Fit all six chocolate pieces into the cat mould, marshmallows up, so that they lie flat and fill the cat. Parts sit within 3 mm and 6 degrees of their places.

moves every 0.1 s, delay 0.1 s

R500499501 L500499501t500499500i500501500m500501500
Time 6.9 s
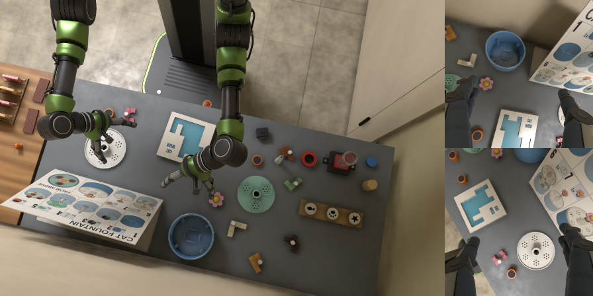C579 R422803316529593478434503425126t500425646i512574647m488574647e403744402 L480795277476588459403481516126t500575645i512426647m488426647e514750384

L500501506499499499500t500491500i500509500m500509500
L501504513497498496500t500488500i500512500m500512500
L502510525495495492500t500489500i500511500m500511500
L503516537492492487500t500489500i500511500m500511500
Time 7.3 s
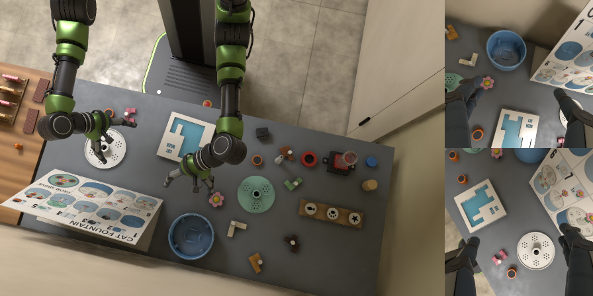C579 R422803316529593478434503425126t500425646i512574647m488574647e403744401 L480796279478588457403483515113t500566646i512436647m488436647e514751386

L504520548489490484500t500489500i500511500m500511500
L505523554488489482500t500489500i500511500m500511500
L506524557487489481500t500489500i500511500m500511500
L506524557488488480500t500489500i500511500m500511500
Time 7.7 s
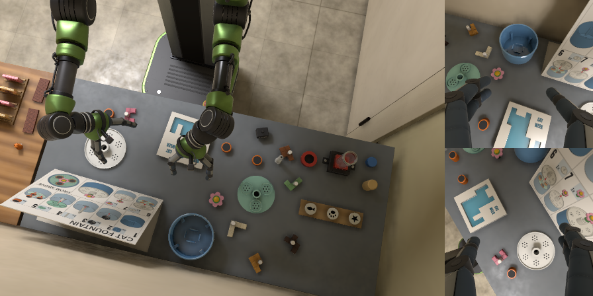C579 R422803316529593478434503425126t500425646i512574647m488574647e403744401 L482803293498585447400501506088t500553646i512448647m488448647e513756404

L506523554488489481500t500489500i500511500m500511500
L505521549489490483500t500489500i500511500m500511500
L504517540491492486500t500489500i500512500m500512500
L503512530493494489500t500488500i500512500m500512500
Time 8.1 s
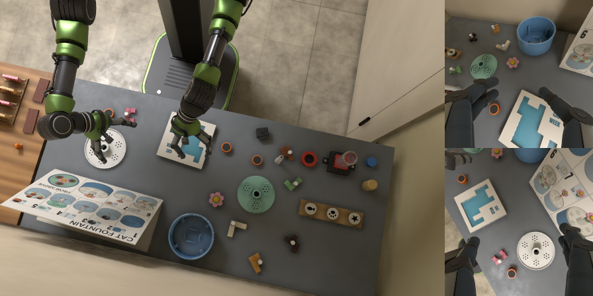C579 R422803316529593478434503425126t500425646i512574647m488574647e403744401 L484810309521576438403521492062t500540646i512461647m488461647e517756425

L502508519t500488500i500512500m500512500
Lt500495499i500504499m500504499
L501501505499499499500t500484495i500513497m500513497
L500500502t500496499i500503499m500503499
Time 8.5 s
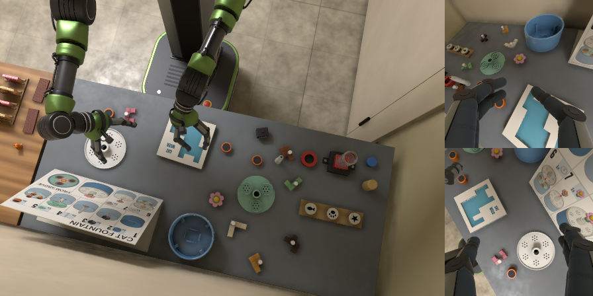C579 R422803316529593478434503425126t500425646i512574647m488574647e403744401 L485812315530571436405528487040t500529645i512472647m488472647e520756431

Lt500486496i500511498m500511498
Lt500504502i500498501m500498501
Lt500493498i500506499m500506499
Lt500507503i500496502m500496502
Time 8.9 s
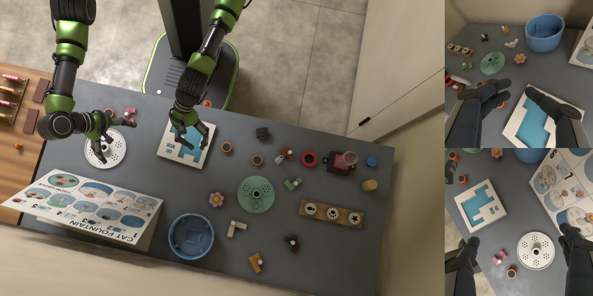C579 R422803316529593478434503425126t500425646i512574647m488574647e403744401 L485812315530571436405528487024t500520644i512479645m488479645e520756431

hold
L500499502t500506502i500496501m500496501
hold
hold
hold
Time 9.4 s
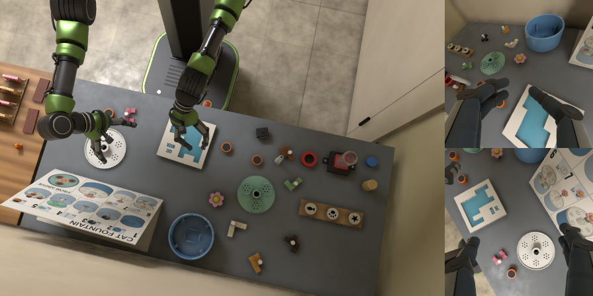C579 R422803316529593478434503425126t500425646i512574647m488574647e403744401 L485812315530571436405528487032t500525645i512476646m488476646e520756431

hold
B500502499
B501508496
L501499501 B503517492
B505526488
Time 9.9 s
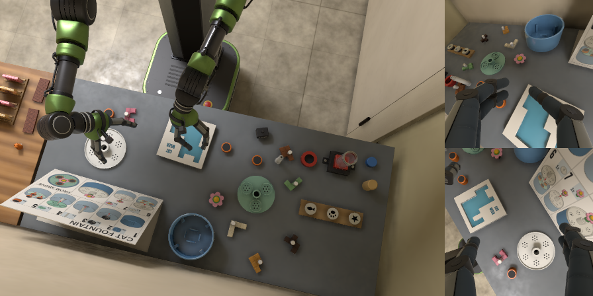C579 R422803316529593477434503425126t500425646i512574647m488574647e404744401 L485812314530571436405528487032t500525645i512476646m488476646e522756431

B506534484
B508542480
B509548477
B510554474
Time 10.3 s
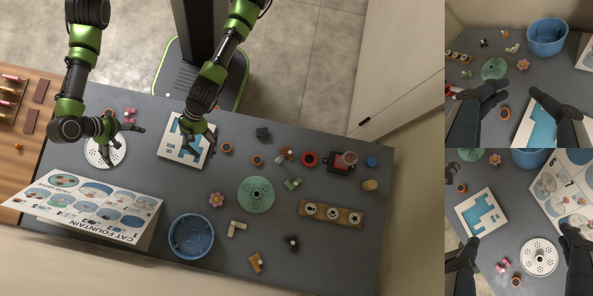C579 R430803311528593476430503429126t500425646i512574647m488574647e414744398 L493812307526571434404528492032t500525645i512476646m488476646e533756422

B511558472
B512562470
B513565469
B513567468
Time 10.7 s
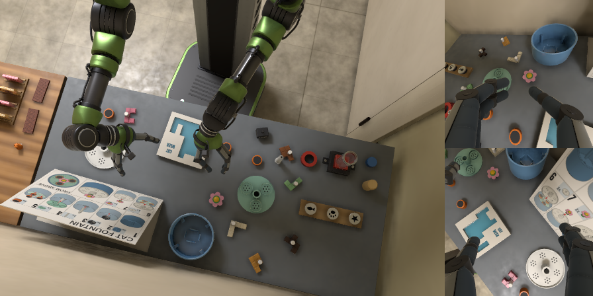C579 R440803304526593474424503435126t500425646i512574647m488574647e432744391 L503812293521571432404528500032t500525645i512476646m488476646e552756406

B513568468
B513567468
B513565468
B512562469
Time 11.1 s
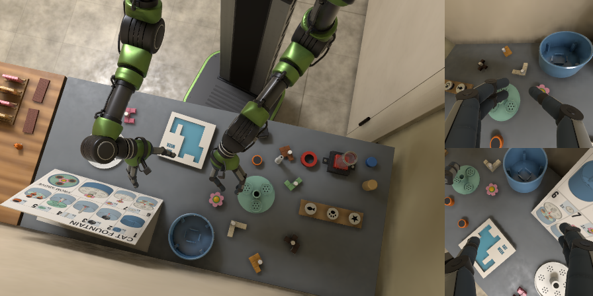C579 R453803293523593472418503442126t500425646i512574647m488574647e452744381 L514812277514571431404528509032t500525645i512476646m488476646e573756384

B511558472
B510554474
B509548477
B507542480
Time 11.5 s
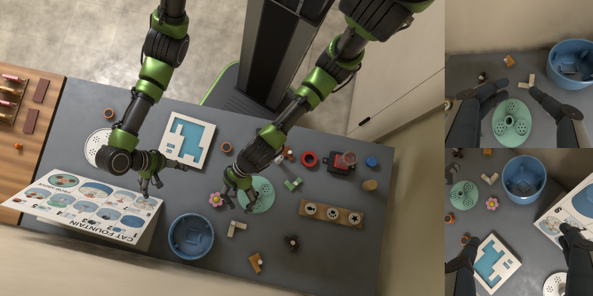C579 R461803283521593470414503449126t500425646i512574647m488574647e468744371 L521812263508571430406528517032t500525645i512476646m488476646e589756364

B506534484
B505526487
B503517491
B501509496
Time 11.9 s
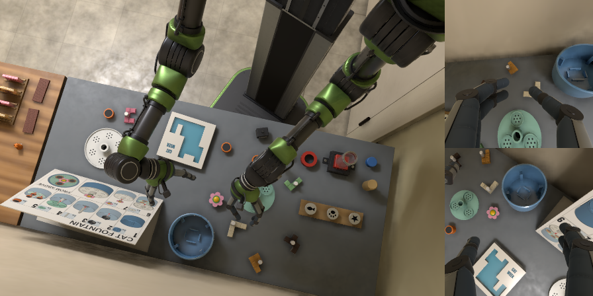C579 R466803278519593469412502453126t500425646i512574647m488574647e478744365 L525812254505571430406528521032t500525645i512476646m488476646e598756351

hold
hold
hold
hold
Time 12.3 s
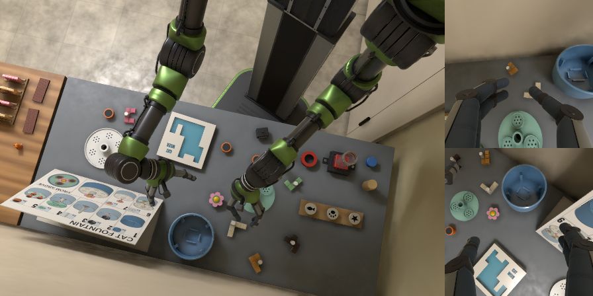C579 R466803278519593469411503454126t500425646i512574647m488574647e480744364 L525812254505571429407528522032t500525645i512476646m488476646e600756350

hold
R501500501t500501500i500499500m500499500
R498501507498503502500t500509500i500491500m500491500
R494503515496507503500t500512500i500488500m500488500
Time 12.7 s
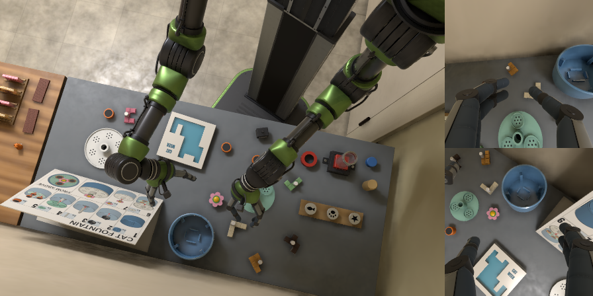C579 R466803278519593469411503454126t500426646i512573647m488573647e480744364 L525812254505571430406528522032t500525645i512476646m488476646e600756350

R489506525493512506500t500511500i500489500m500489500
R484509534491515508500t500510499i500490499m500490499
R480511541489518510500t500511500i500489500m500489500
R478513546489519511500t500511500i500489500m500489500
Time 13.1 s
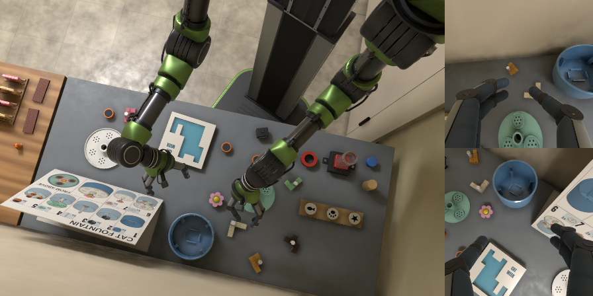C579 R462805285509591460407494465101t500440646i512558647m488558647e483749373 L525812254505571430407528522032t500525645i512476646m488476646e600756350

R475514551489520512500t500512500i500488500m500488500
R472516554489519513500t500511500i500489500m500489500
R469518558489518513500t500511500i500489500m500489500
R466520560490516512500t500511500i500488500m500488500
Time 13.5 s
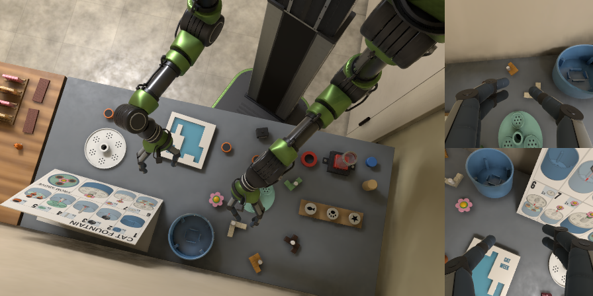C579 R454810300488586450403479487074t500454646i512545647m488545647e492755393 L525812254505571430407528522032t500525645i512476646m488476646e600756350

R465521562492512510500t500512500i500488500m500488500
R463522562493508508500t500512500i500488500m500488500
R462524561495503505500t500512500i500488500m500488500
R461525560496498502500t500505499i500496499m500496499
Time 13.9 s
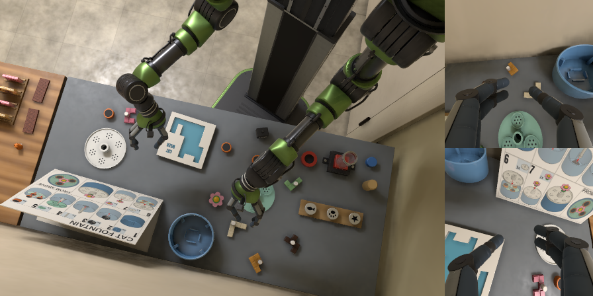C579 R442817319473579444405469501047t500468646i512531647m488531647e503757407 L525812254505571429407528522032t500525645i512476646m488476646e600756349

R461526559498493499500t500516495i500488497m500488497
R460527558499490496500t500505499i500497499m500497499
R460530557499488495500t500515495i500488497m500488497
R462533554500488495500t500496502i500501501m500501501
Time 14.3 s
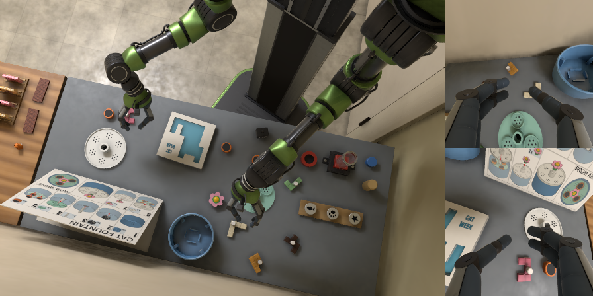C579 R429825337478577440405470496026t500479643i512522645m488522645e502757406 L525812254505571430407528522032t500525645i512476646m488476646e600756349

R469533546500490496500
R477531535500492497500i500505502m500505502
R486524522
R493517512501497499500
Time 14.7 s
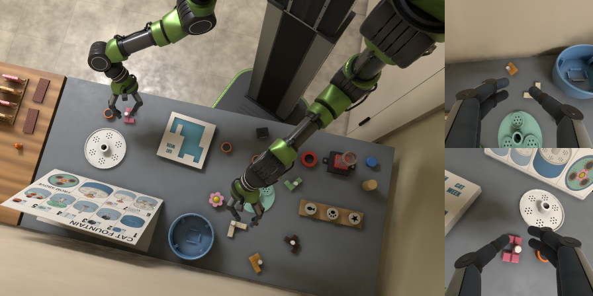C579 R419836350488577437405474486030t500476645i512523646m488523646e488756402 L525812254505571430407528522032t500525645i512476646m488476646e600756349

R498509505
hold
hold
R501500500
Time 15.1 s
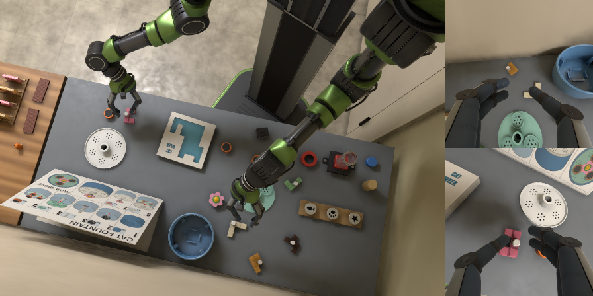C579 R418839352490578438405474484031t500476645i512524646m488524646e483755402 L525812254505571429407528522032t500525645i512476646m488476646e600756349

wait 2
R500505501500501500500t500503500i500496500m500496500
R500511501t500504500
R500516501i500495500m500495500
R500518501t500504500i500495500m500495500
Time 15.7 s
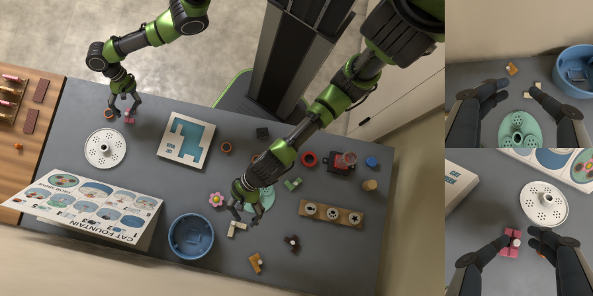C579 R418840352490578438405475484027t500478645i512521646m488521646e483755401 L525812254505571429407528522032t500525645i512476646m488476646e600756349

R500516501t500504500i500495500m500495500
R500512501t500504500i500495500m500495500
Rt500504500i500495500m500495500
R501502500500500500500t500504500i500495500m500495500
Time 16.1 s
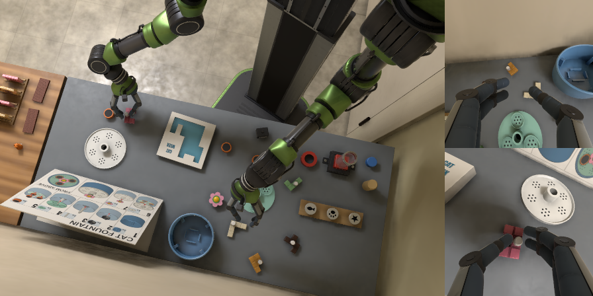C579 R418846353489578438404475485017t500482645i512516646m488516646e479754401 L525812254505571429407528522032t500525645i512476646m488476646e600756349

Rt500504500i500495500m500495500
R501500500t500504500
Rt500501499i500499499m500498499
Rt500503498i500499499m500497498
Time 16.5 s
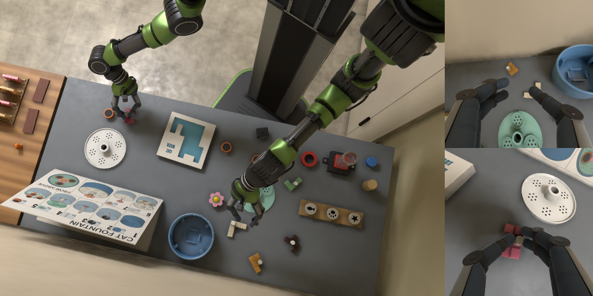C579 R418847352489578438404475485009t500486646i512510646m488513647e479754401 L525812254505571429407528522032t500525645i512476646m488476646e600756349

hold
Rt500504499i500498500m500495499
Rm500495499
hold
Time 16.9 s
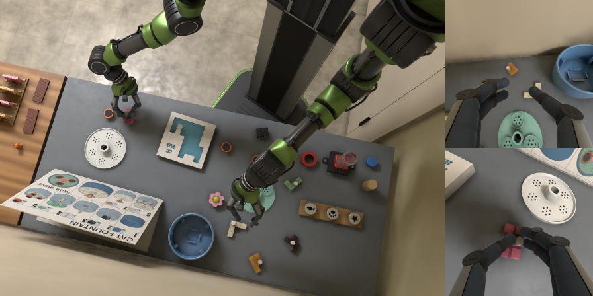C579 R418847352489578438404475485007t500486645i512509646m488513647e479754400 L525812254505571429407528522032t500525645i512476646m488476646e600756349

hold
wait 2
R502499501
hold
hold
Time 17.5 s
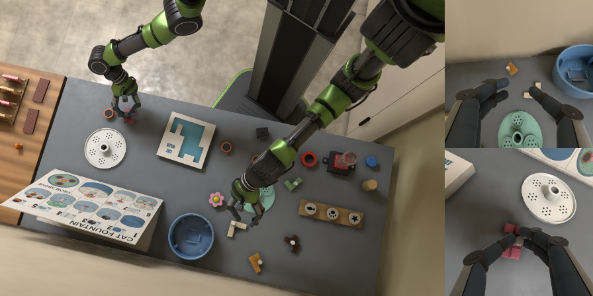C579 R418847353489578438404475485007t500487645i512508646m488513647e479754400 L525812254505571429407528522032t500525645i512476646m488476646e600756349

hold
R502490500
R503480499
R509469495500501500500
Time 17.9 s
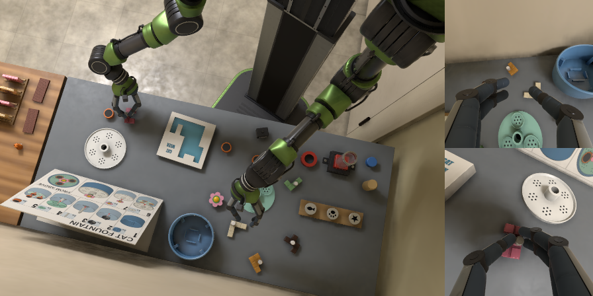C579 R418846353489578438404475485007t500487645i512508646m488513647e479754401 L525812254505571429407528522032t500525645i512476646m488476646e600756349

R517462491500502501500
R530464484501504501500
R542471478501505502500
R553481472501507502500
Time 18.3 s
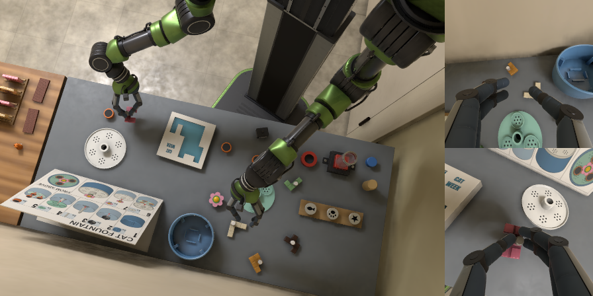C579 R422836350488578439404474486007t500487645i512508646m488513647e489756402 L525812254505571429407528522032t500525645i512476646m488476646e600756349

R561489470501508503500
R566493473500508503500
R570495478500508502500
R572494486499507501500
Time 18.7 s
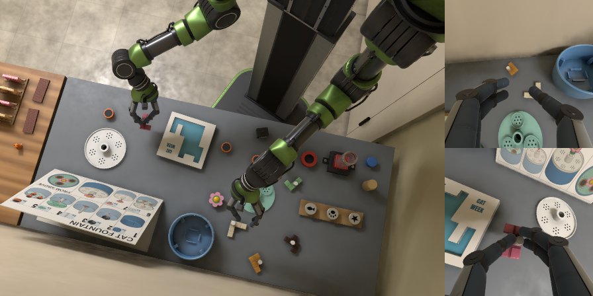C579 R439832341481579442404472493007t500487645i512508646m488513647e507756408 L525812254505571429407528522032t500525645i512476646m488476646e600756349

R572494493499506501500
R566499499498505500500
R557507502498505500500
R543516503
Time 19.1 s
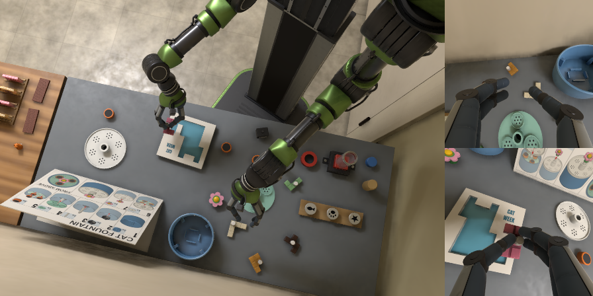C579 R461830338475579443405470500007t500487645i512508646m488513647e521753422 L525812254505571429407528522032t500525645i512476646m488476646e600756349

R529521502499502500500
R517522502
R509520501m500494498
R504513501
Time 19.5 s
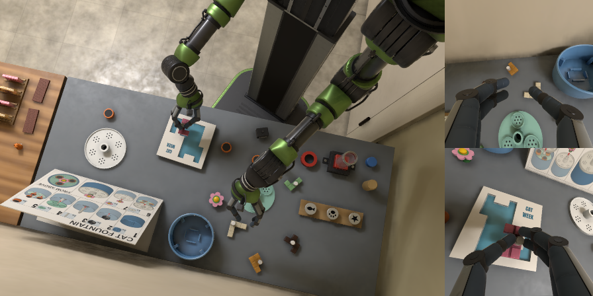C579 R472836338473578443405470504007t500487645i512508646m488513647e522751429 L525812254505571429407528522032t500525645i512476646m488476646e600756349

hold
hold
hold
hold
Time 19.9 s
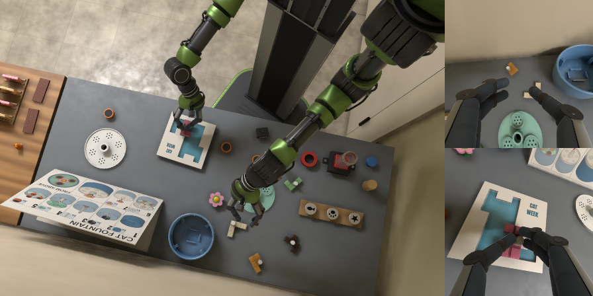C579 R473839339474578443405471504007t500487645i512508646m488512647e522751429 L525812254505571429407528522032t500525645i512476646m488476646e600756349

R500502500
R500504500500501501500
R501506500501502501500
R501506501
R501507501
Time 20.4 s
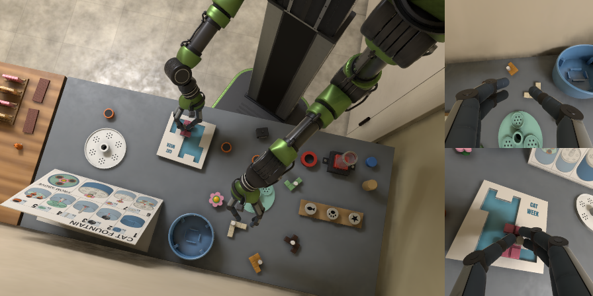C579 R473840338473578444405470505007t500487645i512508646m488512647e521752429 L525812254505571429407528522032t500525645i512476646m488476646e600756349

R500507501500500501500
R500508501
R500507501
R500505501
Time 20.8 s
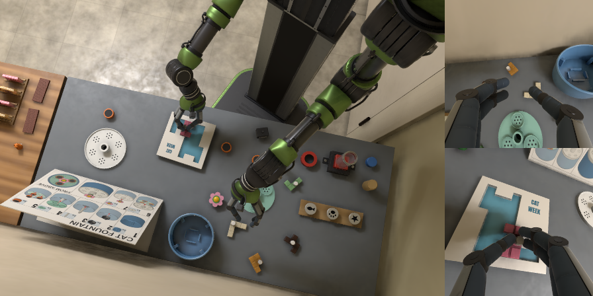C579 R473843339472578444405469505007t500487645i512508646m488512647e520752429 L525812254505571429407528522032t500525645i512476646m488476646e600756349

hold
R500501500
hold
hold
R501500500500503500500t500501500m500496499 L507502505501497500500
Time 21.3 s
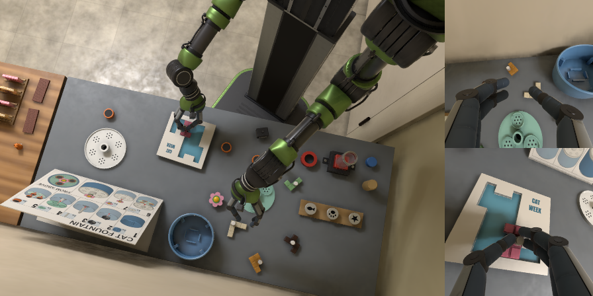C579 R473844339471578444405469505007t500487645i512508646m488512647e520752428 L525812254505571429407528522032t500525645i512476646m488476646e600756349

R501500500500506500500m500499500 L516506510502494500500
R501499500t500499500i500501500m500501500 L529511519503488500500
R500498500t500497500i500503500m500502500 L540515526505483501500
R500496500t500496500i500504500m500503500 L548519531505480501500
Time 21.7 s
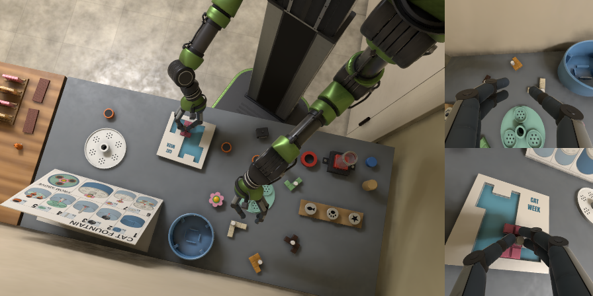C579 R473844339469578446405469510008t500486645i512509646m488514647e520752429 L530814257510572432405528515032t500525645i512476646m488476646e602755351

R500493501t500494500i500508500m500506499 L552522534506478502500
R500491501t500491500i500513500m500510499 L553523535506478502500
R498488500500499500500i500512501 L554524535506477503500
R490480495499496500500 L554525534506477503500
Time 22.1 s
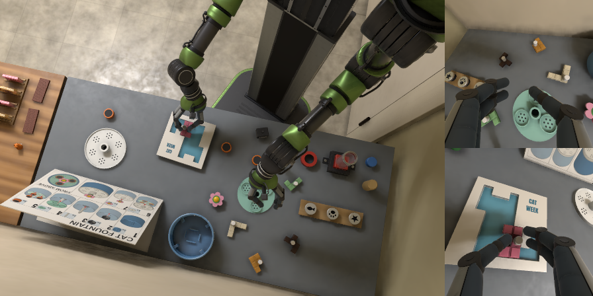C579 R473842339469578446405469510024t500478645i512518646m488520646e520751430 L547821268523577441403525495032t500525645i512476646m488476646e610753359

R481472490498492499500m500502500 L554526534506477503500
R469464484497487499500 L552528533506478503500
R461462480496484499500 L550530532505479503500
R454462476495481499500 L541529527504483502500
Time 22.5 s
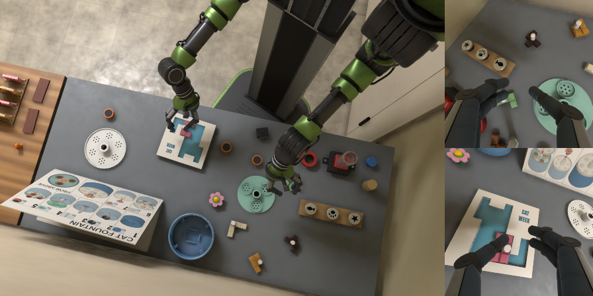C579 R467833335474577441405470502031t500475645i512524647m488524646e521752426 L564830279534582453407523473032t500525645i512476646m488476646e616749367

R450463474495479499500 L531526520503487502500
R448465474495479498500 L518519512
R448467474496479498500 L510513506501496501500
R453471476496481498500 L504507503500498500500
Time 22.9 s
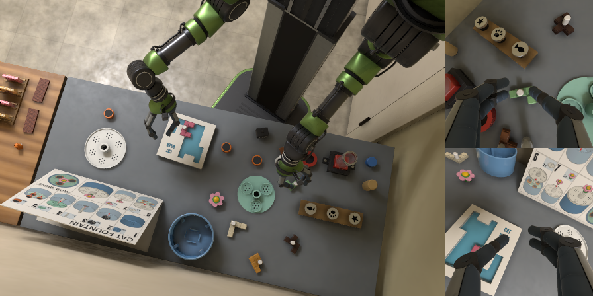C579 R452822327490574433406471483032t500475645i512524647m488524646e511756413 L573838285538584461411522461032t500525645i512476646m488476646e618747372

R460475479497483498500
R470481484497487499500
R478486489498490499500
R488491494
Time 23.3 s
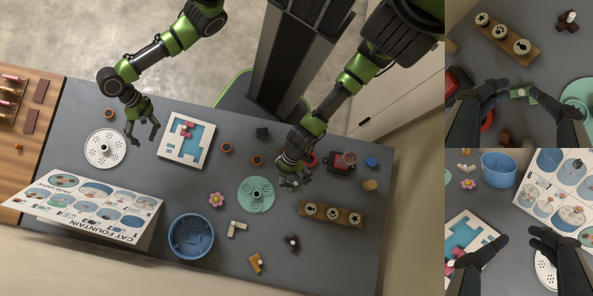C579 R440814320503571430410472467032t500475645i512524647m488524646e495756401 L574839286538584461411522460032t500525645i512476646m488476646e618747372

hold
hold
R500499501
hold
hold
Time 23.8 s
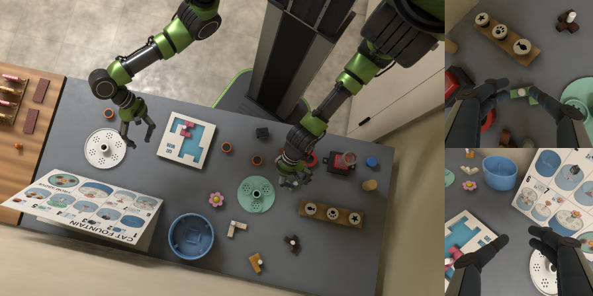C579 R438813319506571430411472464032t500475645i512524647m488524646e490756398 L574839286538584461411522460032t500525645i512476646m488476646e618747372

hold
L500505500t500496500i500504500m500504500
L500511499t500495500
L500517499i500504500m500504500
L500519499t500495500i500505500m500505500
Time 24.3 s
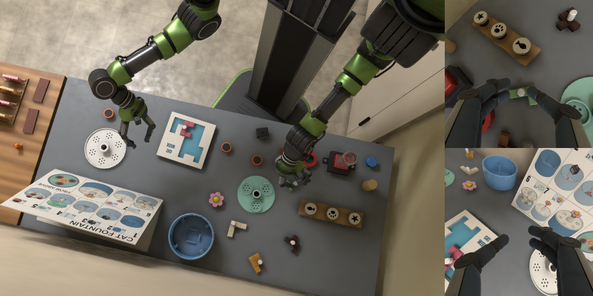C579 R438813319506571430411472464032t500475645i512524647m488524646e490756398 L574841286538584461411522460025t500521645i512479646m488479646e617747371

L500516500t500495500
L500512500t500495500i500504500m500504500
L501507501t500495500i500505500m500505500
Lt500495500
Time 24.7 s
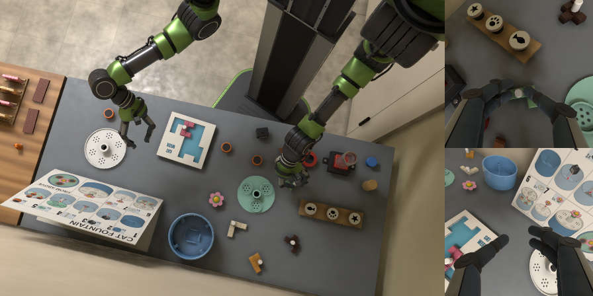C579 R438813319506571430411472464032t500475645i512524647m488524646e490756398 L573846285539584461411522460016t500516645i512483646m488483646e615748369

L501501501t500496500i500505500m500505500
Lt500499500i500505500m500502500
Lt500498499i500501499m500502499
Lt500496498i500501499m500503498
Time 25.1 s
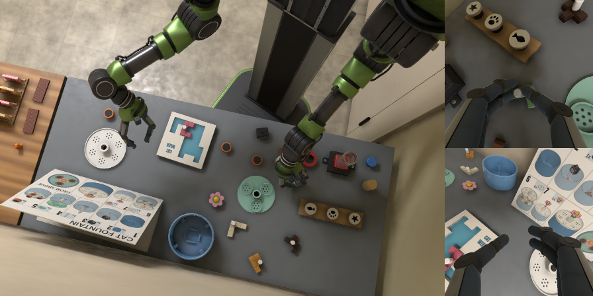C579 R438813319506571430411472464032t500475645i512524647m488524646e490756398 L574846285538584461411522460009t500513646i512489646m488486647e615749369

Lt500495498i500501499m500505498
hold
hold
L500489501
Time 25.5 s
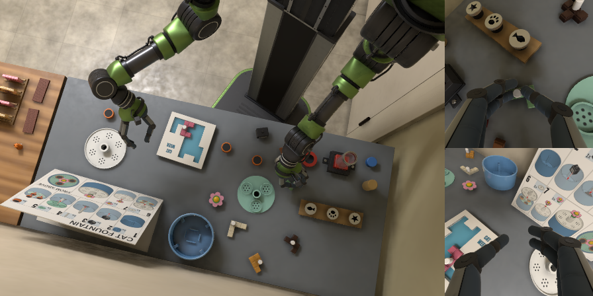C579 R438813319506571430411472464032t500475645i512524647m488524646e490756398 L574847285538584461411522460007t500512645i512489645m488486646e615749369

L498477502500502501500
L492460505500506501500
L485449510500511500500
L476446515500517500500
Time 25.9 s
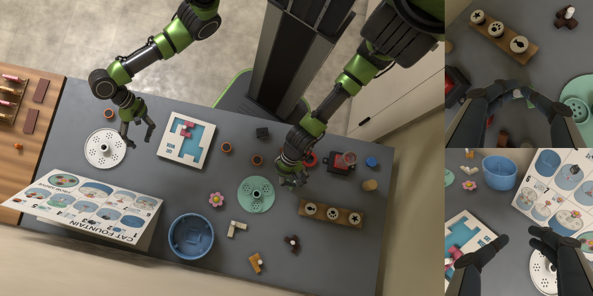C579 R438813319506571430411472464032t500475645i512524647m488524646e490756398 L572839286537584460410521462007t500511645i512490645m488486646e617747371

L470450519500522500500
L467459521501525500500
L464467521501526500500
L464475521501526500500
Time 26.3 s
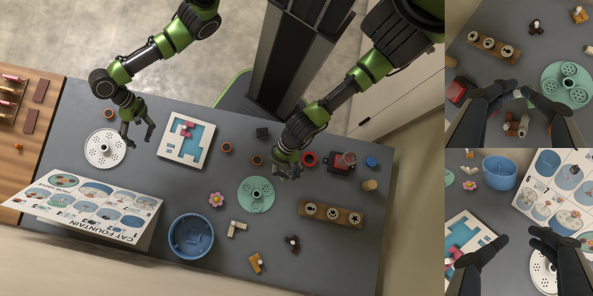C579 R438813319506571430411472464032t500475645i512524647m488524646e490756398 L563824291527584453404522484007t500511645i512490645m488486646e628743370

L463479522500526500500
L463484522500526500500
L463486522500526500500
L463489522500526500500
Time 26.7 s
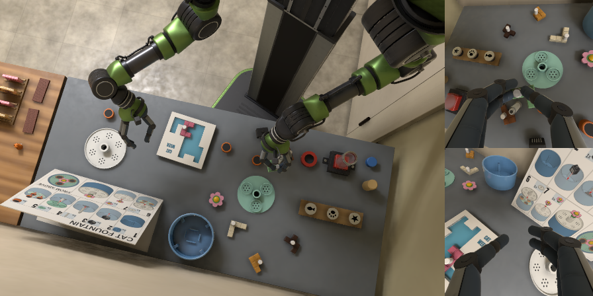C579 R438813319506571430411472464032t500475645i512524647m488524646e490756398 L550817297513584447403522512007t500511645i512490645m488486646e634742363

L464490522500526500500
L464492522500526500500
L463493521500526500500
L463494521500526500500
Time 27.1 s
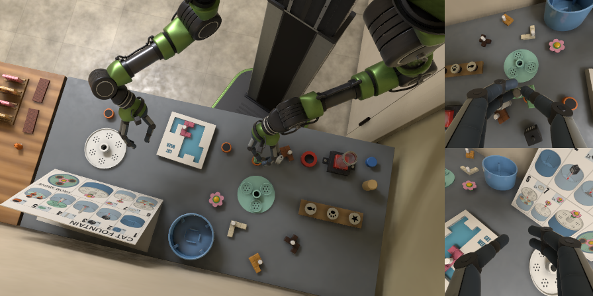C579 R438813319506571430411472464032t500475645i512524647m488524646e490756398 L539814304498584445410523538007t500511645i512490645m488486646e635744356

L463496521501526500500
L463497521501527500500
L463497521500527500500
L463498521500527500500
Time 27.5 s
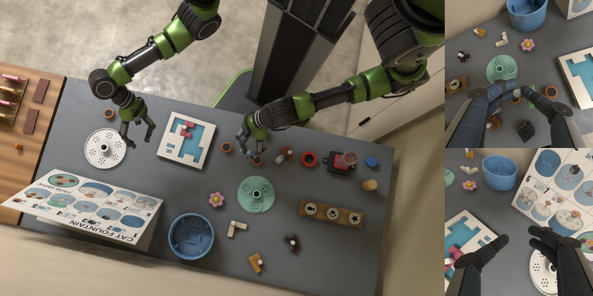C579 R438813319506571430411472464032t500475645i512524647m488524646e490756398 L526813310483584448425523562007t500511645i512490645m488486646e631746352

L463499521500526500500
L463499521500526500500
L463500521500526500500
L464500521500526499500
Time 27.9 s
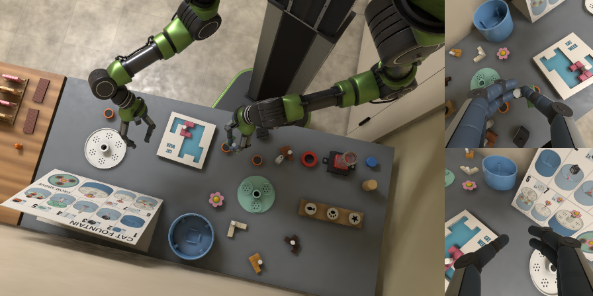C579 R438813319506571430411472464032t500475645i512524647m488524646e490756398 L514813317469584455446524581007t500511645i512490645m488486647e625750349

L463501520500526499500
L463502520500526500500
L463502520500526500500
L463503520500527500500
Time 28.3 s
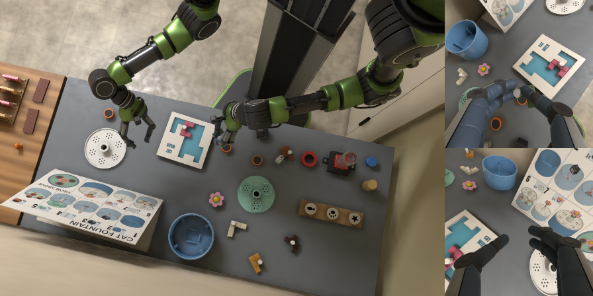C579 R438813319506571430411472464032t500475645i512524647m488524646e490756398 L502814323458584465471524592007t500511645i512490645m488485647e615753346

L463504520500527500500
L463506520500526500500
L463507520500526500500
L463509520500526500500
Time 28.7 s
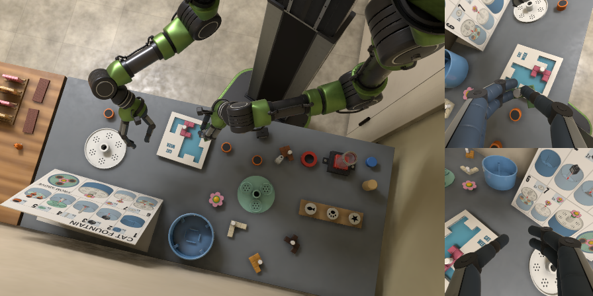C579 R438813319506571430411472464032t500475645i512524647m488524646e490756398 L490815329450584478498525597007t500511645i512490645m488485647e604756343

L463511520500526500500
L462514520500526500500
L462517520500526499500
L462523519500526500500t500498500m500507498
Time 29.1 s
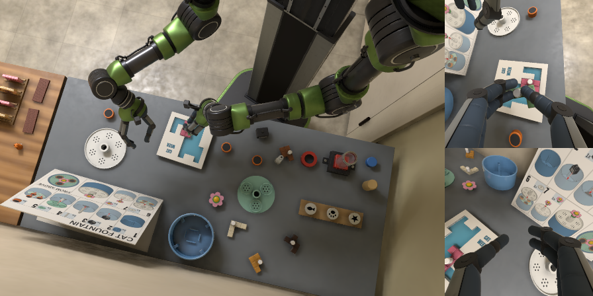C579 R438813319506571430411472464032t500475645i512524647m488524646e490756398 L477819335446584492525525593007t500511645i512490645m488485647e589757340

L463530519500526500500
L469537516500522500500
L476540513500518500500
L485537509500511500500
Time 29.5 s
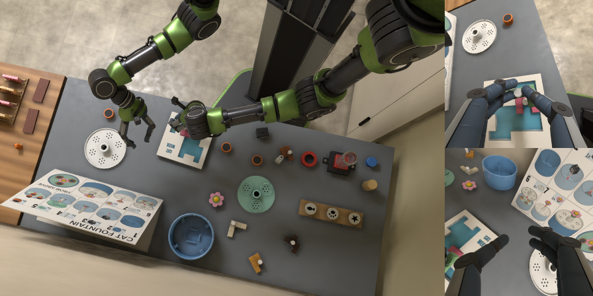C579 R438813319506571430411472464032t500475645i512524647m488524646e490756398 L466829341446584507549525583007t500513646i512490645m488487646e571755337

L493529505t500496498m500504498
L498518503500503500500
L501509501
hold
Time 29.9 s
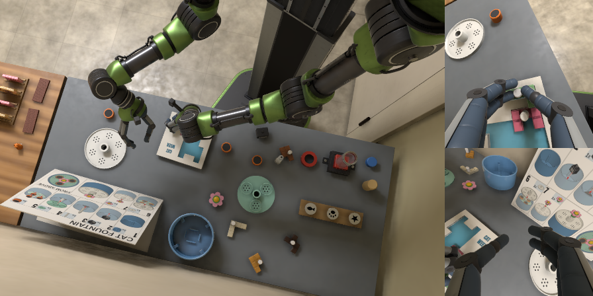C579 R438813319506571430411472464032t500475645i512524647m488524646e490756399 L463838343447584511555525579007t500512645i512490645m488486646e561752335

hold
hold
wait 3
L502501500500499499500
L502503499
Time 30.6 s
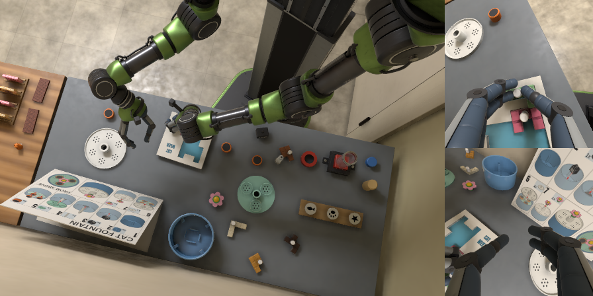C579 R438813319506571430411472464032t500475645i512524647m488524646e490756398 L463839343447584511556525579007t500512645i512490645m488486646e560752335

L502504499501499499500
L502505499
L501505500
L501506500
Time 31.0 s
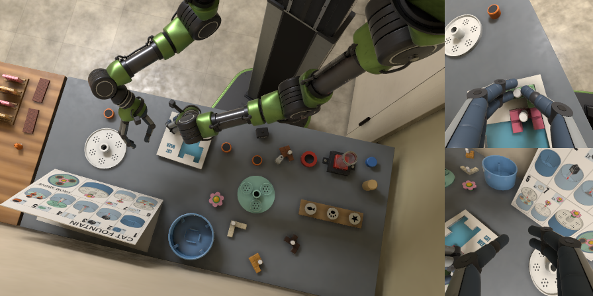C579 R438813319506571430411472464032t500475645i512524647m488524646e490756398 L463840343448585511555524580007t500512645i512490645m488486646e559751335

L501507500
L501507500
L502506500
hold
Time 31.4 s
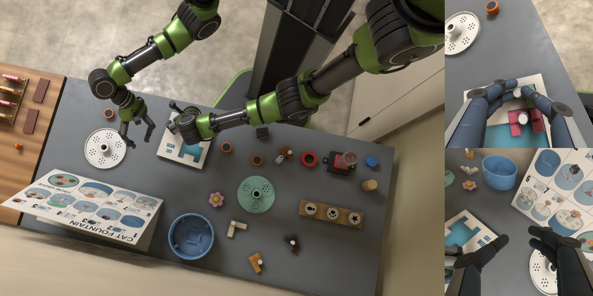C579 R438813319506571430411472464032t500475645i512524647m488524646e490756398 L463843343448585511555523580007t500512645i512490645m488486646e558751335

L502502501
hold
hold
hold
L501499500500497500500t500498500
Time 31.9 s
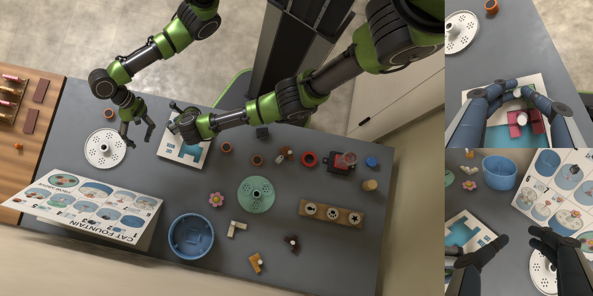C579 R438813319506571430411472464032t500475645i512524647m488524646e490756398 L463844343448585511555524580007t500512645i512490645m488486646e557751335

L501499500500494500500t500499500m500503499
L501498500500494500500t500501500m500499500
L501498500t500501499i500498500m500498500
L501495500t500503500i500496500m500497500
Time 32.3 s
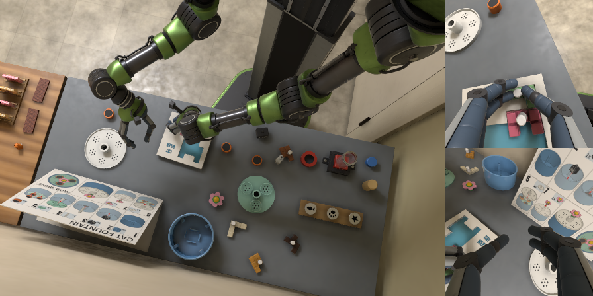C579 R438813319506571430411472464032t500475645i512524647m488524646e490756398 L463844343448585509552523582008t500512645i512490645m488485646e559751335

L501492500t500504500i500495500m500496500
L502490499500499501500t500511500i500489501m500491500
L504489496500498501500t500510500i500490501m500493500
L511486484500493501500
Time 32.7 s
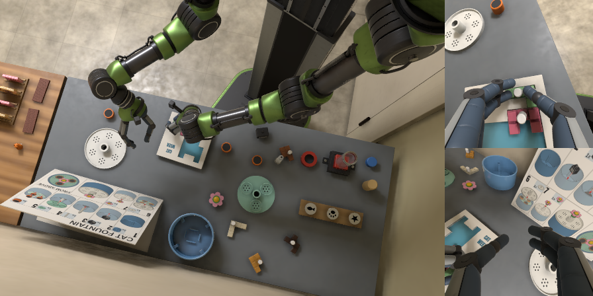C579 R438813319506571430411472464032t500475645i512524647m488524646e490756398 L463842343447585508550523583017t500517645i512485646m488481646e560752335

L520482471500488501500
L529482456500483501500i500498500
L535484446500479501500t500501500
L538488440500476502500
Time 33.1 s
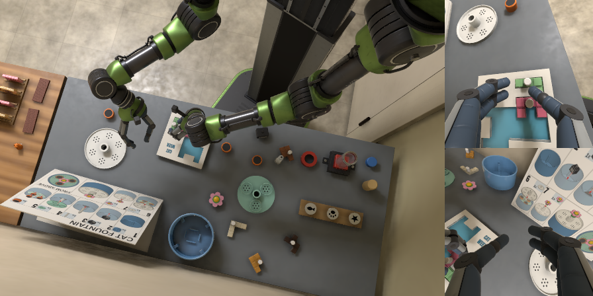C579 R437813319506571430411472464032t500475645i512524647m488524646e490756398 L467837335446584503541524588031t500524645i512477646m488476646e569754335

L539490437500475502500
L540493437500474502500
L540494437500474502500
L540496437499474502500
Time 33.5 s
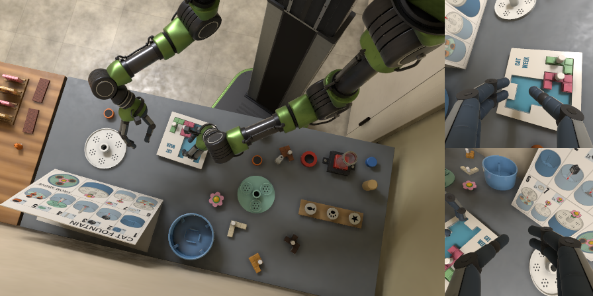C579 R438813319506571430411472464032t500475645i512524647m488524646e490756398 L479834316446583489517524596032t500525645i512476646m488476646e583756337

L540496436499475502500
L540497436499475502500
L540497436499474502500
L540499436498474501500
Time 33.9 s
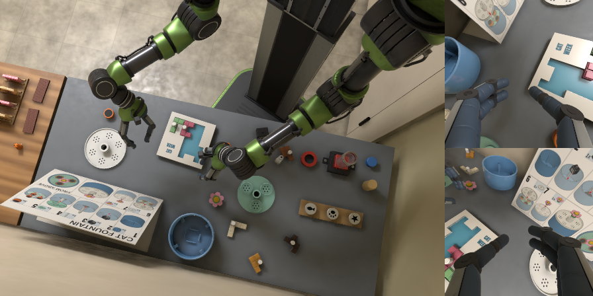C579 R438813319506571430411472464032t500475645i512524647m488524646e490756398 L492832295449582475490524597032t500525645i512476646m488476646e590757340

L539499436498474501500
L539499436498474501500
L539500436499474501500
L539500436498474501500
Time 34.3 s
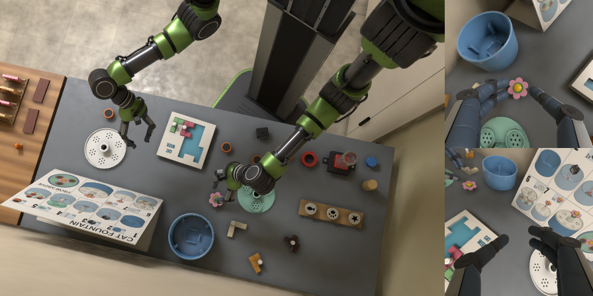C579 R438813319506571430411472464032t500475645i512524647m488524646e490756398 L504832275457581460463524590032t500525645i512476646m488476646e591757341

L539500436498474501500
L539500436498474501500
L539501436498475501500
L539503436498475501500
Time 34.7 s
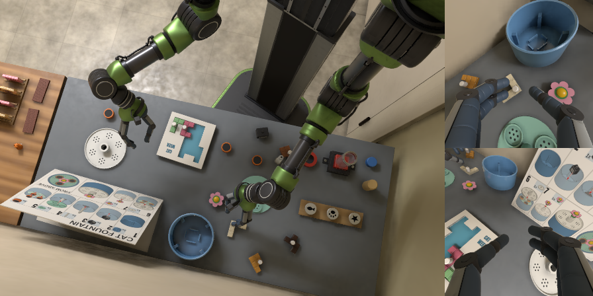C579 R438813319506571430411472464032t500475645i512524647m488524646e490756398 L517832254468580449440525576032t500525645i512476646m488476646e589757339

L538504435498475501500
L538506436498474501500
L537508437498475501500
L532511446498478500500
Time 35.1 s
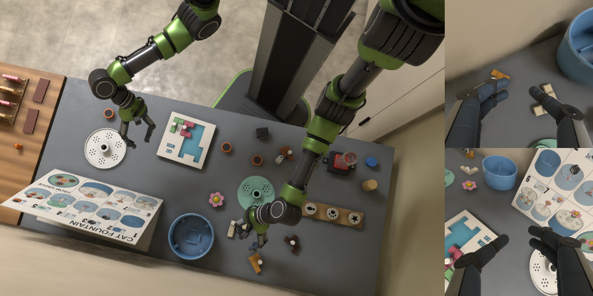C579 R438813319506571430411472464032t500475645i512524647m488524646e490756398 L529834234482579441421525557032t500525645i512476646m488476646e586756331

L526512457498483500500
L517511473499489500500
L510508486
L504505495500497500500
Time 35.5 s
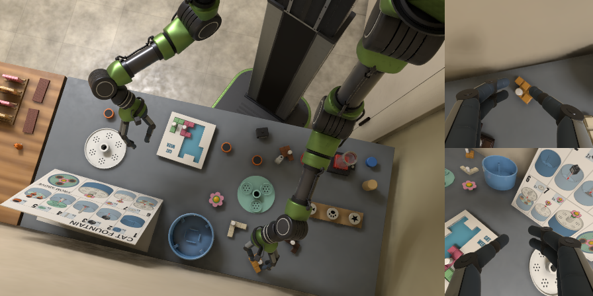C579 R438813319506571430411472464032t500475645i512524647m488524646e490756399 L538837218494578437411525539032t500525645i512476646m488476646e583755321

L502502499
hold
hold
hold
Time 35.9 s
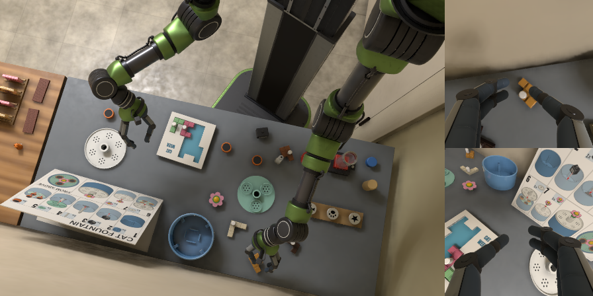C579 R438813319506571430411472464032t500475645i512524647m488524646e490756399 L539839217496578437410525536032t500525645i512476646m488476646e583754320

L500505501t500496500i500505500m500505500
L499511502
L499516502t500496500
L499518502500500499500t500496500i500505500m500505500
L500516501t500496500i500505500m500505500
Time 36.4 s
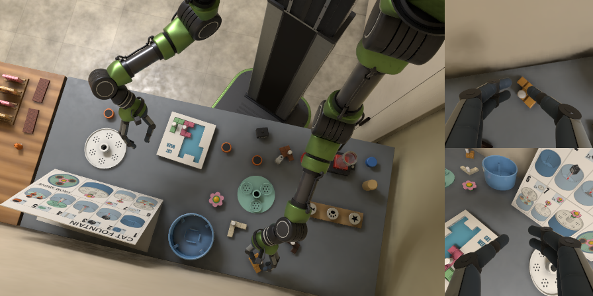C579 R438813319506571430411472464032t500475645i512524647m488524646e490756399 L539842217496578437410525536024t500522645i512480646m488480646e582754318

L500512500t500496500
L501507501t500496500i500505500m500505500
Lt500496500i500505500m500505500
Lt500496500m500505500
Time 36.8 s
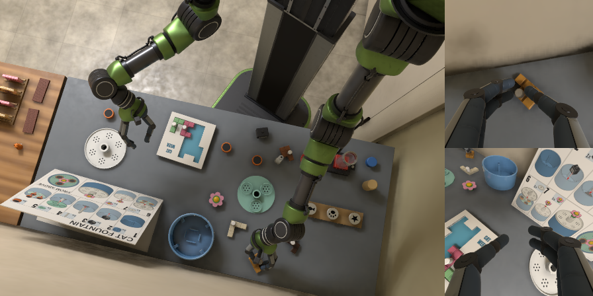C579 R438813319506571430411472464032t500475645i512524647m488524646e490756399 L539846217497578437411526536015t500517645i512485646m488485646e581753315

Lt500496500i500503500
Lt500499500i500501500m500501500
Lt500497498i500502499m500503498
hold
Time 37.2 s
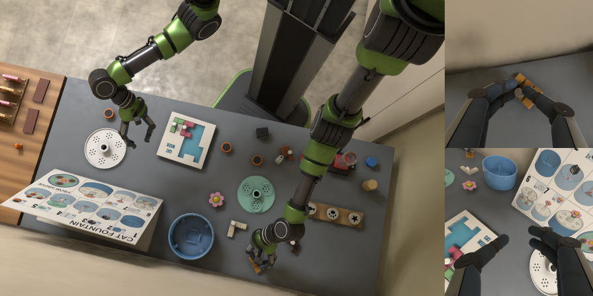C579 R438813319506571430411472464032t500475645i512524647m488524646e490756399 L539846217497578437411526536009t500514646i512489646m488487647e581753315

Lt500495498i500503499m500505498
Lt500496499
hold
hold
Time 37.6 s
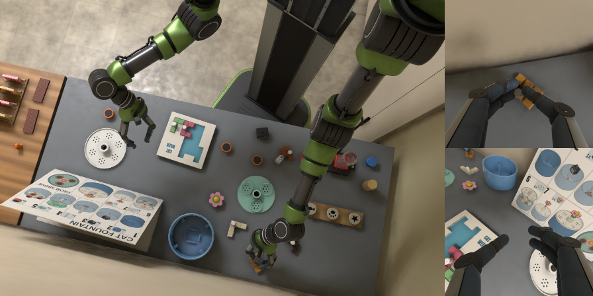C579 R438813319506571430411472464032t500475645i512524647m488524646e490756399 L539847217497578437411526536007t500513645i512492645m488487646e581753315

L499494502
L498487505500501500500
L492477514500503500500
L486470525499506500500
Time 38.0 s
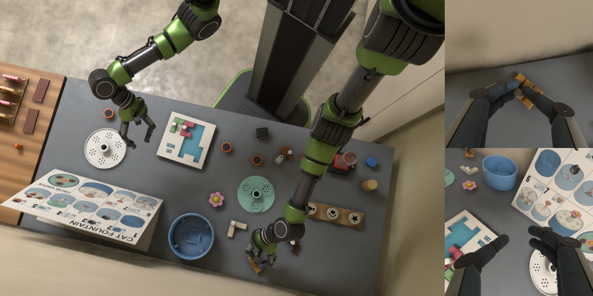C579 R438813319506571430411472464032t500475645i512524647m488524646e490756399 L539844218497578437411526537006t500513645i512492645m488487647e582753316

L477469540499510500500
L470472551499512500500
L465477559500514500500
L463482563500515500500
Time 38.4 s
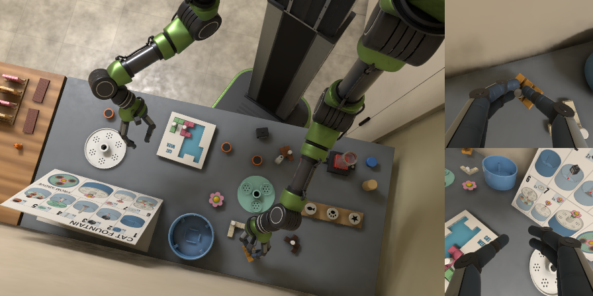C579 R438813319506571430411472464032t500475645i512524647m488524646e490756399 L531835230490577437415526545006t500513645i512492645m488487647e585756328

L462486564500515500500
L462490564500516500500
L461492564500516500500
L461494565499516500500
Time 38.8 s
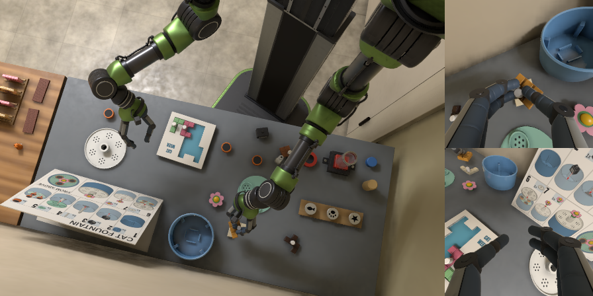C579 R438813319506571430411472464032t500475645i512524647m488524646e490756399 L518831249481577440424527559006t500513645i512492645m488487647e589757339

L461495565499516500500
L462497565500516500500
L461498565500515500500
L461499565500516500500
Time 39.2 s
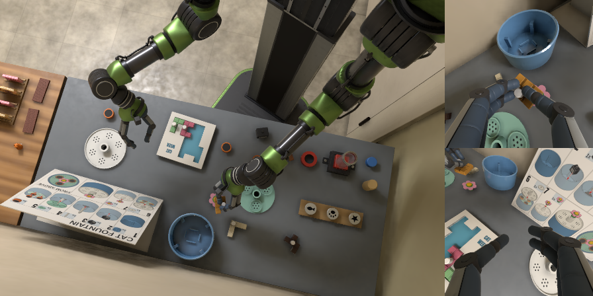C579 R438813319506571430411472464032t500475645i512524647m488524646e490756398 L506830270471577443435528571006t500513645i512492645m488487647e594757344

L461500565500516500500
L461501564500516500500
L461503564500516500500
L461505564500516500500
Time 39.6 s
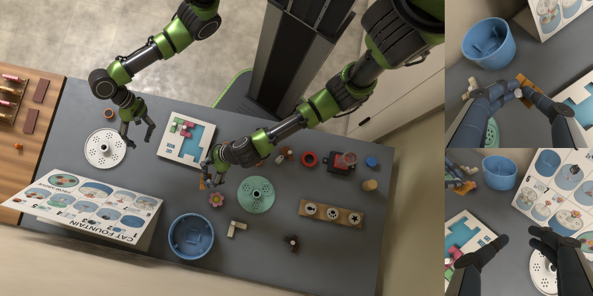C579 R438813319506571430411472464032t500475645i512524647m488524646e490756398 L493830290463577448448529580006t500513645i512492645m488487647e596756343

L461509564500515500500
L463514562500515500500
L469518551500512500500
L478520538500510500500
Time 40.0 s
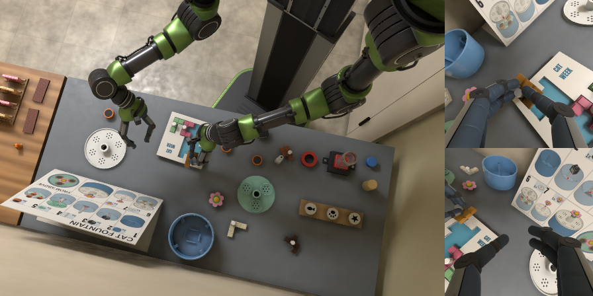C579 R438813319506571430411472464032t500475645i512524647m488524646e490756398 L480833309455577454461529587006t500513645i512492645m488487647e592757340

L487518523
L494514512
L498508505
hold
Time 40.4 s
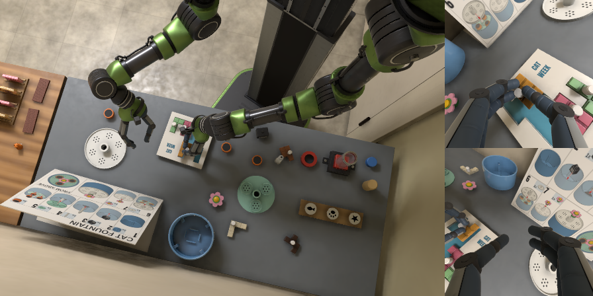C579 R438813319506571430411472464032t500475645i512524647m488524646e490756398 L475839317453577457467530590006t500513645i512492645m488487647e586757339

hold
hold
hold
L501501500502500500500
L501503500
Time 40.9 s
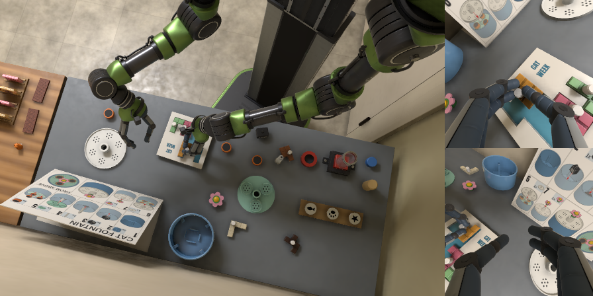C579 R438813319506571430411472464032t500475645i512524647m488524646e490756398 L475840317452577457467529590006t500513645i512492645m488487647e585757339

L501505500502500500500t500498500m500506498
L501507500
L501507500
L501507500
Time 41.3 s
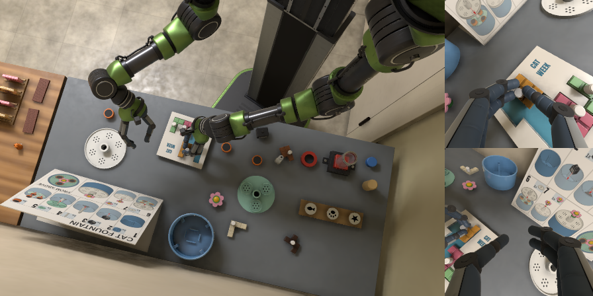C579 R438813319506571430411472464032t500475645i512524647m488524646e490756398 L475841317452578459467528590007t500514645i512492645m488488646e584757339

L501507500
hold
L500503501
L501501501
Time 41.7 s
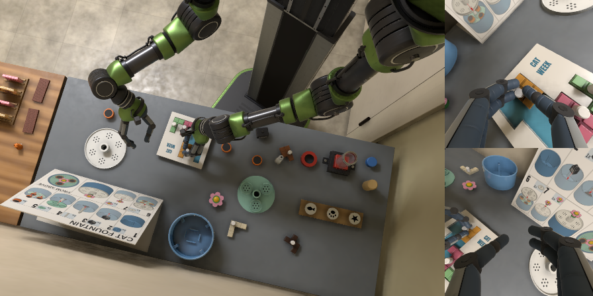C579 R438813319506571430411472464032t500475645i512524647m488524646e490756398 L475843317452578459467528590007t500514646i512492645m488488646e583756339

hold
hold
L501500501500497501500t500498499m500503499
L500499501500494501500t500499500m500501500
Lt500501500i500499500m500499500
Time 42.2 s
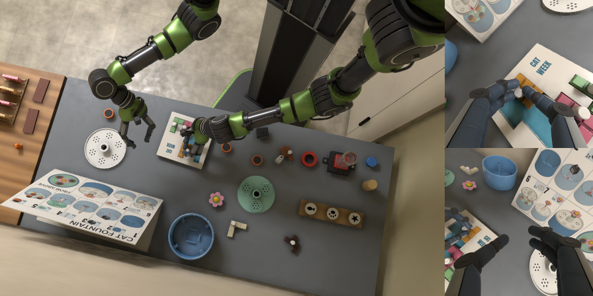C579 R438813319506571430411472464032t500475645i512524647m488524646e490756398 L475844317453578458466527590007t500514645i512492645m488488647e583756339

L501498500t500503500i500497500m500498500
L501495500t500505500i500495500m500497499
L501492500t500507500i500491501m500494500
L502487500500499500500t500509500i500487501m500491500
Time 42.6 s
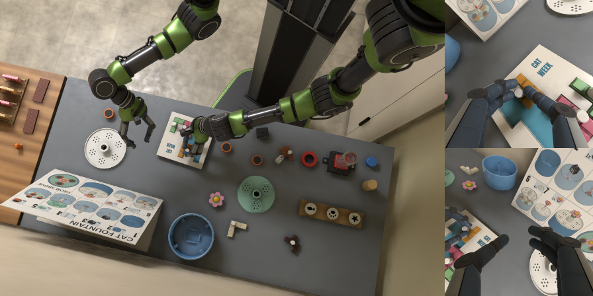C579 R438813319506571430411472464032t500475645i512524647m488524646e490756398 L475843317454577457462527589013t500517645i512489645m488485646e583756339

L505482500i500489501m500492500
L512474500501496499500
L522467500501494499500i500496500
L537466499502489498500i500498500
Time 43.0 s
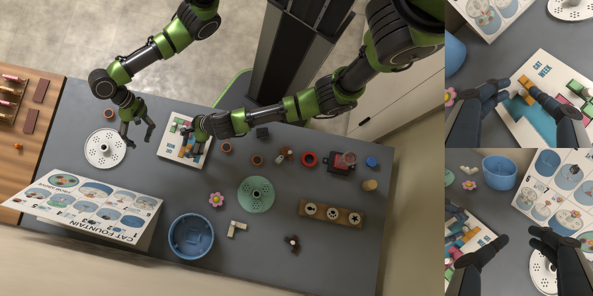C579 R438813319506571430411472464032t500475645i512524647m488524646e490756398 L477837317455578456461527588030t500525646i512478646m488477646e587757339

L551468499502485498500
L561474498503481498500
L567480499503480498500
L569486498504479498500
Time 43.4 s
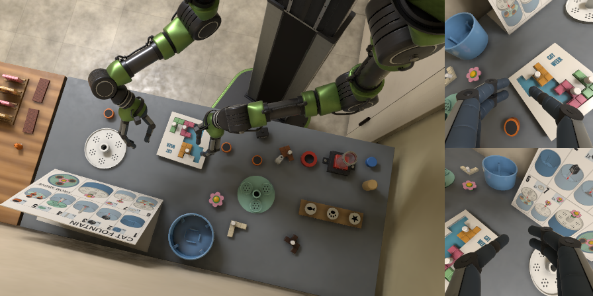C579 R438813319506571430411472464032t500475645i512524647m488524646e490756398 L492828317465580452448526581032t500525646i512476646m488476646e601756342

L570490498504479498500
L570494498504478499500
L570496498504478499500
L570498498504478499500
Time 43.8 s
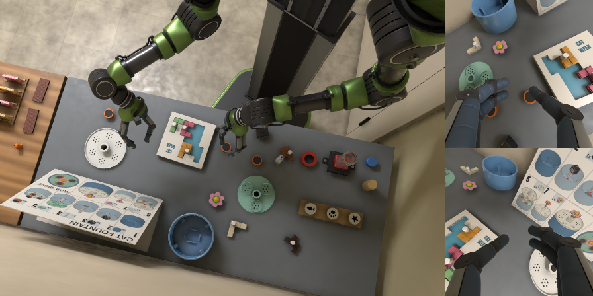C579 R438813319506571430411472464032t500475645i512524647m488524646e490756398 L514825316477583449431523569032t500525646i512476646m488476646e619752344

L571500498504478499500
L571503498504478499500
L571505498504479500500
L570508498504479500500
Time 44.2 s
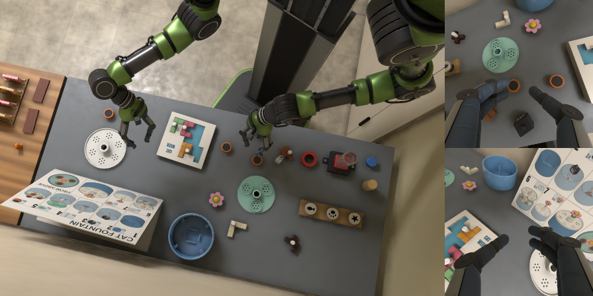C579 R438813319506571430411472464032t500475645i512524647m488524646e490756398 L537825315490586450417521551032t500525646i512476646m488476646e635745347

L569511498504479500500
L566518498504480500500
L561523499503481500500
L548527499502485500500
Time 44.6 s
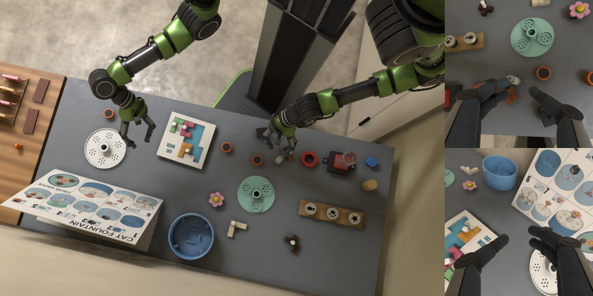C579 R438813319506571430411472464032t500475645i512524647m488524646e490756398 L558829315501588453407518533032t500525646i512476646m488476646e646737354

L534527500502490500500e489495544
L519524499501494500500e484501535
L510518500e485503523
L504511500
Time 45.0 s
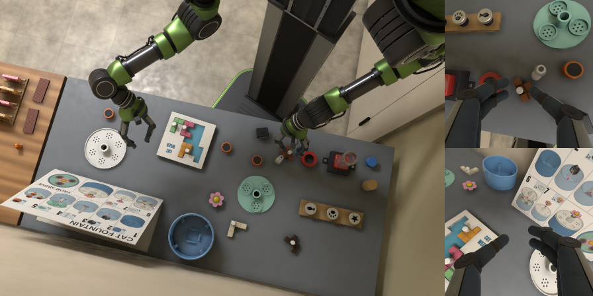C579 R438813319506571430411472464032t500475645i512524647m488524646e490756398 L569837315506589455404518522032t500525646i512476646m488476646e645734367

hold
hold
hold
L500500500
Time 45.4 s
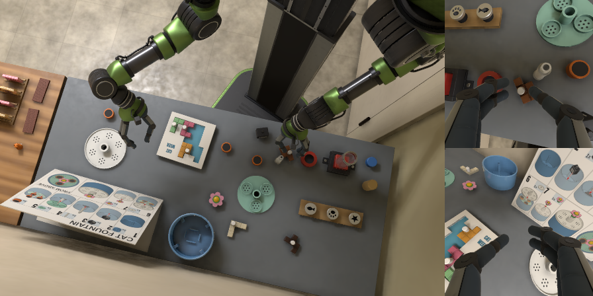C579 R438813319506571430411472464032t500475645i512524647m488524646e490756398 L570839315507589455404518521032t500525646i512476646m488476646e643735369

hold
hold
L500505500t500496500i500504500m500504500
L499510500t500495500
L499516500t500495500i500505500m500505500
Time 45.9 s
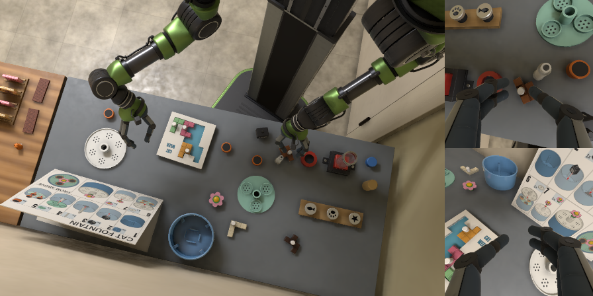C579 R438813319506571430411472464032t500475645i512524647m488524646e490756398 L570840315507589455404518522031t500524646i512477646m488477646e643735369

L500518500t500495500i500505500m500505500
L500516500t500495500i500505500m500505500
L500512500t500495500i500505500m500505500
Lt500495500i500505500m500505500
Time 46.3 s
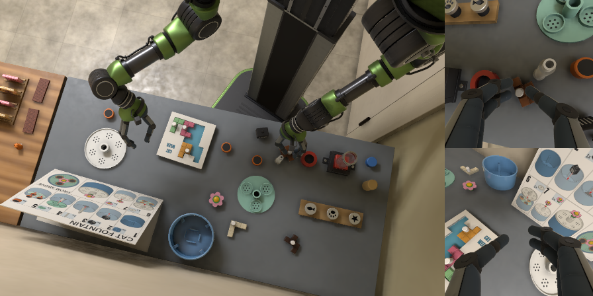C579 R438813319506571430411472464032t500475645i512524647m488524646e490756398 L569845314507589455404518521018t500518646i512483646m488483646e641737368

Lt500495500i500505500m500505500
Lt500496500i500505500m500505500
Lt500498499i500501499m500502499
Lt500497498i500501499m500503498
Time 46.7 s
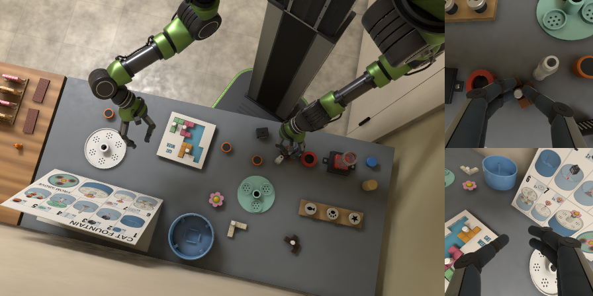C579 R438813319506571430411472464032t500475645i512524647m488524646e490756398 L569847314507589455404518521009t500513646i512488647m488487647e640738367

hold
Lt500495499i500502500m500505499
hold
Li500502500
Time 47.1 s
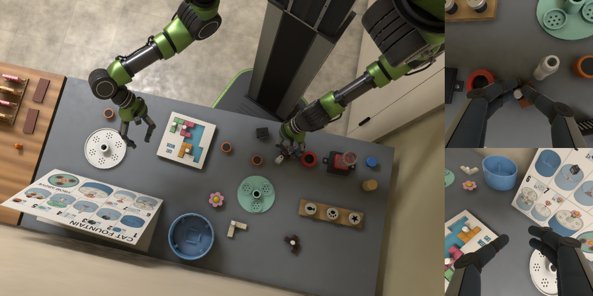C579 R438813319506571430411472464032t500475645i512524647m488524646e490756398 L569847314507589455404518521007t500512645i512490646m488486647e640738367

hold
L501498501
L501490502
L501478503
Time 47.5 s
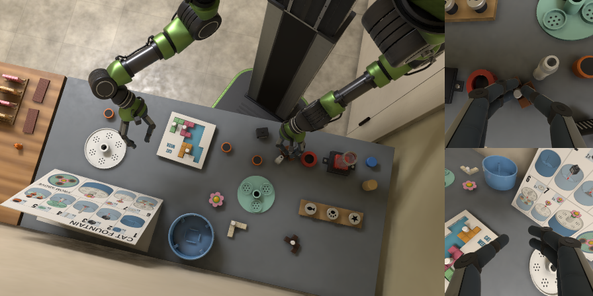C579 R438813319506571430411472464032t500475645i512524647m488524646e490756398 L569846314507589455404518521006t500512646i512491646m488486647e640738367

L500460504500501500500e528484487
L497444506500502500500e537480474
L490434506500504500500
L482431506500505500500m500507498
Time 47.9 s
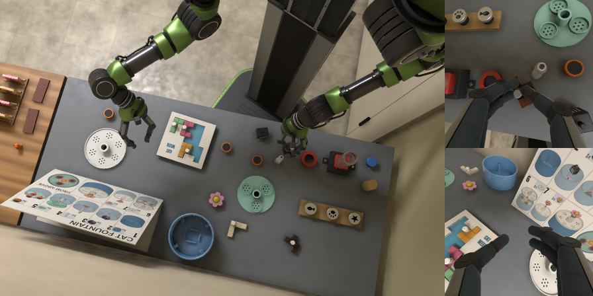C579 R438813319506571430411472464032t500475645i512524647m488524646e490756398 L569834316506589455404518523006t500512646i512491646m488486647e647734364

L470435505500507499500
L459440504500509499500
L448450502500511499500
L440459501500513499500
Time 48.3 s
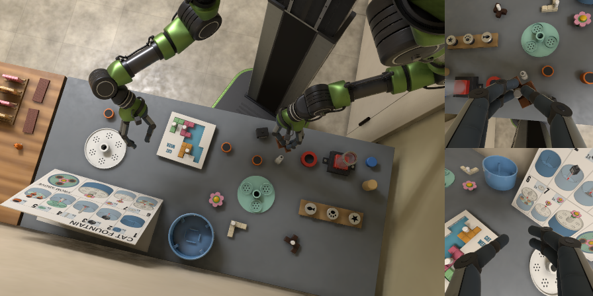C579 R438813319506571430411472464032t500475645i512524647m488524646e490756398 L559814317503589455407518531006t500512646i512491646m488486647e654731352

L434470501500515499500
L430479500500516499500
L427488499500516499500
L426494497500516499500
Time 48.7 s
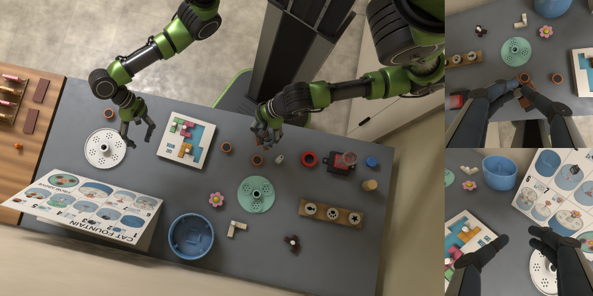C579 R438813319506571430411472464032t500475645i512524647m488524646e490756398 L538805317497589455413520545006t500512646i512491646m488486647e642740349

L426500496500516499500
L427505496500516499500
L428512497500516499500
L430519497500515500500
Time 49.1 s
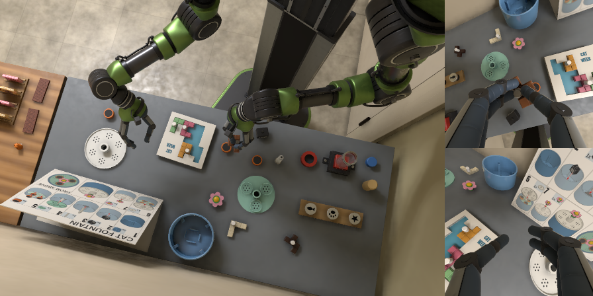C579 R438813319506571430411472464032t500475645i512524647m488524646e490756398 L515805315491589456422521559006t500512646i512491646m488486647e621751346

L434529497500514500500
L440538498500513500500
L449549498500511500500
L459556498501509500500
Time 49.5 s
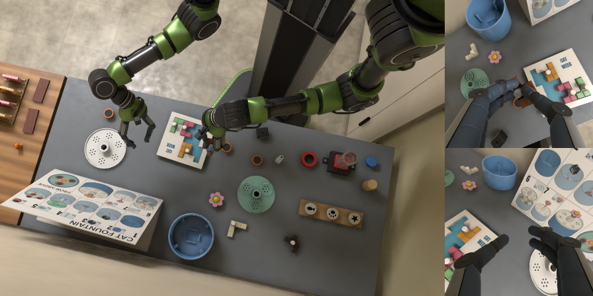C579 R438813319506571430411472464032t500475645i512524647m488524646e490756398 L494815314485589458432522570006t500512646i512491646m488486647e601756342

L472559499501507500500
L483556500
L492546500
L497535500500501501500
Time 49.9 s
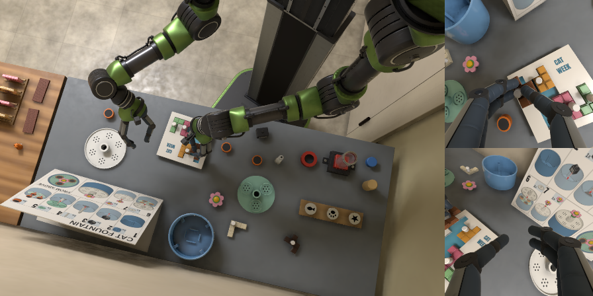C579 R438813319506571430411472464032t500475645i512524647m488524646e490756398 L484833314483590459438522575006t500512646i512491646m488486647e588757339

L500521500
hold
hold
L501500501
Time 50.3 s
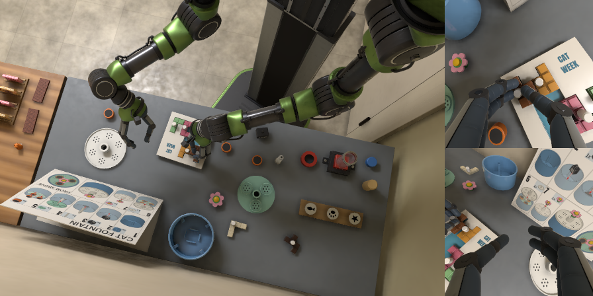C579 R438813319506571430411472464032t500475645i512524647m488524646e490756398 L484840314482590459438521575006t500512646i512491646m488486647e585757339

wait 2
L501500501500501499500
L501501501499501498500
L501503500
L501505500499501498500
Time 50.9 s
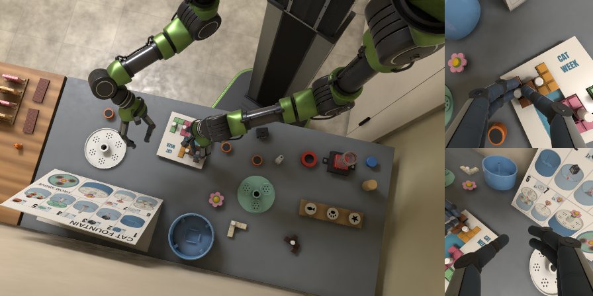C579 R438813319506571430411472464032t500475645i512524647m488524646e490756398 L484840314482590460438522576006t500512646i512491646m488486647e584757339

L501506500
L501507501
L501507501500499500500
L501506501
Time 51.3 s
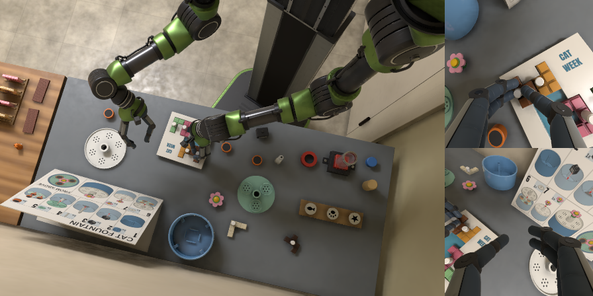C579 R438813319506571430411472464032t500475645i512524647m488524646e490756398 L484842314483590459439524576006t500512646i512491646m488486647e583757338

L500503500
hold
hold
L501500500
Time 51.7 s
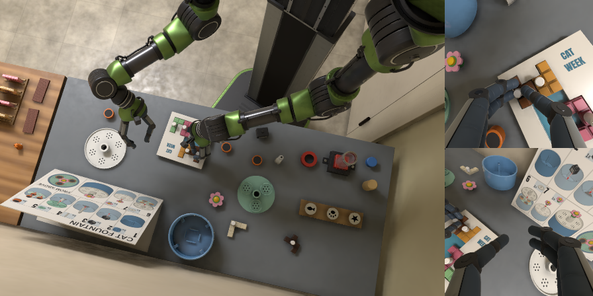C579 R438813319506571430411472464032t500475645i512524647m488524646e490756398 L483844314484590459439524575006t500512646i512491646m488486647e582757338

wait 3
L501500500500496500500t500498499m500506498
L501499500500493500500t500499500m500502499
Lt500501500m500499500
L501497501t500502500i500498500m500498500
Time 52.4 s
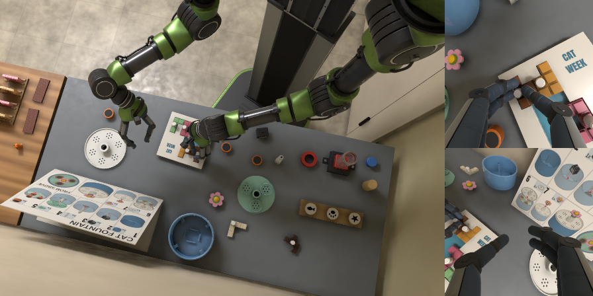C579 R438813319506571430411472464032t500475645i512524647m488524646e490756398 L484844314486590458436524573007t500512646i512491646m488486647e582756338

L501495500t500503500i500496500m500497500
L501492500500499501500t500504500i500495500m500496500
L501490499t500510500i500489501m500491500
L503488497500498500500t500510500i500489501
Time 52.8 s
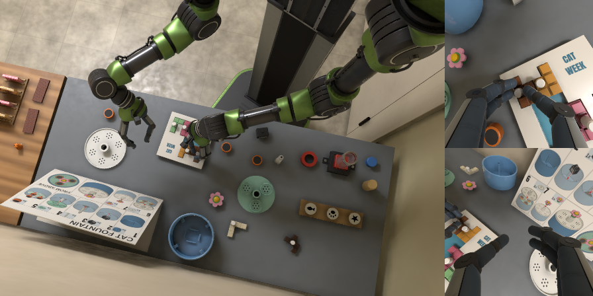C579 R438813319506571430411472464032t500475645i512524647m488524646e490756398 L484842314486590458434523571014t500516646i512487646m488482648e582757338

L507484489499495501500i500490501m500494499
L512481479498491501500m500498499
L519480465497485502500
L524482454496481503500
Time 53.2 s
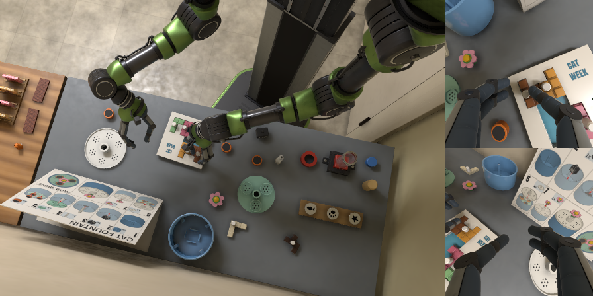C579 R438813319506571430411472464032t500475645i512524647m488524646e490756398 L486837310488589456430523567031t500525646i512477647m488476647e585757339

L528486447495478503500
L529490444494477503500
L529493443494476503500
L530496443493476502500
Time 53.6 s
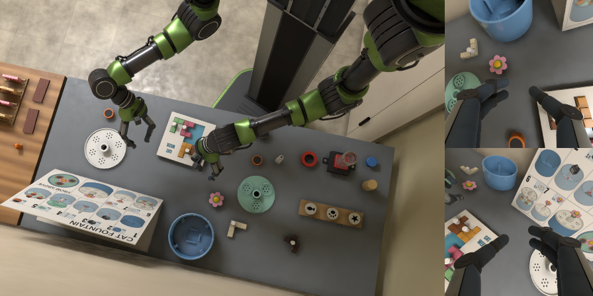C579 R438813319506571430411472464032t500475645i512524647m488524646e490756398 L494833293496587451415524548032t500525646i512476647m488476647e589757340

L530498443493476502500
L530500443493476501500
L529501443493476501500
L529503443493476500500
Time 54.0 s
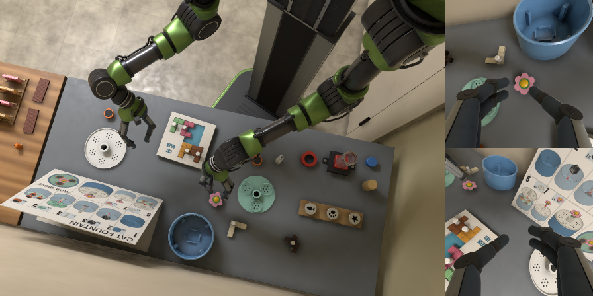C579 R438813319506571430411472464032t500475645i512524647m488524646e490756398 L504833275508583445406524523032t500525646i512476647m488476647e590757340

L529506443493477500500
L527510445493478500500
L523513455495482500500
L516515468496487500500
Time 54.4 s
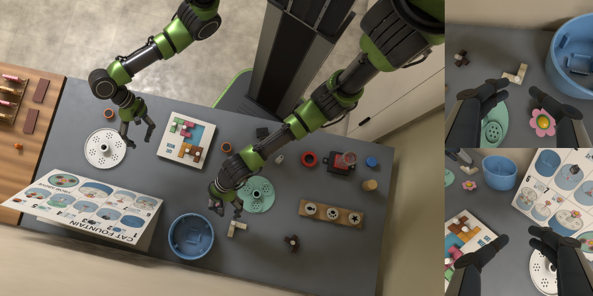C579 R438813319506571430411472464032t500475645i512524647m488524646e490756398 L513835257522580444403525497032t500525646i512476647m488476647e585757336

L510513481497492499500
L505510491
L503506497499498500500
hold
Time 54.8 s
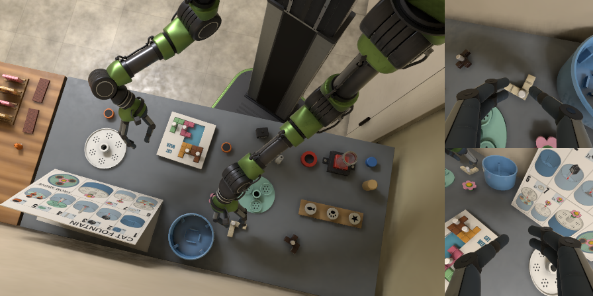C579 R438813319506571430411472464032t500475645i512524647m488524646e490756399 L516839251528578444404525487032t500525646i512476647m488476647e581756333

hold
hold
L500505500t500495500i500505500m500504500
L500510500t500494500m500505500
L500515500t500494500i500505500m500505500
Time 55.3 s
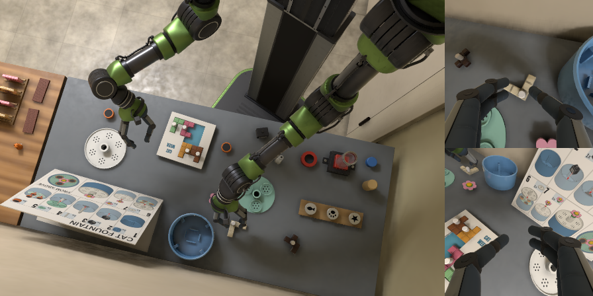C579 R438813319506571430411472464032t500475645i512524647m488524646e490756399 L516840251528578444404525487031t500524646i512477647m488477647e580756332

L500517501t500494500i500505500m500505500
L501515501t500494500i500505500m500505500
L501512501t500494500i500505500m500505500
L501507501t500495500i500506500m500505500
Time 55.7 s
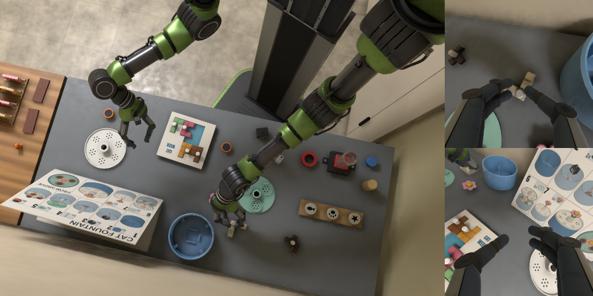C579 R438813319506571430411472464032t500475645i512524647m488524646e490756399 L516845250528578444404525487017t500517646i512483647m488483647e578756330

Li500506500m500505500
L501501501500500499500t500498499i500501499m500501499
Lt500495498i500502499m500503499
Lm500503498
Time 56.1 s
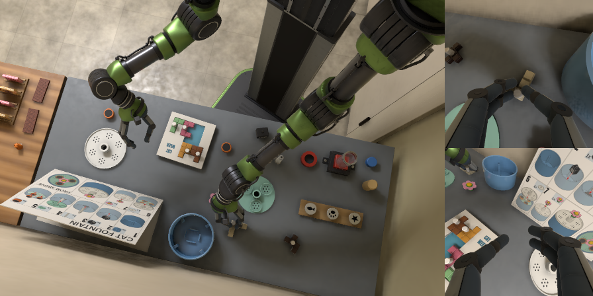C579 R438813319506571430411472464032t500475645i512524647m488524646e490756399 L516846251528578444404525487008t500513646i512489647m488486647e577755330

Li500502499m500505498
hold
hold
L500493501500502501500
L500486503500504500500
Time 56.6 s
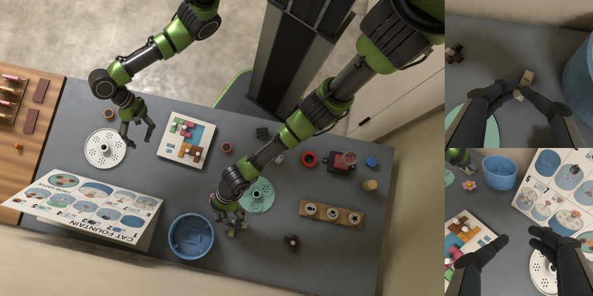C579 R438813319506571430411472464032t500475645i512524647m488524646e490756399 L516847251529578444404526487006t500511645i512490645m488485646e577755330

L498478508500510500500
L497474514500516500500
L495475519500521500500
L495479521499524500500
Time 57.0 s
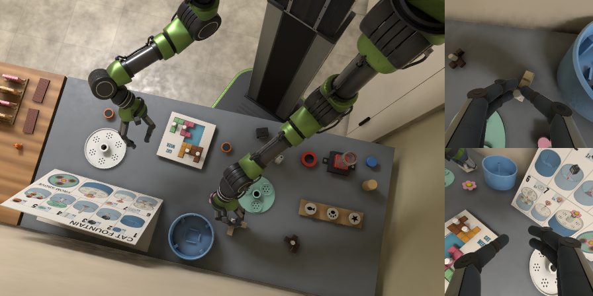C579 R438813319506571430411472464032t500475645i512524647m488524646e490756399 L515841252524578442404526495006t500511645i512490645m488485646e581756333

L494483521499525500500
L494487521499526500500
L493489521499526500500
L493491521500526500500
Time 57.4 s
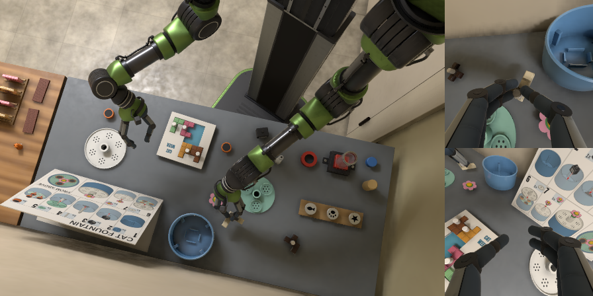C579 R438813319506571430411472464032t500475645i512524647m488524646e490756399 L513836259508577437406526520006t500511645i512490645m488485646e589757339

L493492521500526500500
L494493521500526500500
L493493521499526500500
L494494521499526500500
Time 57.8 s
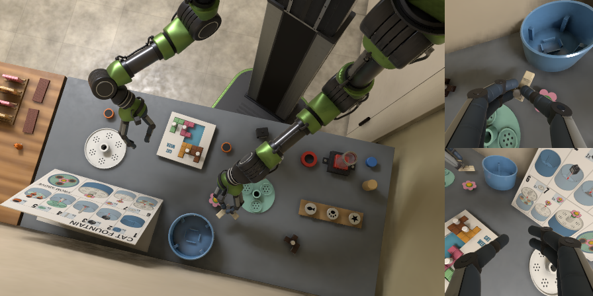C579 R438813319506571430411472464032t500475645i512524647m488524646e490756398 L510833265490577437415526545006t500511645i512490645m488485646e594757343

L493494521499526500500
L494496521499526500500
L494496521499526500500
L493496520500526500500
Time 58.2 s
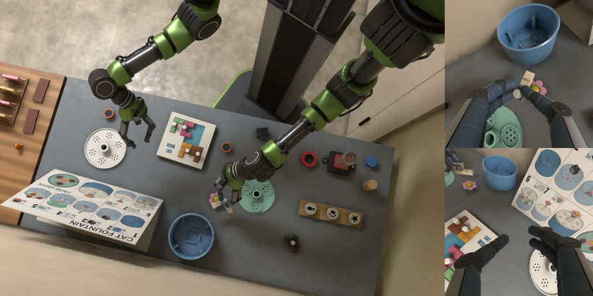C579 R438813319506571430411472464032t500475645i512524647m488524646e490756398 L508832272474577442431527567006t500511645i512490645m488485646e597756346

L493496520500526500500
L493497520500526500500
L493497520499526500500
L493497520499526500500
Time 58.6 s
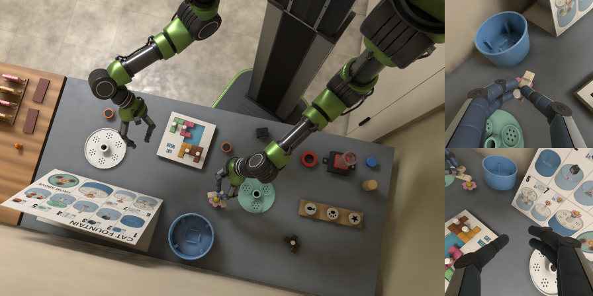C579 R438813319506571430411472464032t500475645i512524647m488524646e490756398 L505831278458577451453528584006t500511645i512490645m488485646e597756346

L493498520500526500500
L493498520500526500500
L493499520500526500500
L494499520500526500500
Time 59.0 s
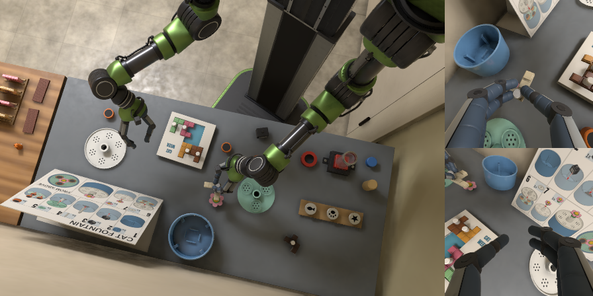C579 R438813319506571430411472464032t500475645i512524647m488524646e490756398 L502830285446576464478528593006t500511645i512490645m488485646e595757345

L493498520500526501500
L493498519500525501500
L493499520500525500500
L493499520499526500500
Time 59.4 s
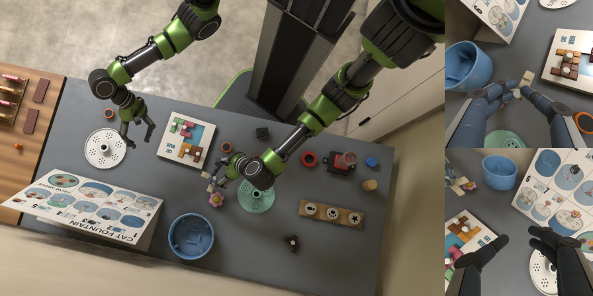C579 R438813319506571430411472464032t500475645i512524647m488524646e490756398 L499830291438576480504528596006t500511645i512490645m488485646e593757343

L492499520499526500500
L492500520500526500500
L492500519500526500500
L492500519500526500500
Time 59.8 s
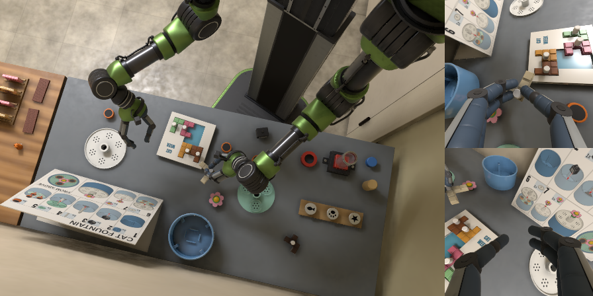C579 R438813319506571430411472464032t500475645i512524647m488524646e490756398 L497830298435576498531529590006t500511645i512490645m488485646e589757339

L492500520500526501500
L492500520500526500500
L492501520500526500500
L491500519500525500500
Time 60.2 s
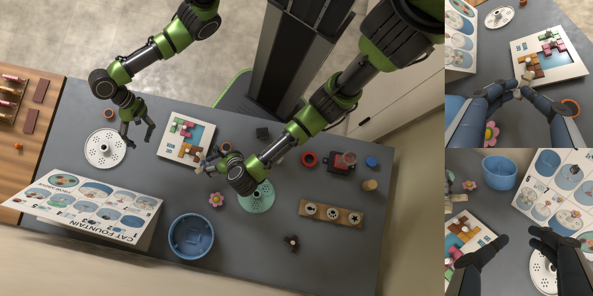C579 R438813319506571430411472464032t500475645i512524647m488524646e490756398 L494830304436576516555530578006t500511645i512490645m488485646e583756334

L491501520500525501500
L491502520500525501500
L492503520500526501500
L492503520500526500500
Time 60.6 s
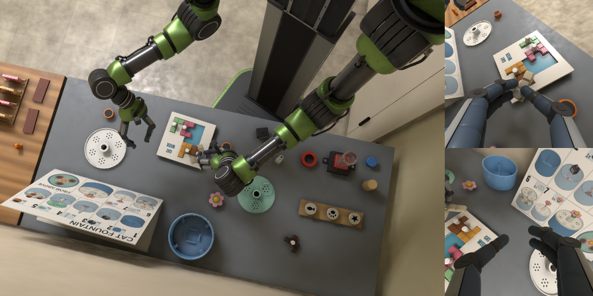C579 R438813319506571430411472464032t500475645i512524647m488524646e490756399 L491831311443575532574530560006t500511645i512490645m488485646e576755330

L492504520500526500500
L491505520499526500500
L491507520499526500500
L491509520500525501500
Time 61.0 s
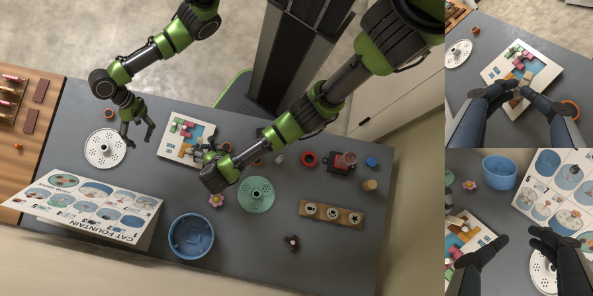C579 R438813319506571430411472464032t500475645i512524647m488524646e490756399 L488832317454575547588530537006t500511645i512490645m488485646e567753326

L492513519500523501500
L493515516500520500500
L496515511500514500500
L498512507500509500500
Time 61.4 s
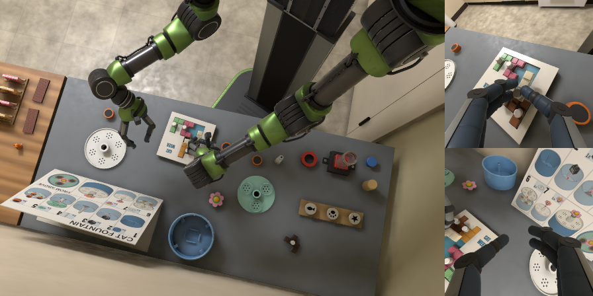C579 R438813319506571430411472464032t500475645i512524647m488524646e490756399 L485836323467575557594531514006t500511645i512490645m488485646e556749323

L500508503
hold
hold
hold
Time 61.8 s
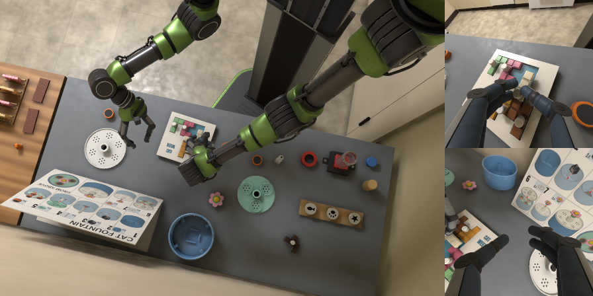C579 R438813319506571430411472464032t500475645i512524647m488524646e490756399 L485839325471575560595531506006t500511645i512490645m488485646e550746321

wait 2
L501500501500499499500
L500501502500498498500t500498499m500506498
L500503502500498498500
L500504501
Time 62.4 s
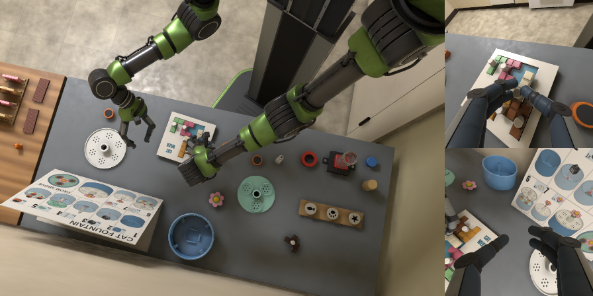C579 R438813319506571430411472464032t500475645i512524647m488524646e490756399 L485840325472575560595530507006t500511645i512490645m488485646e550746321

L501505500500499499500
L501506500
L502507500
L501507500500501500500
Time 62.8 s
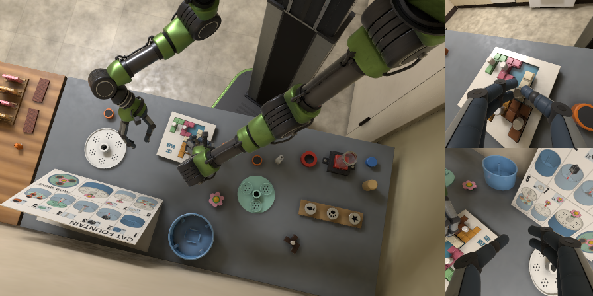C579 R438813319506571430411472464032t500475645i512524647m488524646e490756399 L484841325472575559595529508007t500512645i512490645m488486646e547744320

L501506499
hold
hold
hold
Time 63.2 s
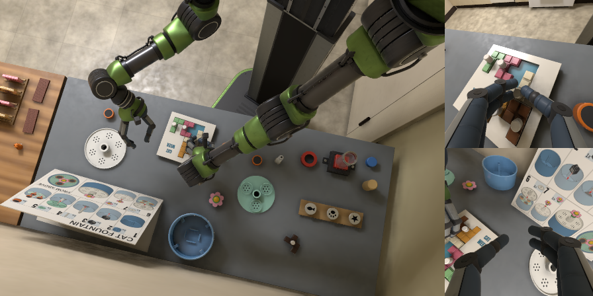C579 R438813319506571430411472464032t500475645i512524647m488524646e490756399 L484844325473575560595529508007t500512645i512490645m488486646e544742319

hold
L502500500500497500500
L502500501500495500500t500499500m500502499
L502499501500495500500t500501500m500499500
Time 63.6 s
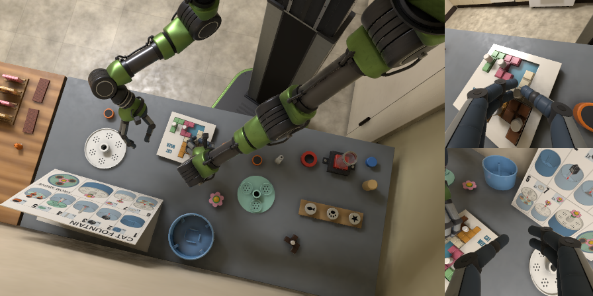C579 R438813319506571430411472464032t500475645i512524647m488524646e490756399 L484844325472575559595529509006t500511645i512490645m488486646e544742319

L501497501t500502500i500498500m500498500
L501495500t500503500i500496500m500497500
L501492500t500504500i500495500m500496500
L502490499t500511500i500489501m500491500
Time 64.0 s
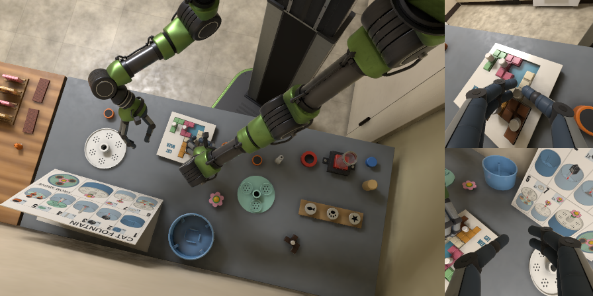C579 R438813319506571430411472464032t500475645i512524647m488524646e490756399 L485843325470576558595529512011t500514645i512488645m488483646e547744320

L505488498500502500500i500490501m500494500
L512486489500507500500t500508500i500492501
L520482479500512500500i500495500
L529483468500518500500m500499500
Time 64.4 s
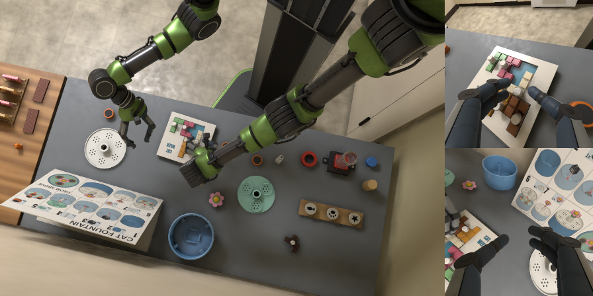C579 R438813319506571430411472464032t500475645i512524647m488524646e490756399 L486839323472576559595529508030t500524645i512478646m488477647e550746321

L535485461500522500500
L538488457500525499500
L539490456499526499500
L539492456499526499500i500500501
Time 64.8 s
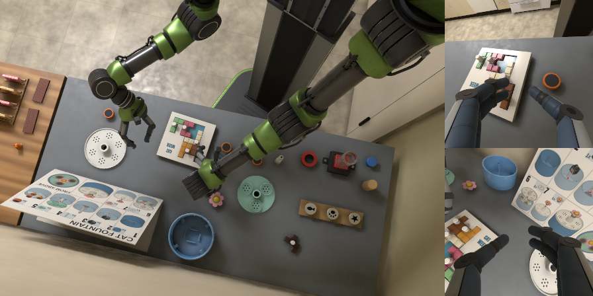C579 R438813319506571430411472464032t500475645i512524647m488524646e490756399 L497835311486575564595529486032t500525645i512476646m488476647e553746318

L540494457499526499500
L540495457499526499500
L540496456499526499500
L540496456499526500500
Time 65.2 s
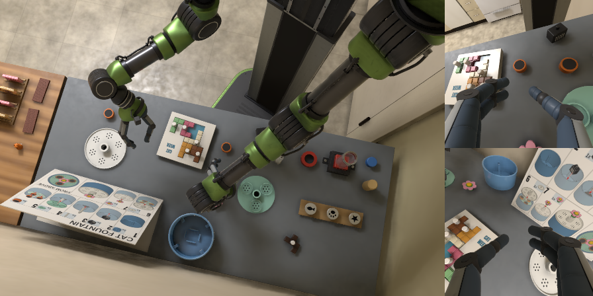C579 R438813319506571430411472464032t500475645i512524647m488524646e490756399 L509833298505576565588528461032t500525645i512476647m488476647e553745314

L539497456499526500500
L540498457499526500500
L540498457499526499500
L540498458499526499500
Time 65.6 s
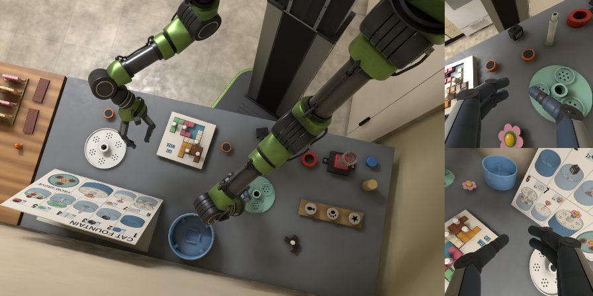C579 R438813319506571430411472464032t500475645i512524647m488524646e490756399 L522833284522576561573528438032t500525645i512476647m488476647e555745311

L540499457498526500500
L540499457498526500500
L540500457498526500500
L540500458499526500500
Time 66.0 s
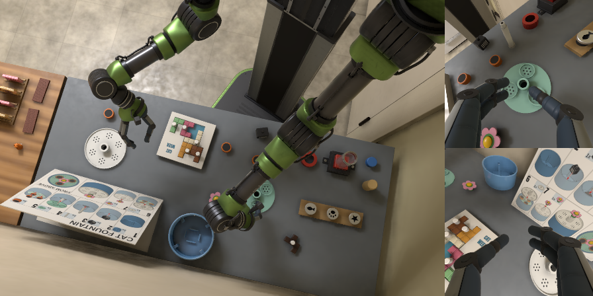C579 R438813319506571430411472464032t500475645i512524647m488524646e491756399 L535832270538577551553527420032t500525645i512476647m488476647e559746310

L540500458499526500500
L540501458499526500500
L540502458499526500500
L540503458498526500500
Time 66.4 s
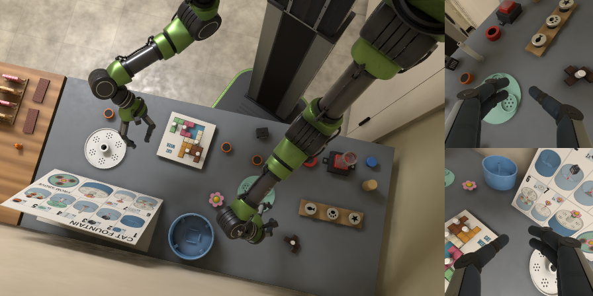C579 R438813319506571430411472464032t500475645i512524647m488524646e490756399 L548833256551577538529527408032t500525645i512476647m488476647e565749311

L540504459498526500500
L540505458498526500500
L540508460499525500500
L534511465499522500500
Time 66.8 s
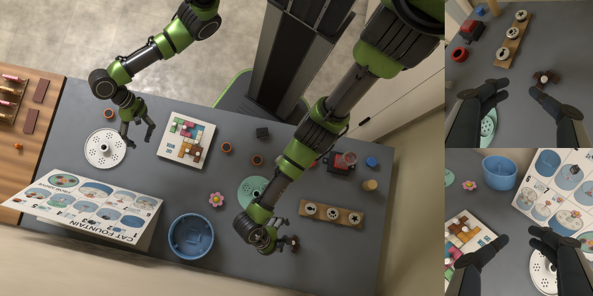C579 R438813319506571430411472464032t500475645i512524647m488524646e490756399 L560834242559578522502526403032t500525645i512476647m488476647e571751312

L528513473499518500500
L518512482499512500500
L510509490
hold
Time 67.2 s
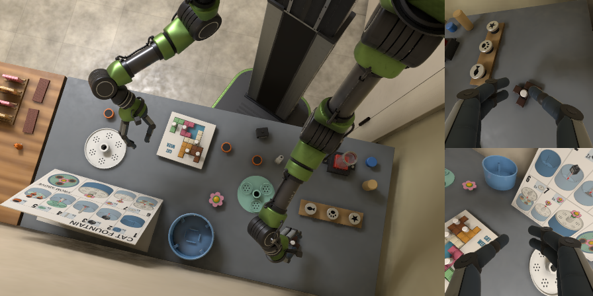C579 R438813319506571430411472464032t500475645i512524647m488524646e490756399 L569838233562578511484526405032t500525645i512476647m488476647e574751312

hold
hold
hold
L500505502t500495500i500506500m500505500
L500511502
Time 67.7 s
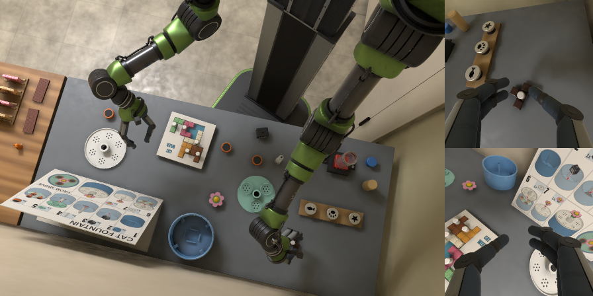C579 R438813319506571430411472464032t500475645i512524647m488524646e490756399 L569839233562578509483525405032t500525645i512476647m488476647e574751311

L500516502i500506500m500505500
L500518501t500495500i500506500m500505500
L500516501t500495500i500506500m500505500
L500512501t500495500i500506499m500505500
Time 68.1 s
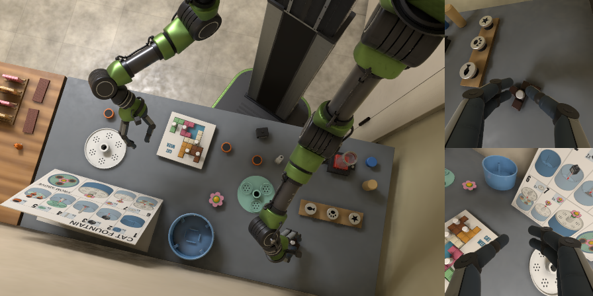C579 R438813319506571430411472464032t500475645i512524647m488524646e490756399 L569844233563577509483525405019t500519645i512483647m488482647e573750309

L501507501t500495500i500506499m500505500
Lt500495500i500504500m500505500
Lt500499500i500501500m500501500
Lt500497498i500502499m500503498
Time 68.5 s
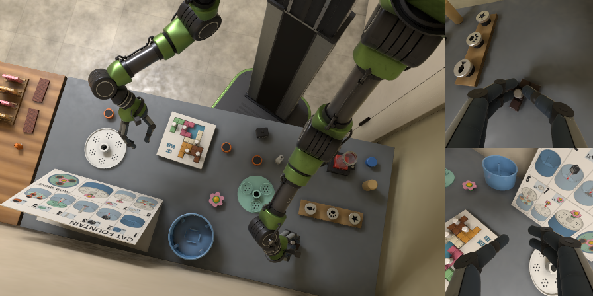C579 R438813319506571430411472464032t500475645i512524647m488524646e490756399 L569847233562578509483525405009t500513646i512489647m488486647e571749306

hold
Lt500496499i500503499m500505499
hold
hold
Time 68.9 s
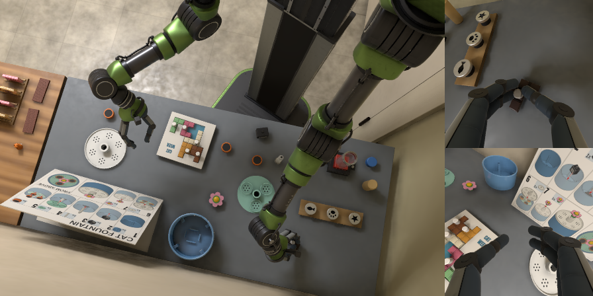C579 R438813319506571430411472464032t500475645i512524647m488524646e490756399 L569847233562578509483525405007t500513645i512491646m488487646e571749306

hold
Li500501500m500505498
L500498501
L501492501
L500483501
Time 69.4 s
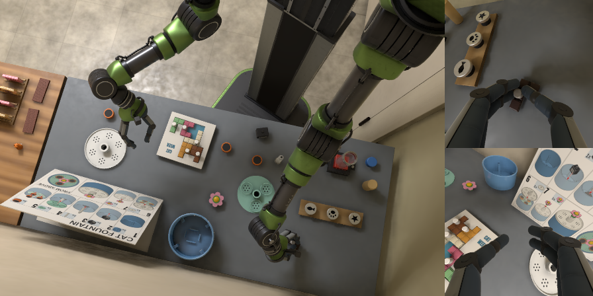C579 R438813319506571430411472464032t500475645i512524647m488524646e490756399 L569847233562578509483525405006t500513645i512493645m488487647e571749306

L500468501
L499457502
L493459510500497501500
L485468519500492502500
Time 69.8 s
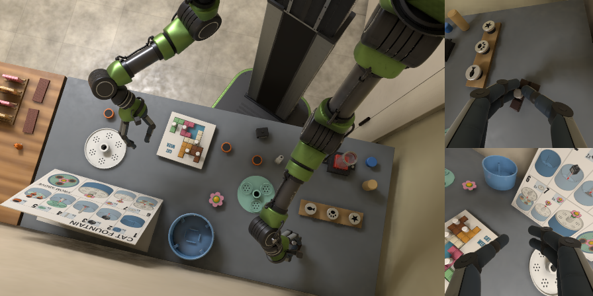C579 R438813319506571430411472464032t500475645i512524647m488524646e490756399 L569837233562578509483525405006t500513645i512493645m488487647e574751312

L473480531500486504500
L463489540499481505500
L457497547499477506500
L454502550499476506500
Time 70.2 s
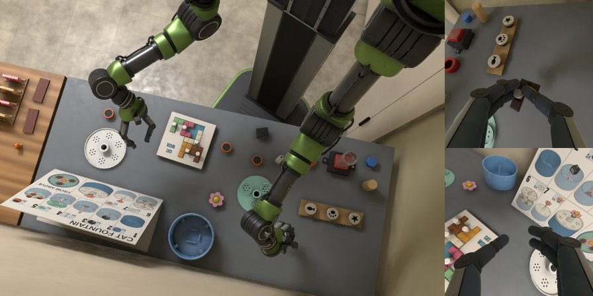C579 R438813319506571430411472464032t500475645i512524647m488524646e490756399 L560831242557581517496524403006t500513645i512493645m488487647e575753317

L454505551499475506500
L454506552498475505500
L454508552498475505500
L454508552497475505500
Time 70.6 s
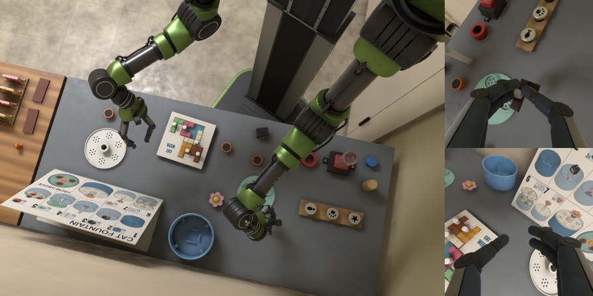C579 R438813319506571430411472464032t500475645i512524647m488524646e490756399 L545833259545584529520522405006t500513645i512493645m488487647e572753319

L454508552497475505500
L454508552498475505500
L455507552498475504500
L456505552498475503500
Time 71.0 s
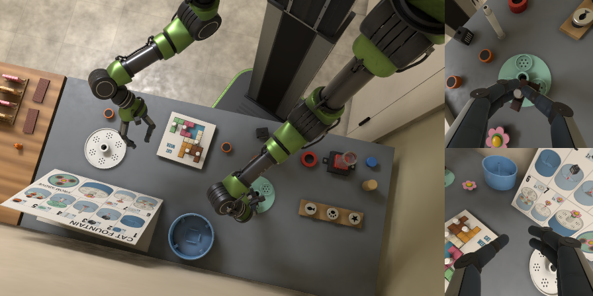C579 R438813319506571430411472464032t500475645i512524647m488524646e490756399 L530835275532587537544521413006t500513645i512493645m488487647e567752321

L457504552499475502500
L458502552500475502500
L459500552501474501500
L461498552502474501500
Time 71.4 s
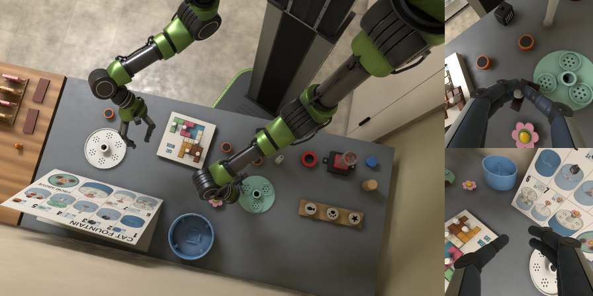C579 R438813319506571430411472464032t500475645i512524647m488524646e490756399 L515837291519589542565521427006t500513645i512493645m488487647e562751322

L462496551503475500500
L464493550504475500500
L467491549505475500500
L468488548507475501500
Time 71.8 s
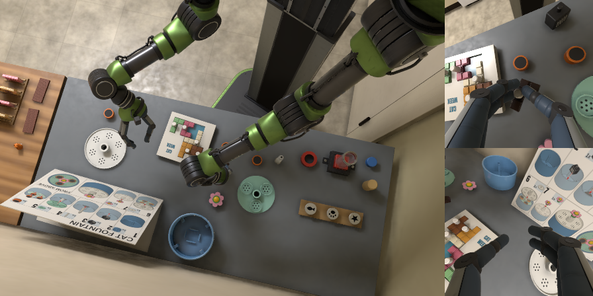C579 R438813319506571430411472464032t500475645i512524647m488524646e490756399 L503836307507588548583522448006t500513645i512493645m488487647e557749324

L470487547508476501500
L471486546509476502500
L472487546510476502500
L474488545510477503500
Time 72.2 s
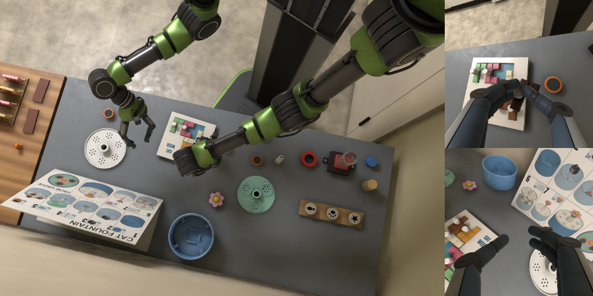C579 R438813319506571430411472464032t500475645i512524647m488524646e490756399 L492832322492584554593526473006t500513645i512493645m488487647e555749326

L476493541509479503500
L480500534507482503500
L487513523505488502500
L493524513503493501500
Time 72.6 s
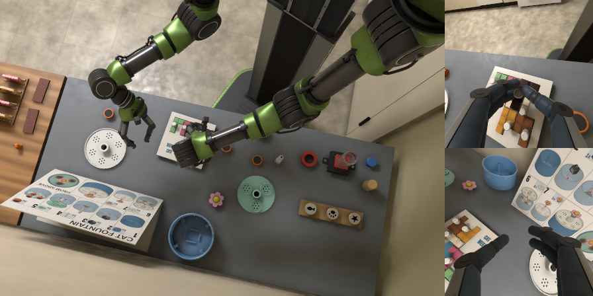C579 R438813319506571430411472464032t500475645i512524647m488524646e490756399 L484831335478578558595530497006t500513645i512493645m488487647e556750329

L498526505
L500523501
L501514500
hold
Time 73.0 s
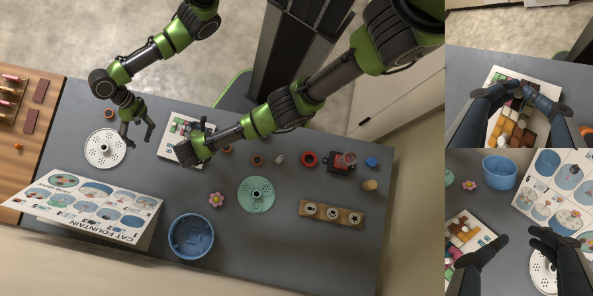C579 R438813319506571430411472464032t500475645i512524647m488524646e490756399 L483838337475577559595530501006t500513645i512493645m488487647e553748328

hold
hold
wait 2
L501500500
L501501499
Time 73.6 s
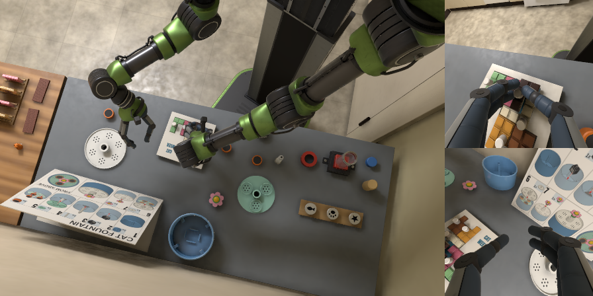C579 R438813319506571430411472464032t500475645i512524647m488524646e490756399 L483839337475577558595530501006t500513645i512493645m488487647e551748327

L500501498501501499500
L500502497501501498500
L500503498
L501505499500501499500
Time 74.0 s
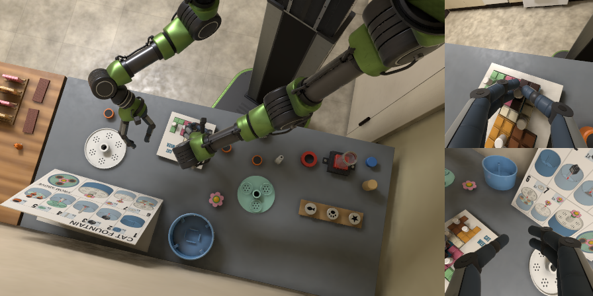C579 R438813319506571430411472464032t500475645i512524647m488524646e490756399 L483840336476577559596529501006t500513645i512493645m488487647e549747326

L502506500
L501506500
L501506500
L501507500
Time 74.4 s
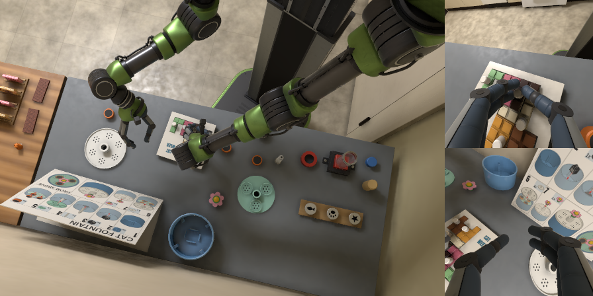C579 R438813319506571430411472464032t500475645i512524647m488524646e490756399 L483842336477577559596528500006t500513645i512493645m488487647e546745325

hold
L501503500
hold
hold
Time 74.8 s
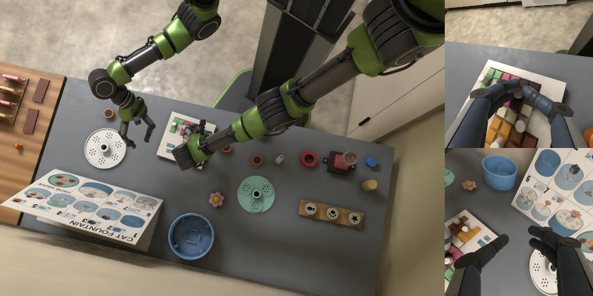C579 R438813319506571430411472464032t500475645i512524647m488524646e490756399 L482844336477577559596528500005t500512645i512493645m488487647e544743325

hold
L501499500
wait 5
L502499501
hold
L502498500
L503498499500499500500
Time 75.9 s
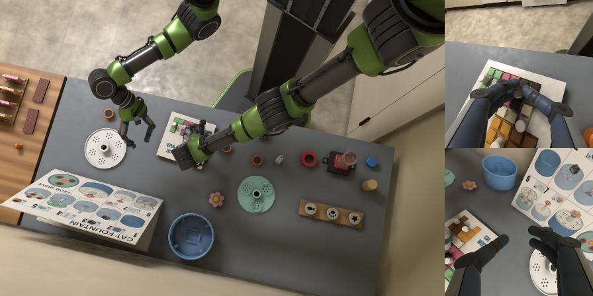C579 R438813319506571430411472464032t500475645i512524647m488524646e490756399 L483844336477577559596528500005t500512645i512493645m488487647e544743325

L503498499499498499500
L502498500496498496500
L500499502494499494500
L499499503492500492500
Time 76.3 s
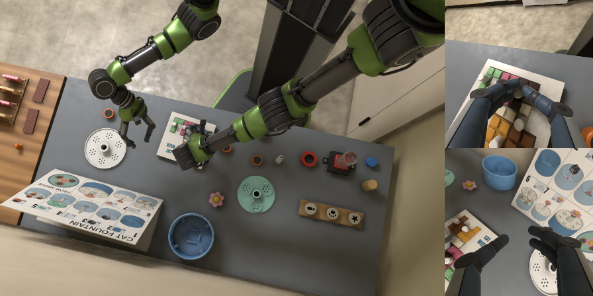C579 R438813319506571430411472464032t500475645i512524647m488524646e490756399 L483843336477578558596527501005t500512645i512493645m488487647e545744325

L499500503493500493500
hold
hold
hold
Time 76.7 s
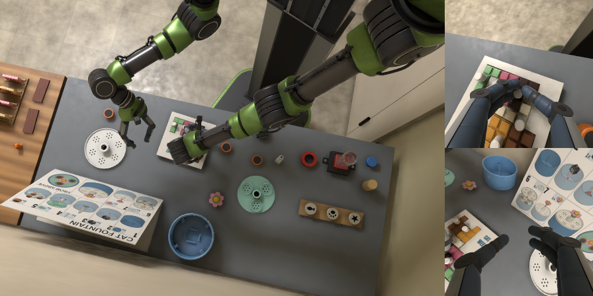C579 R438813319506571430411472464032t500475645i512524647m488524646e490756399 L483844336484584552598520499006t500512645i512493645m488487647e542742326

hold
L501499501500497500500m500504499
L501499501500494500500t500499500m500502500
L501498501500494500500t500501500i500499500m500499500
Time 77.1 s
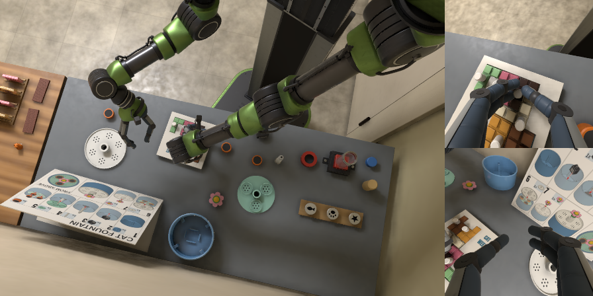C579 R438813319506571430411472464032t500475645i512524647m488524646e490756399 L482844336484584552598519500006t500513645i512493645m488487647e542742326

Lt500502500i500498500m500498500
L502495500t500503500i500496500m500497500
L502493500t500504500i500495500m500496500
L502490499t500511500i500486501m500489500
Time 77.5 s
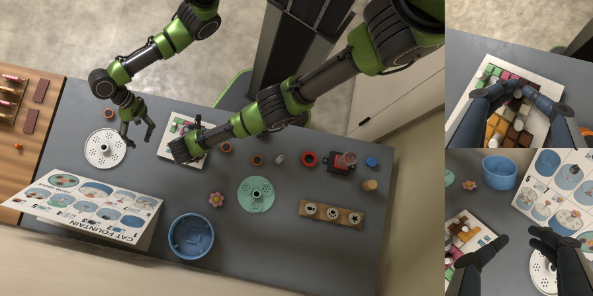C579 R438813319506571430411472464032t500475645i512524647m488524646e490756399 L482843336481584551598519505009t500515646i512492645m488485647e544744327

L502488496t500516500i500480501m500484500
L504483485501499501500t500514500i500482501m500488500
L507479472503499501500
L510477455504498502500
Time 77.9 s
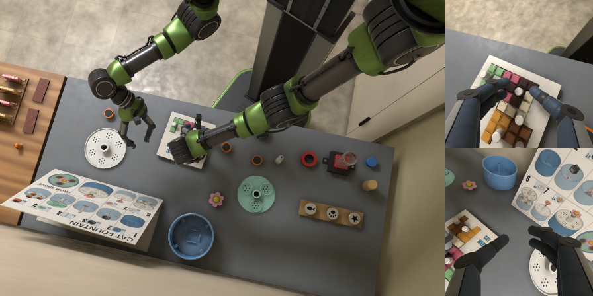C579 R438813319506571430411472464032t500475645i512524647m488524646e490756399 L483840335481584551598519505039t500529646i512474646m488472647e548746327

L514479441505498502500
L515483432506498502500
L516487430506498502500
L515490434506498502500
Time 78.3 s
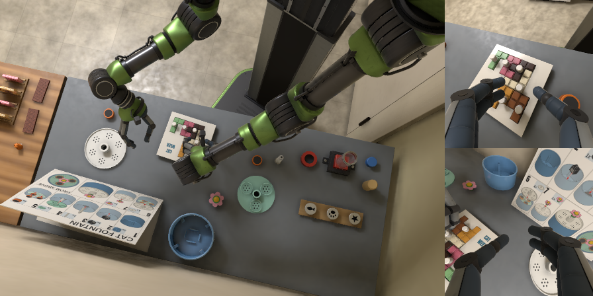C579 R438813319506571430411472464032t500475645i512524647m488524646e490756399 L486833319478581554597521508045t500532646i512470647m488470647e551746321

L514492441505498502500
L511494454
L509496467502499501500
L506498481
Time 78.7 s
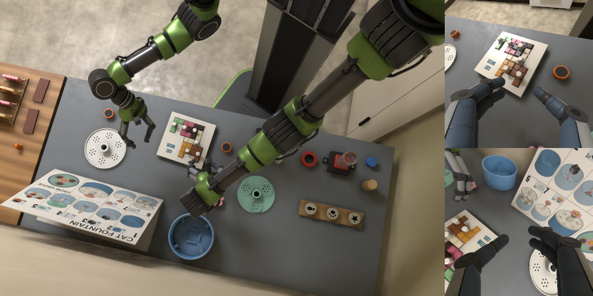C579 R438813319506571430411472464032t500475645i512524647m488524646e490756399 L490831300475577559597522512046t500532646i512469647m488469647e548741309

hold
L502499497
hold
hold
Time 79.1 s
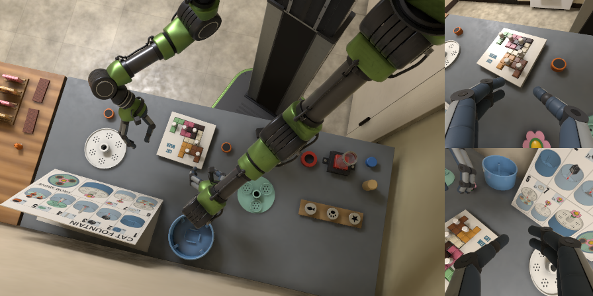C579 R438813319506571430411472464032t500475645i512524647m488524646e491756399 L491830295475576560597523512046t500532646i512469647m488469647e546739305

hold
hold
hold
hold
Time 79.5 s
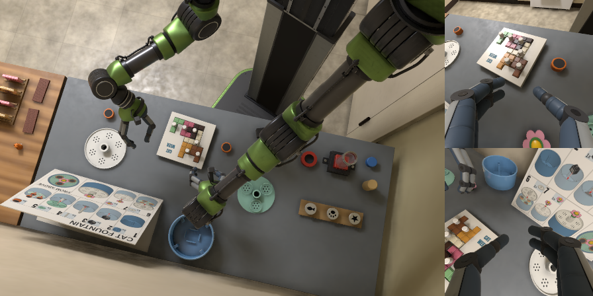C579 R438813319506571430411472464032t500475645i512524647m488524646e491756399 L491830294475576559597523512046t500532646i512469647m488469647e546739305

L501499501
hold
hold
hold
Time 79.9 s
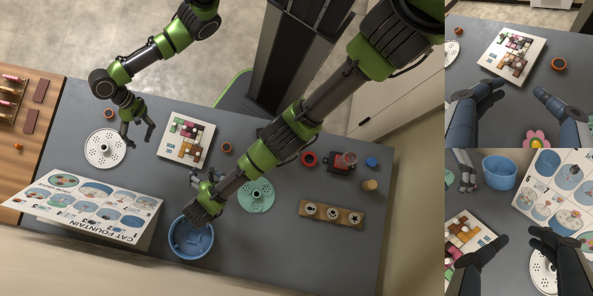C579 R438813319506571430411472464032t500475645i512524647m488524646e491756399 L491830294475576559597523512046t500532646i512469647m488469647e546739305

done
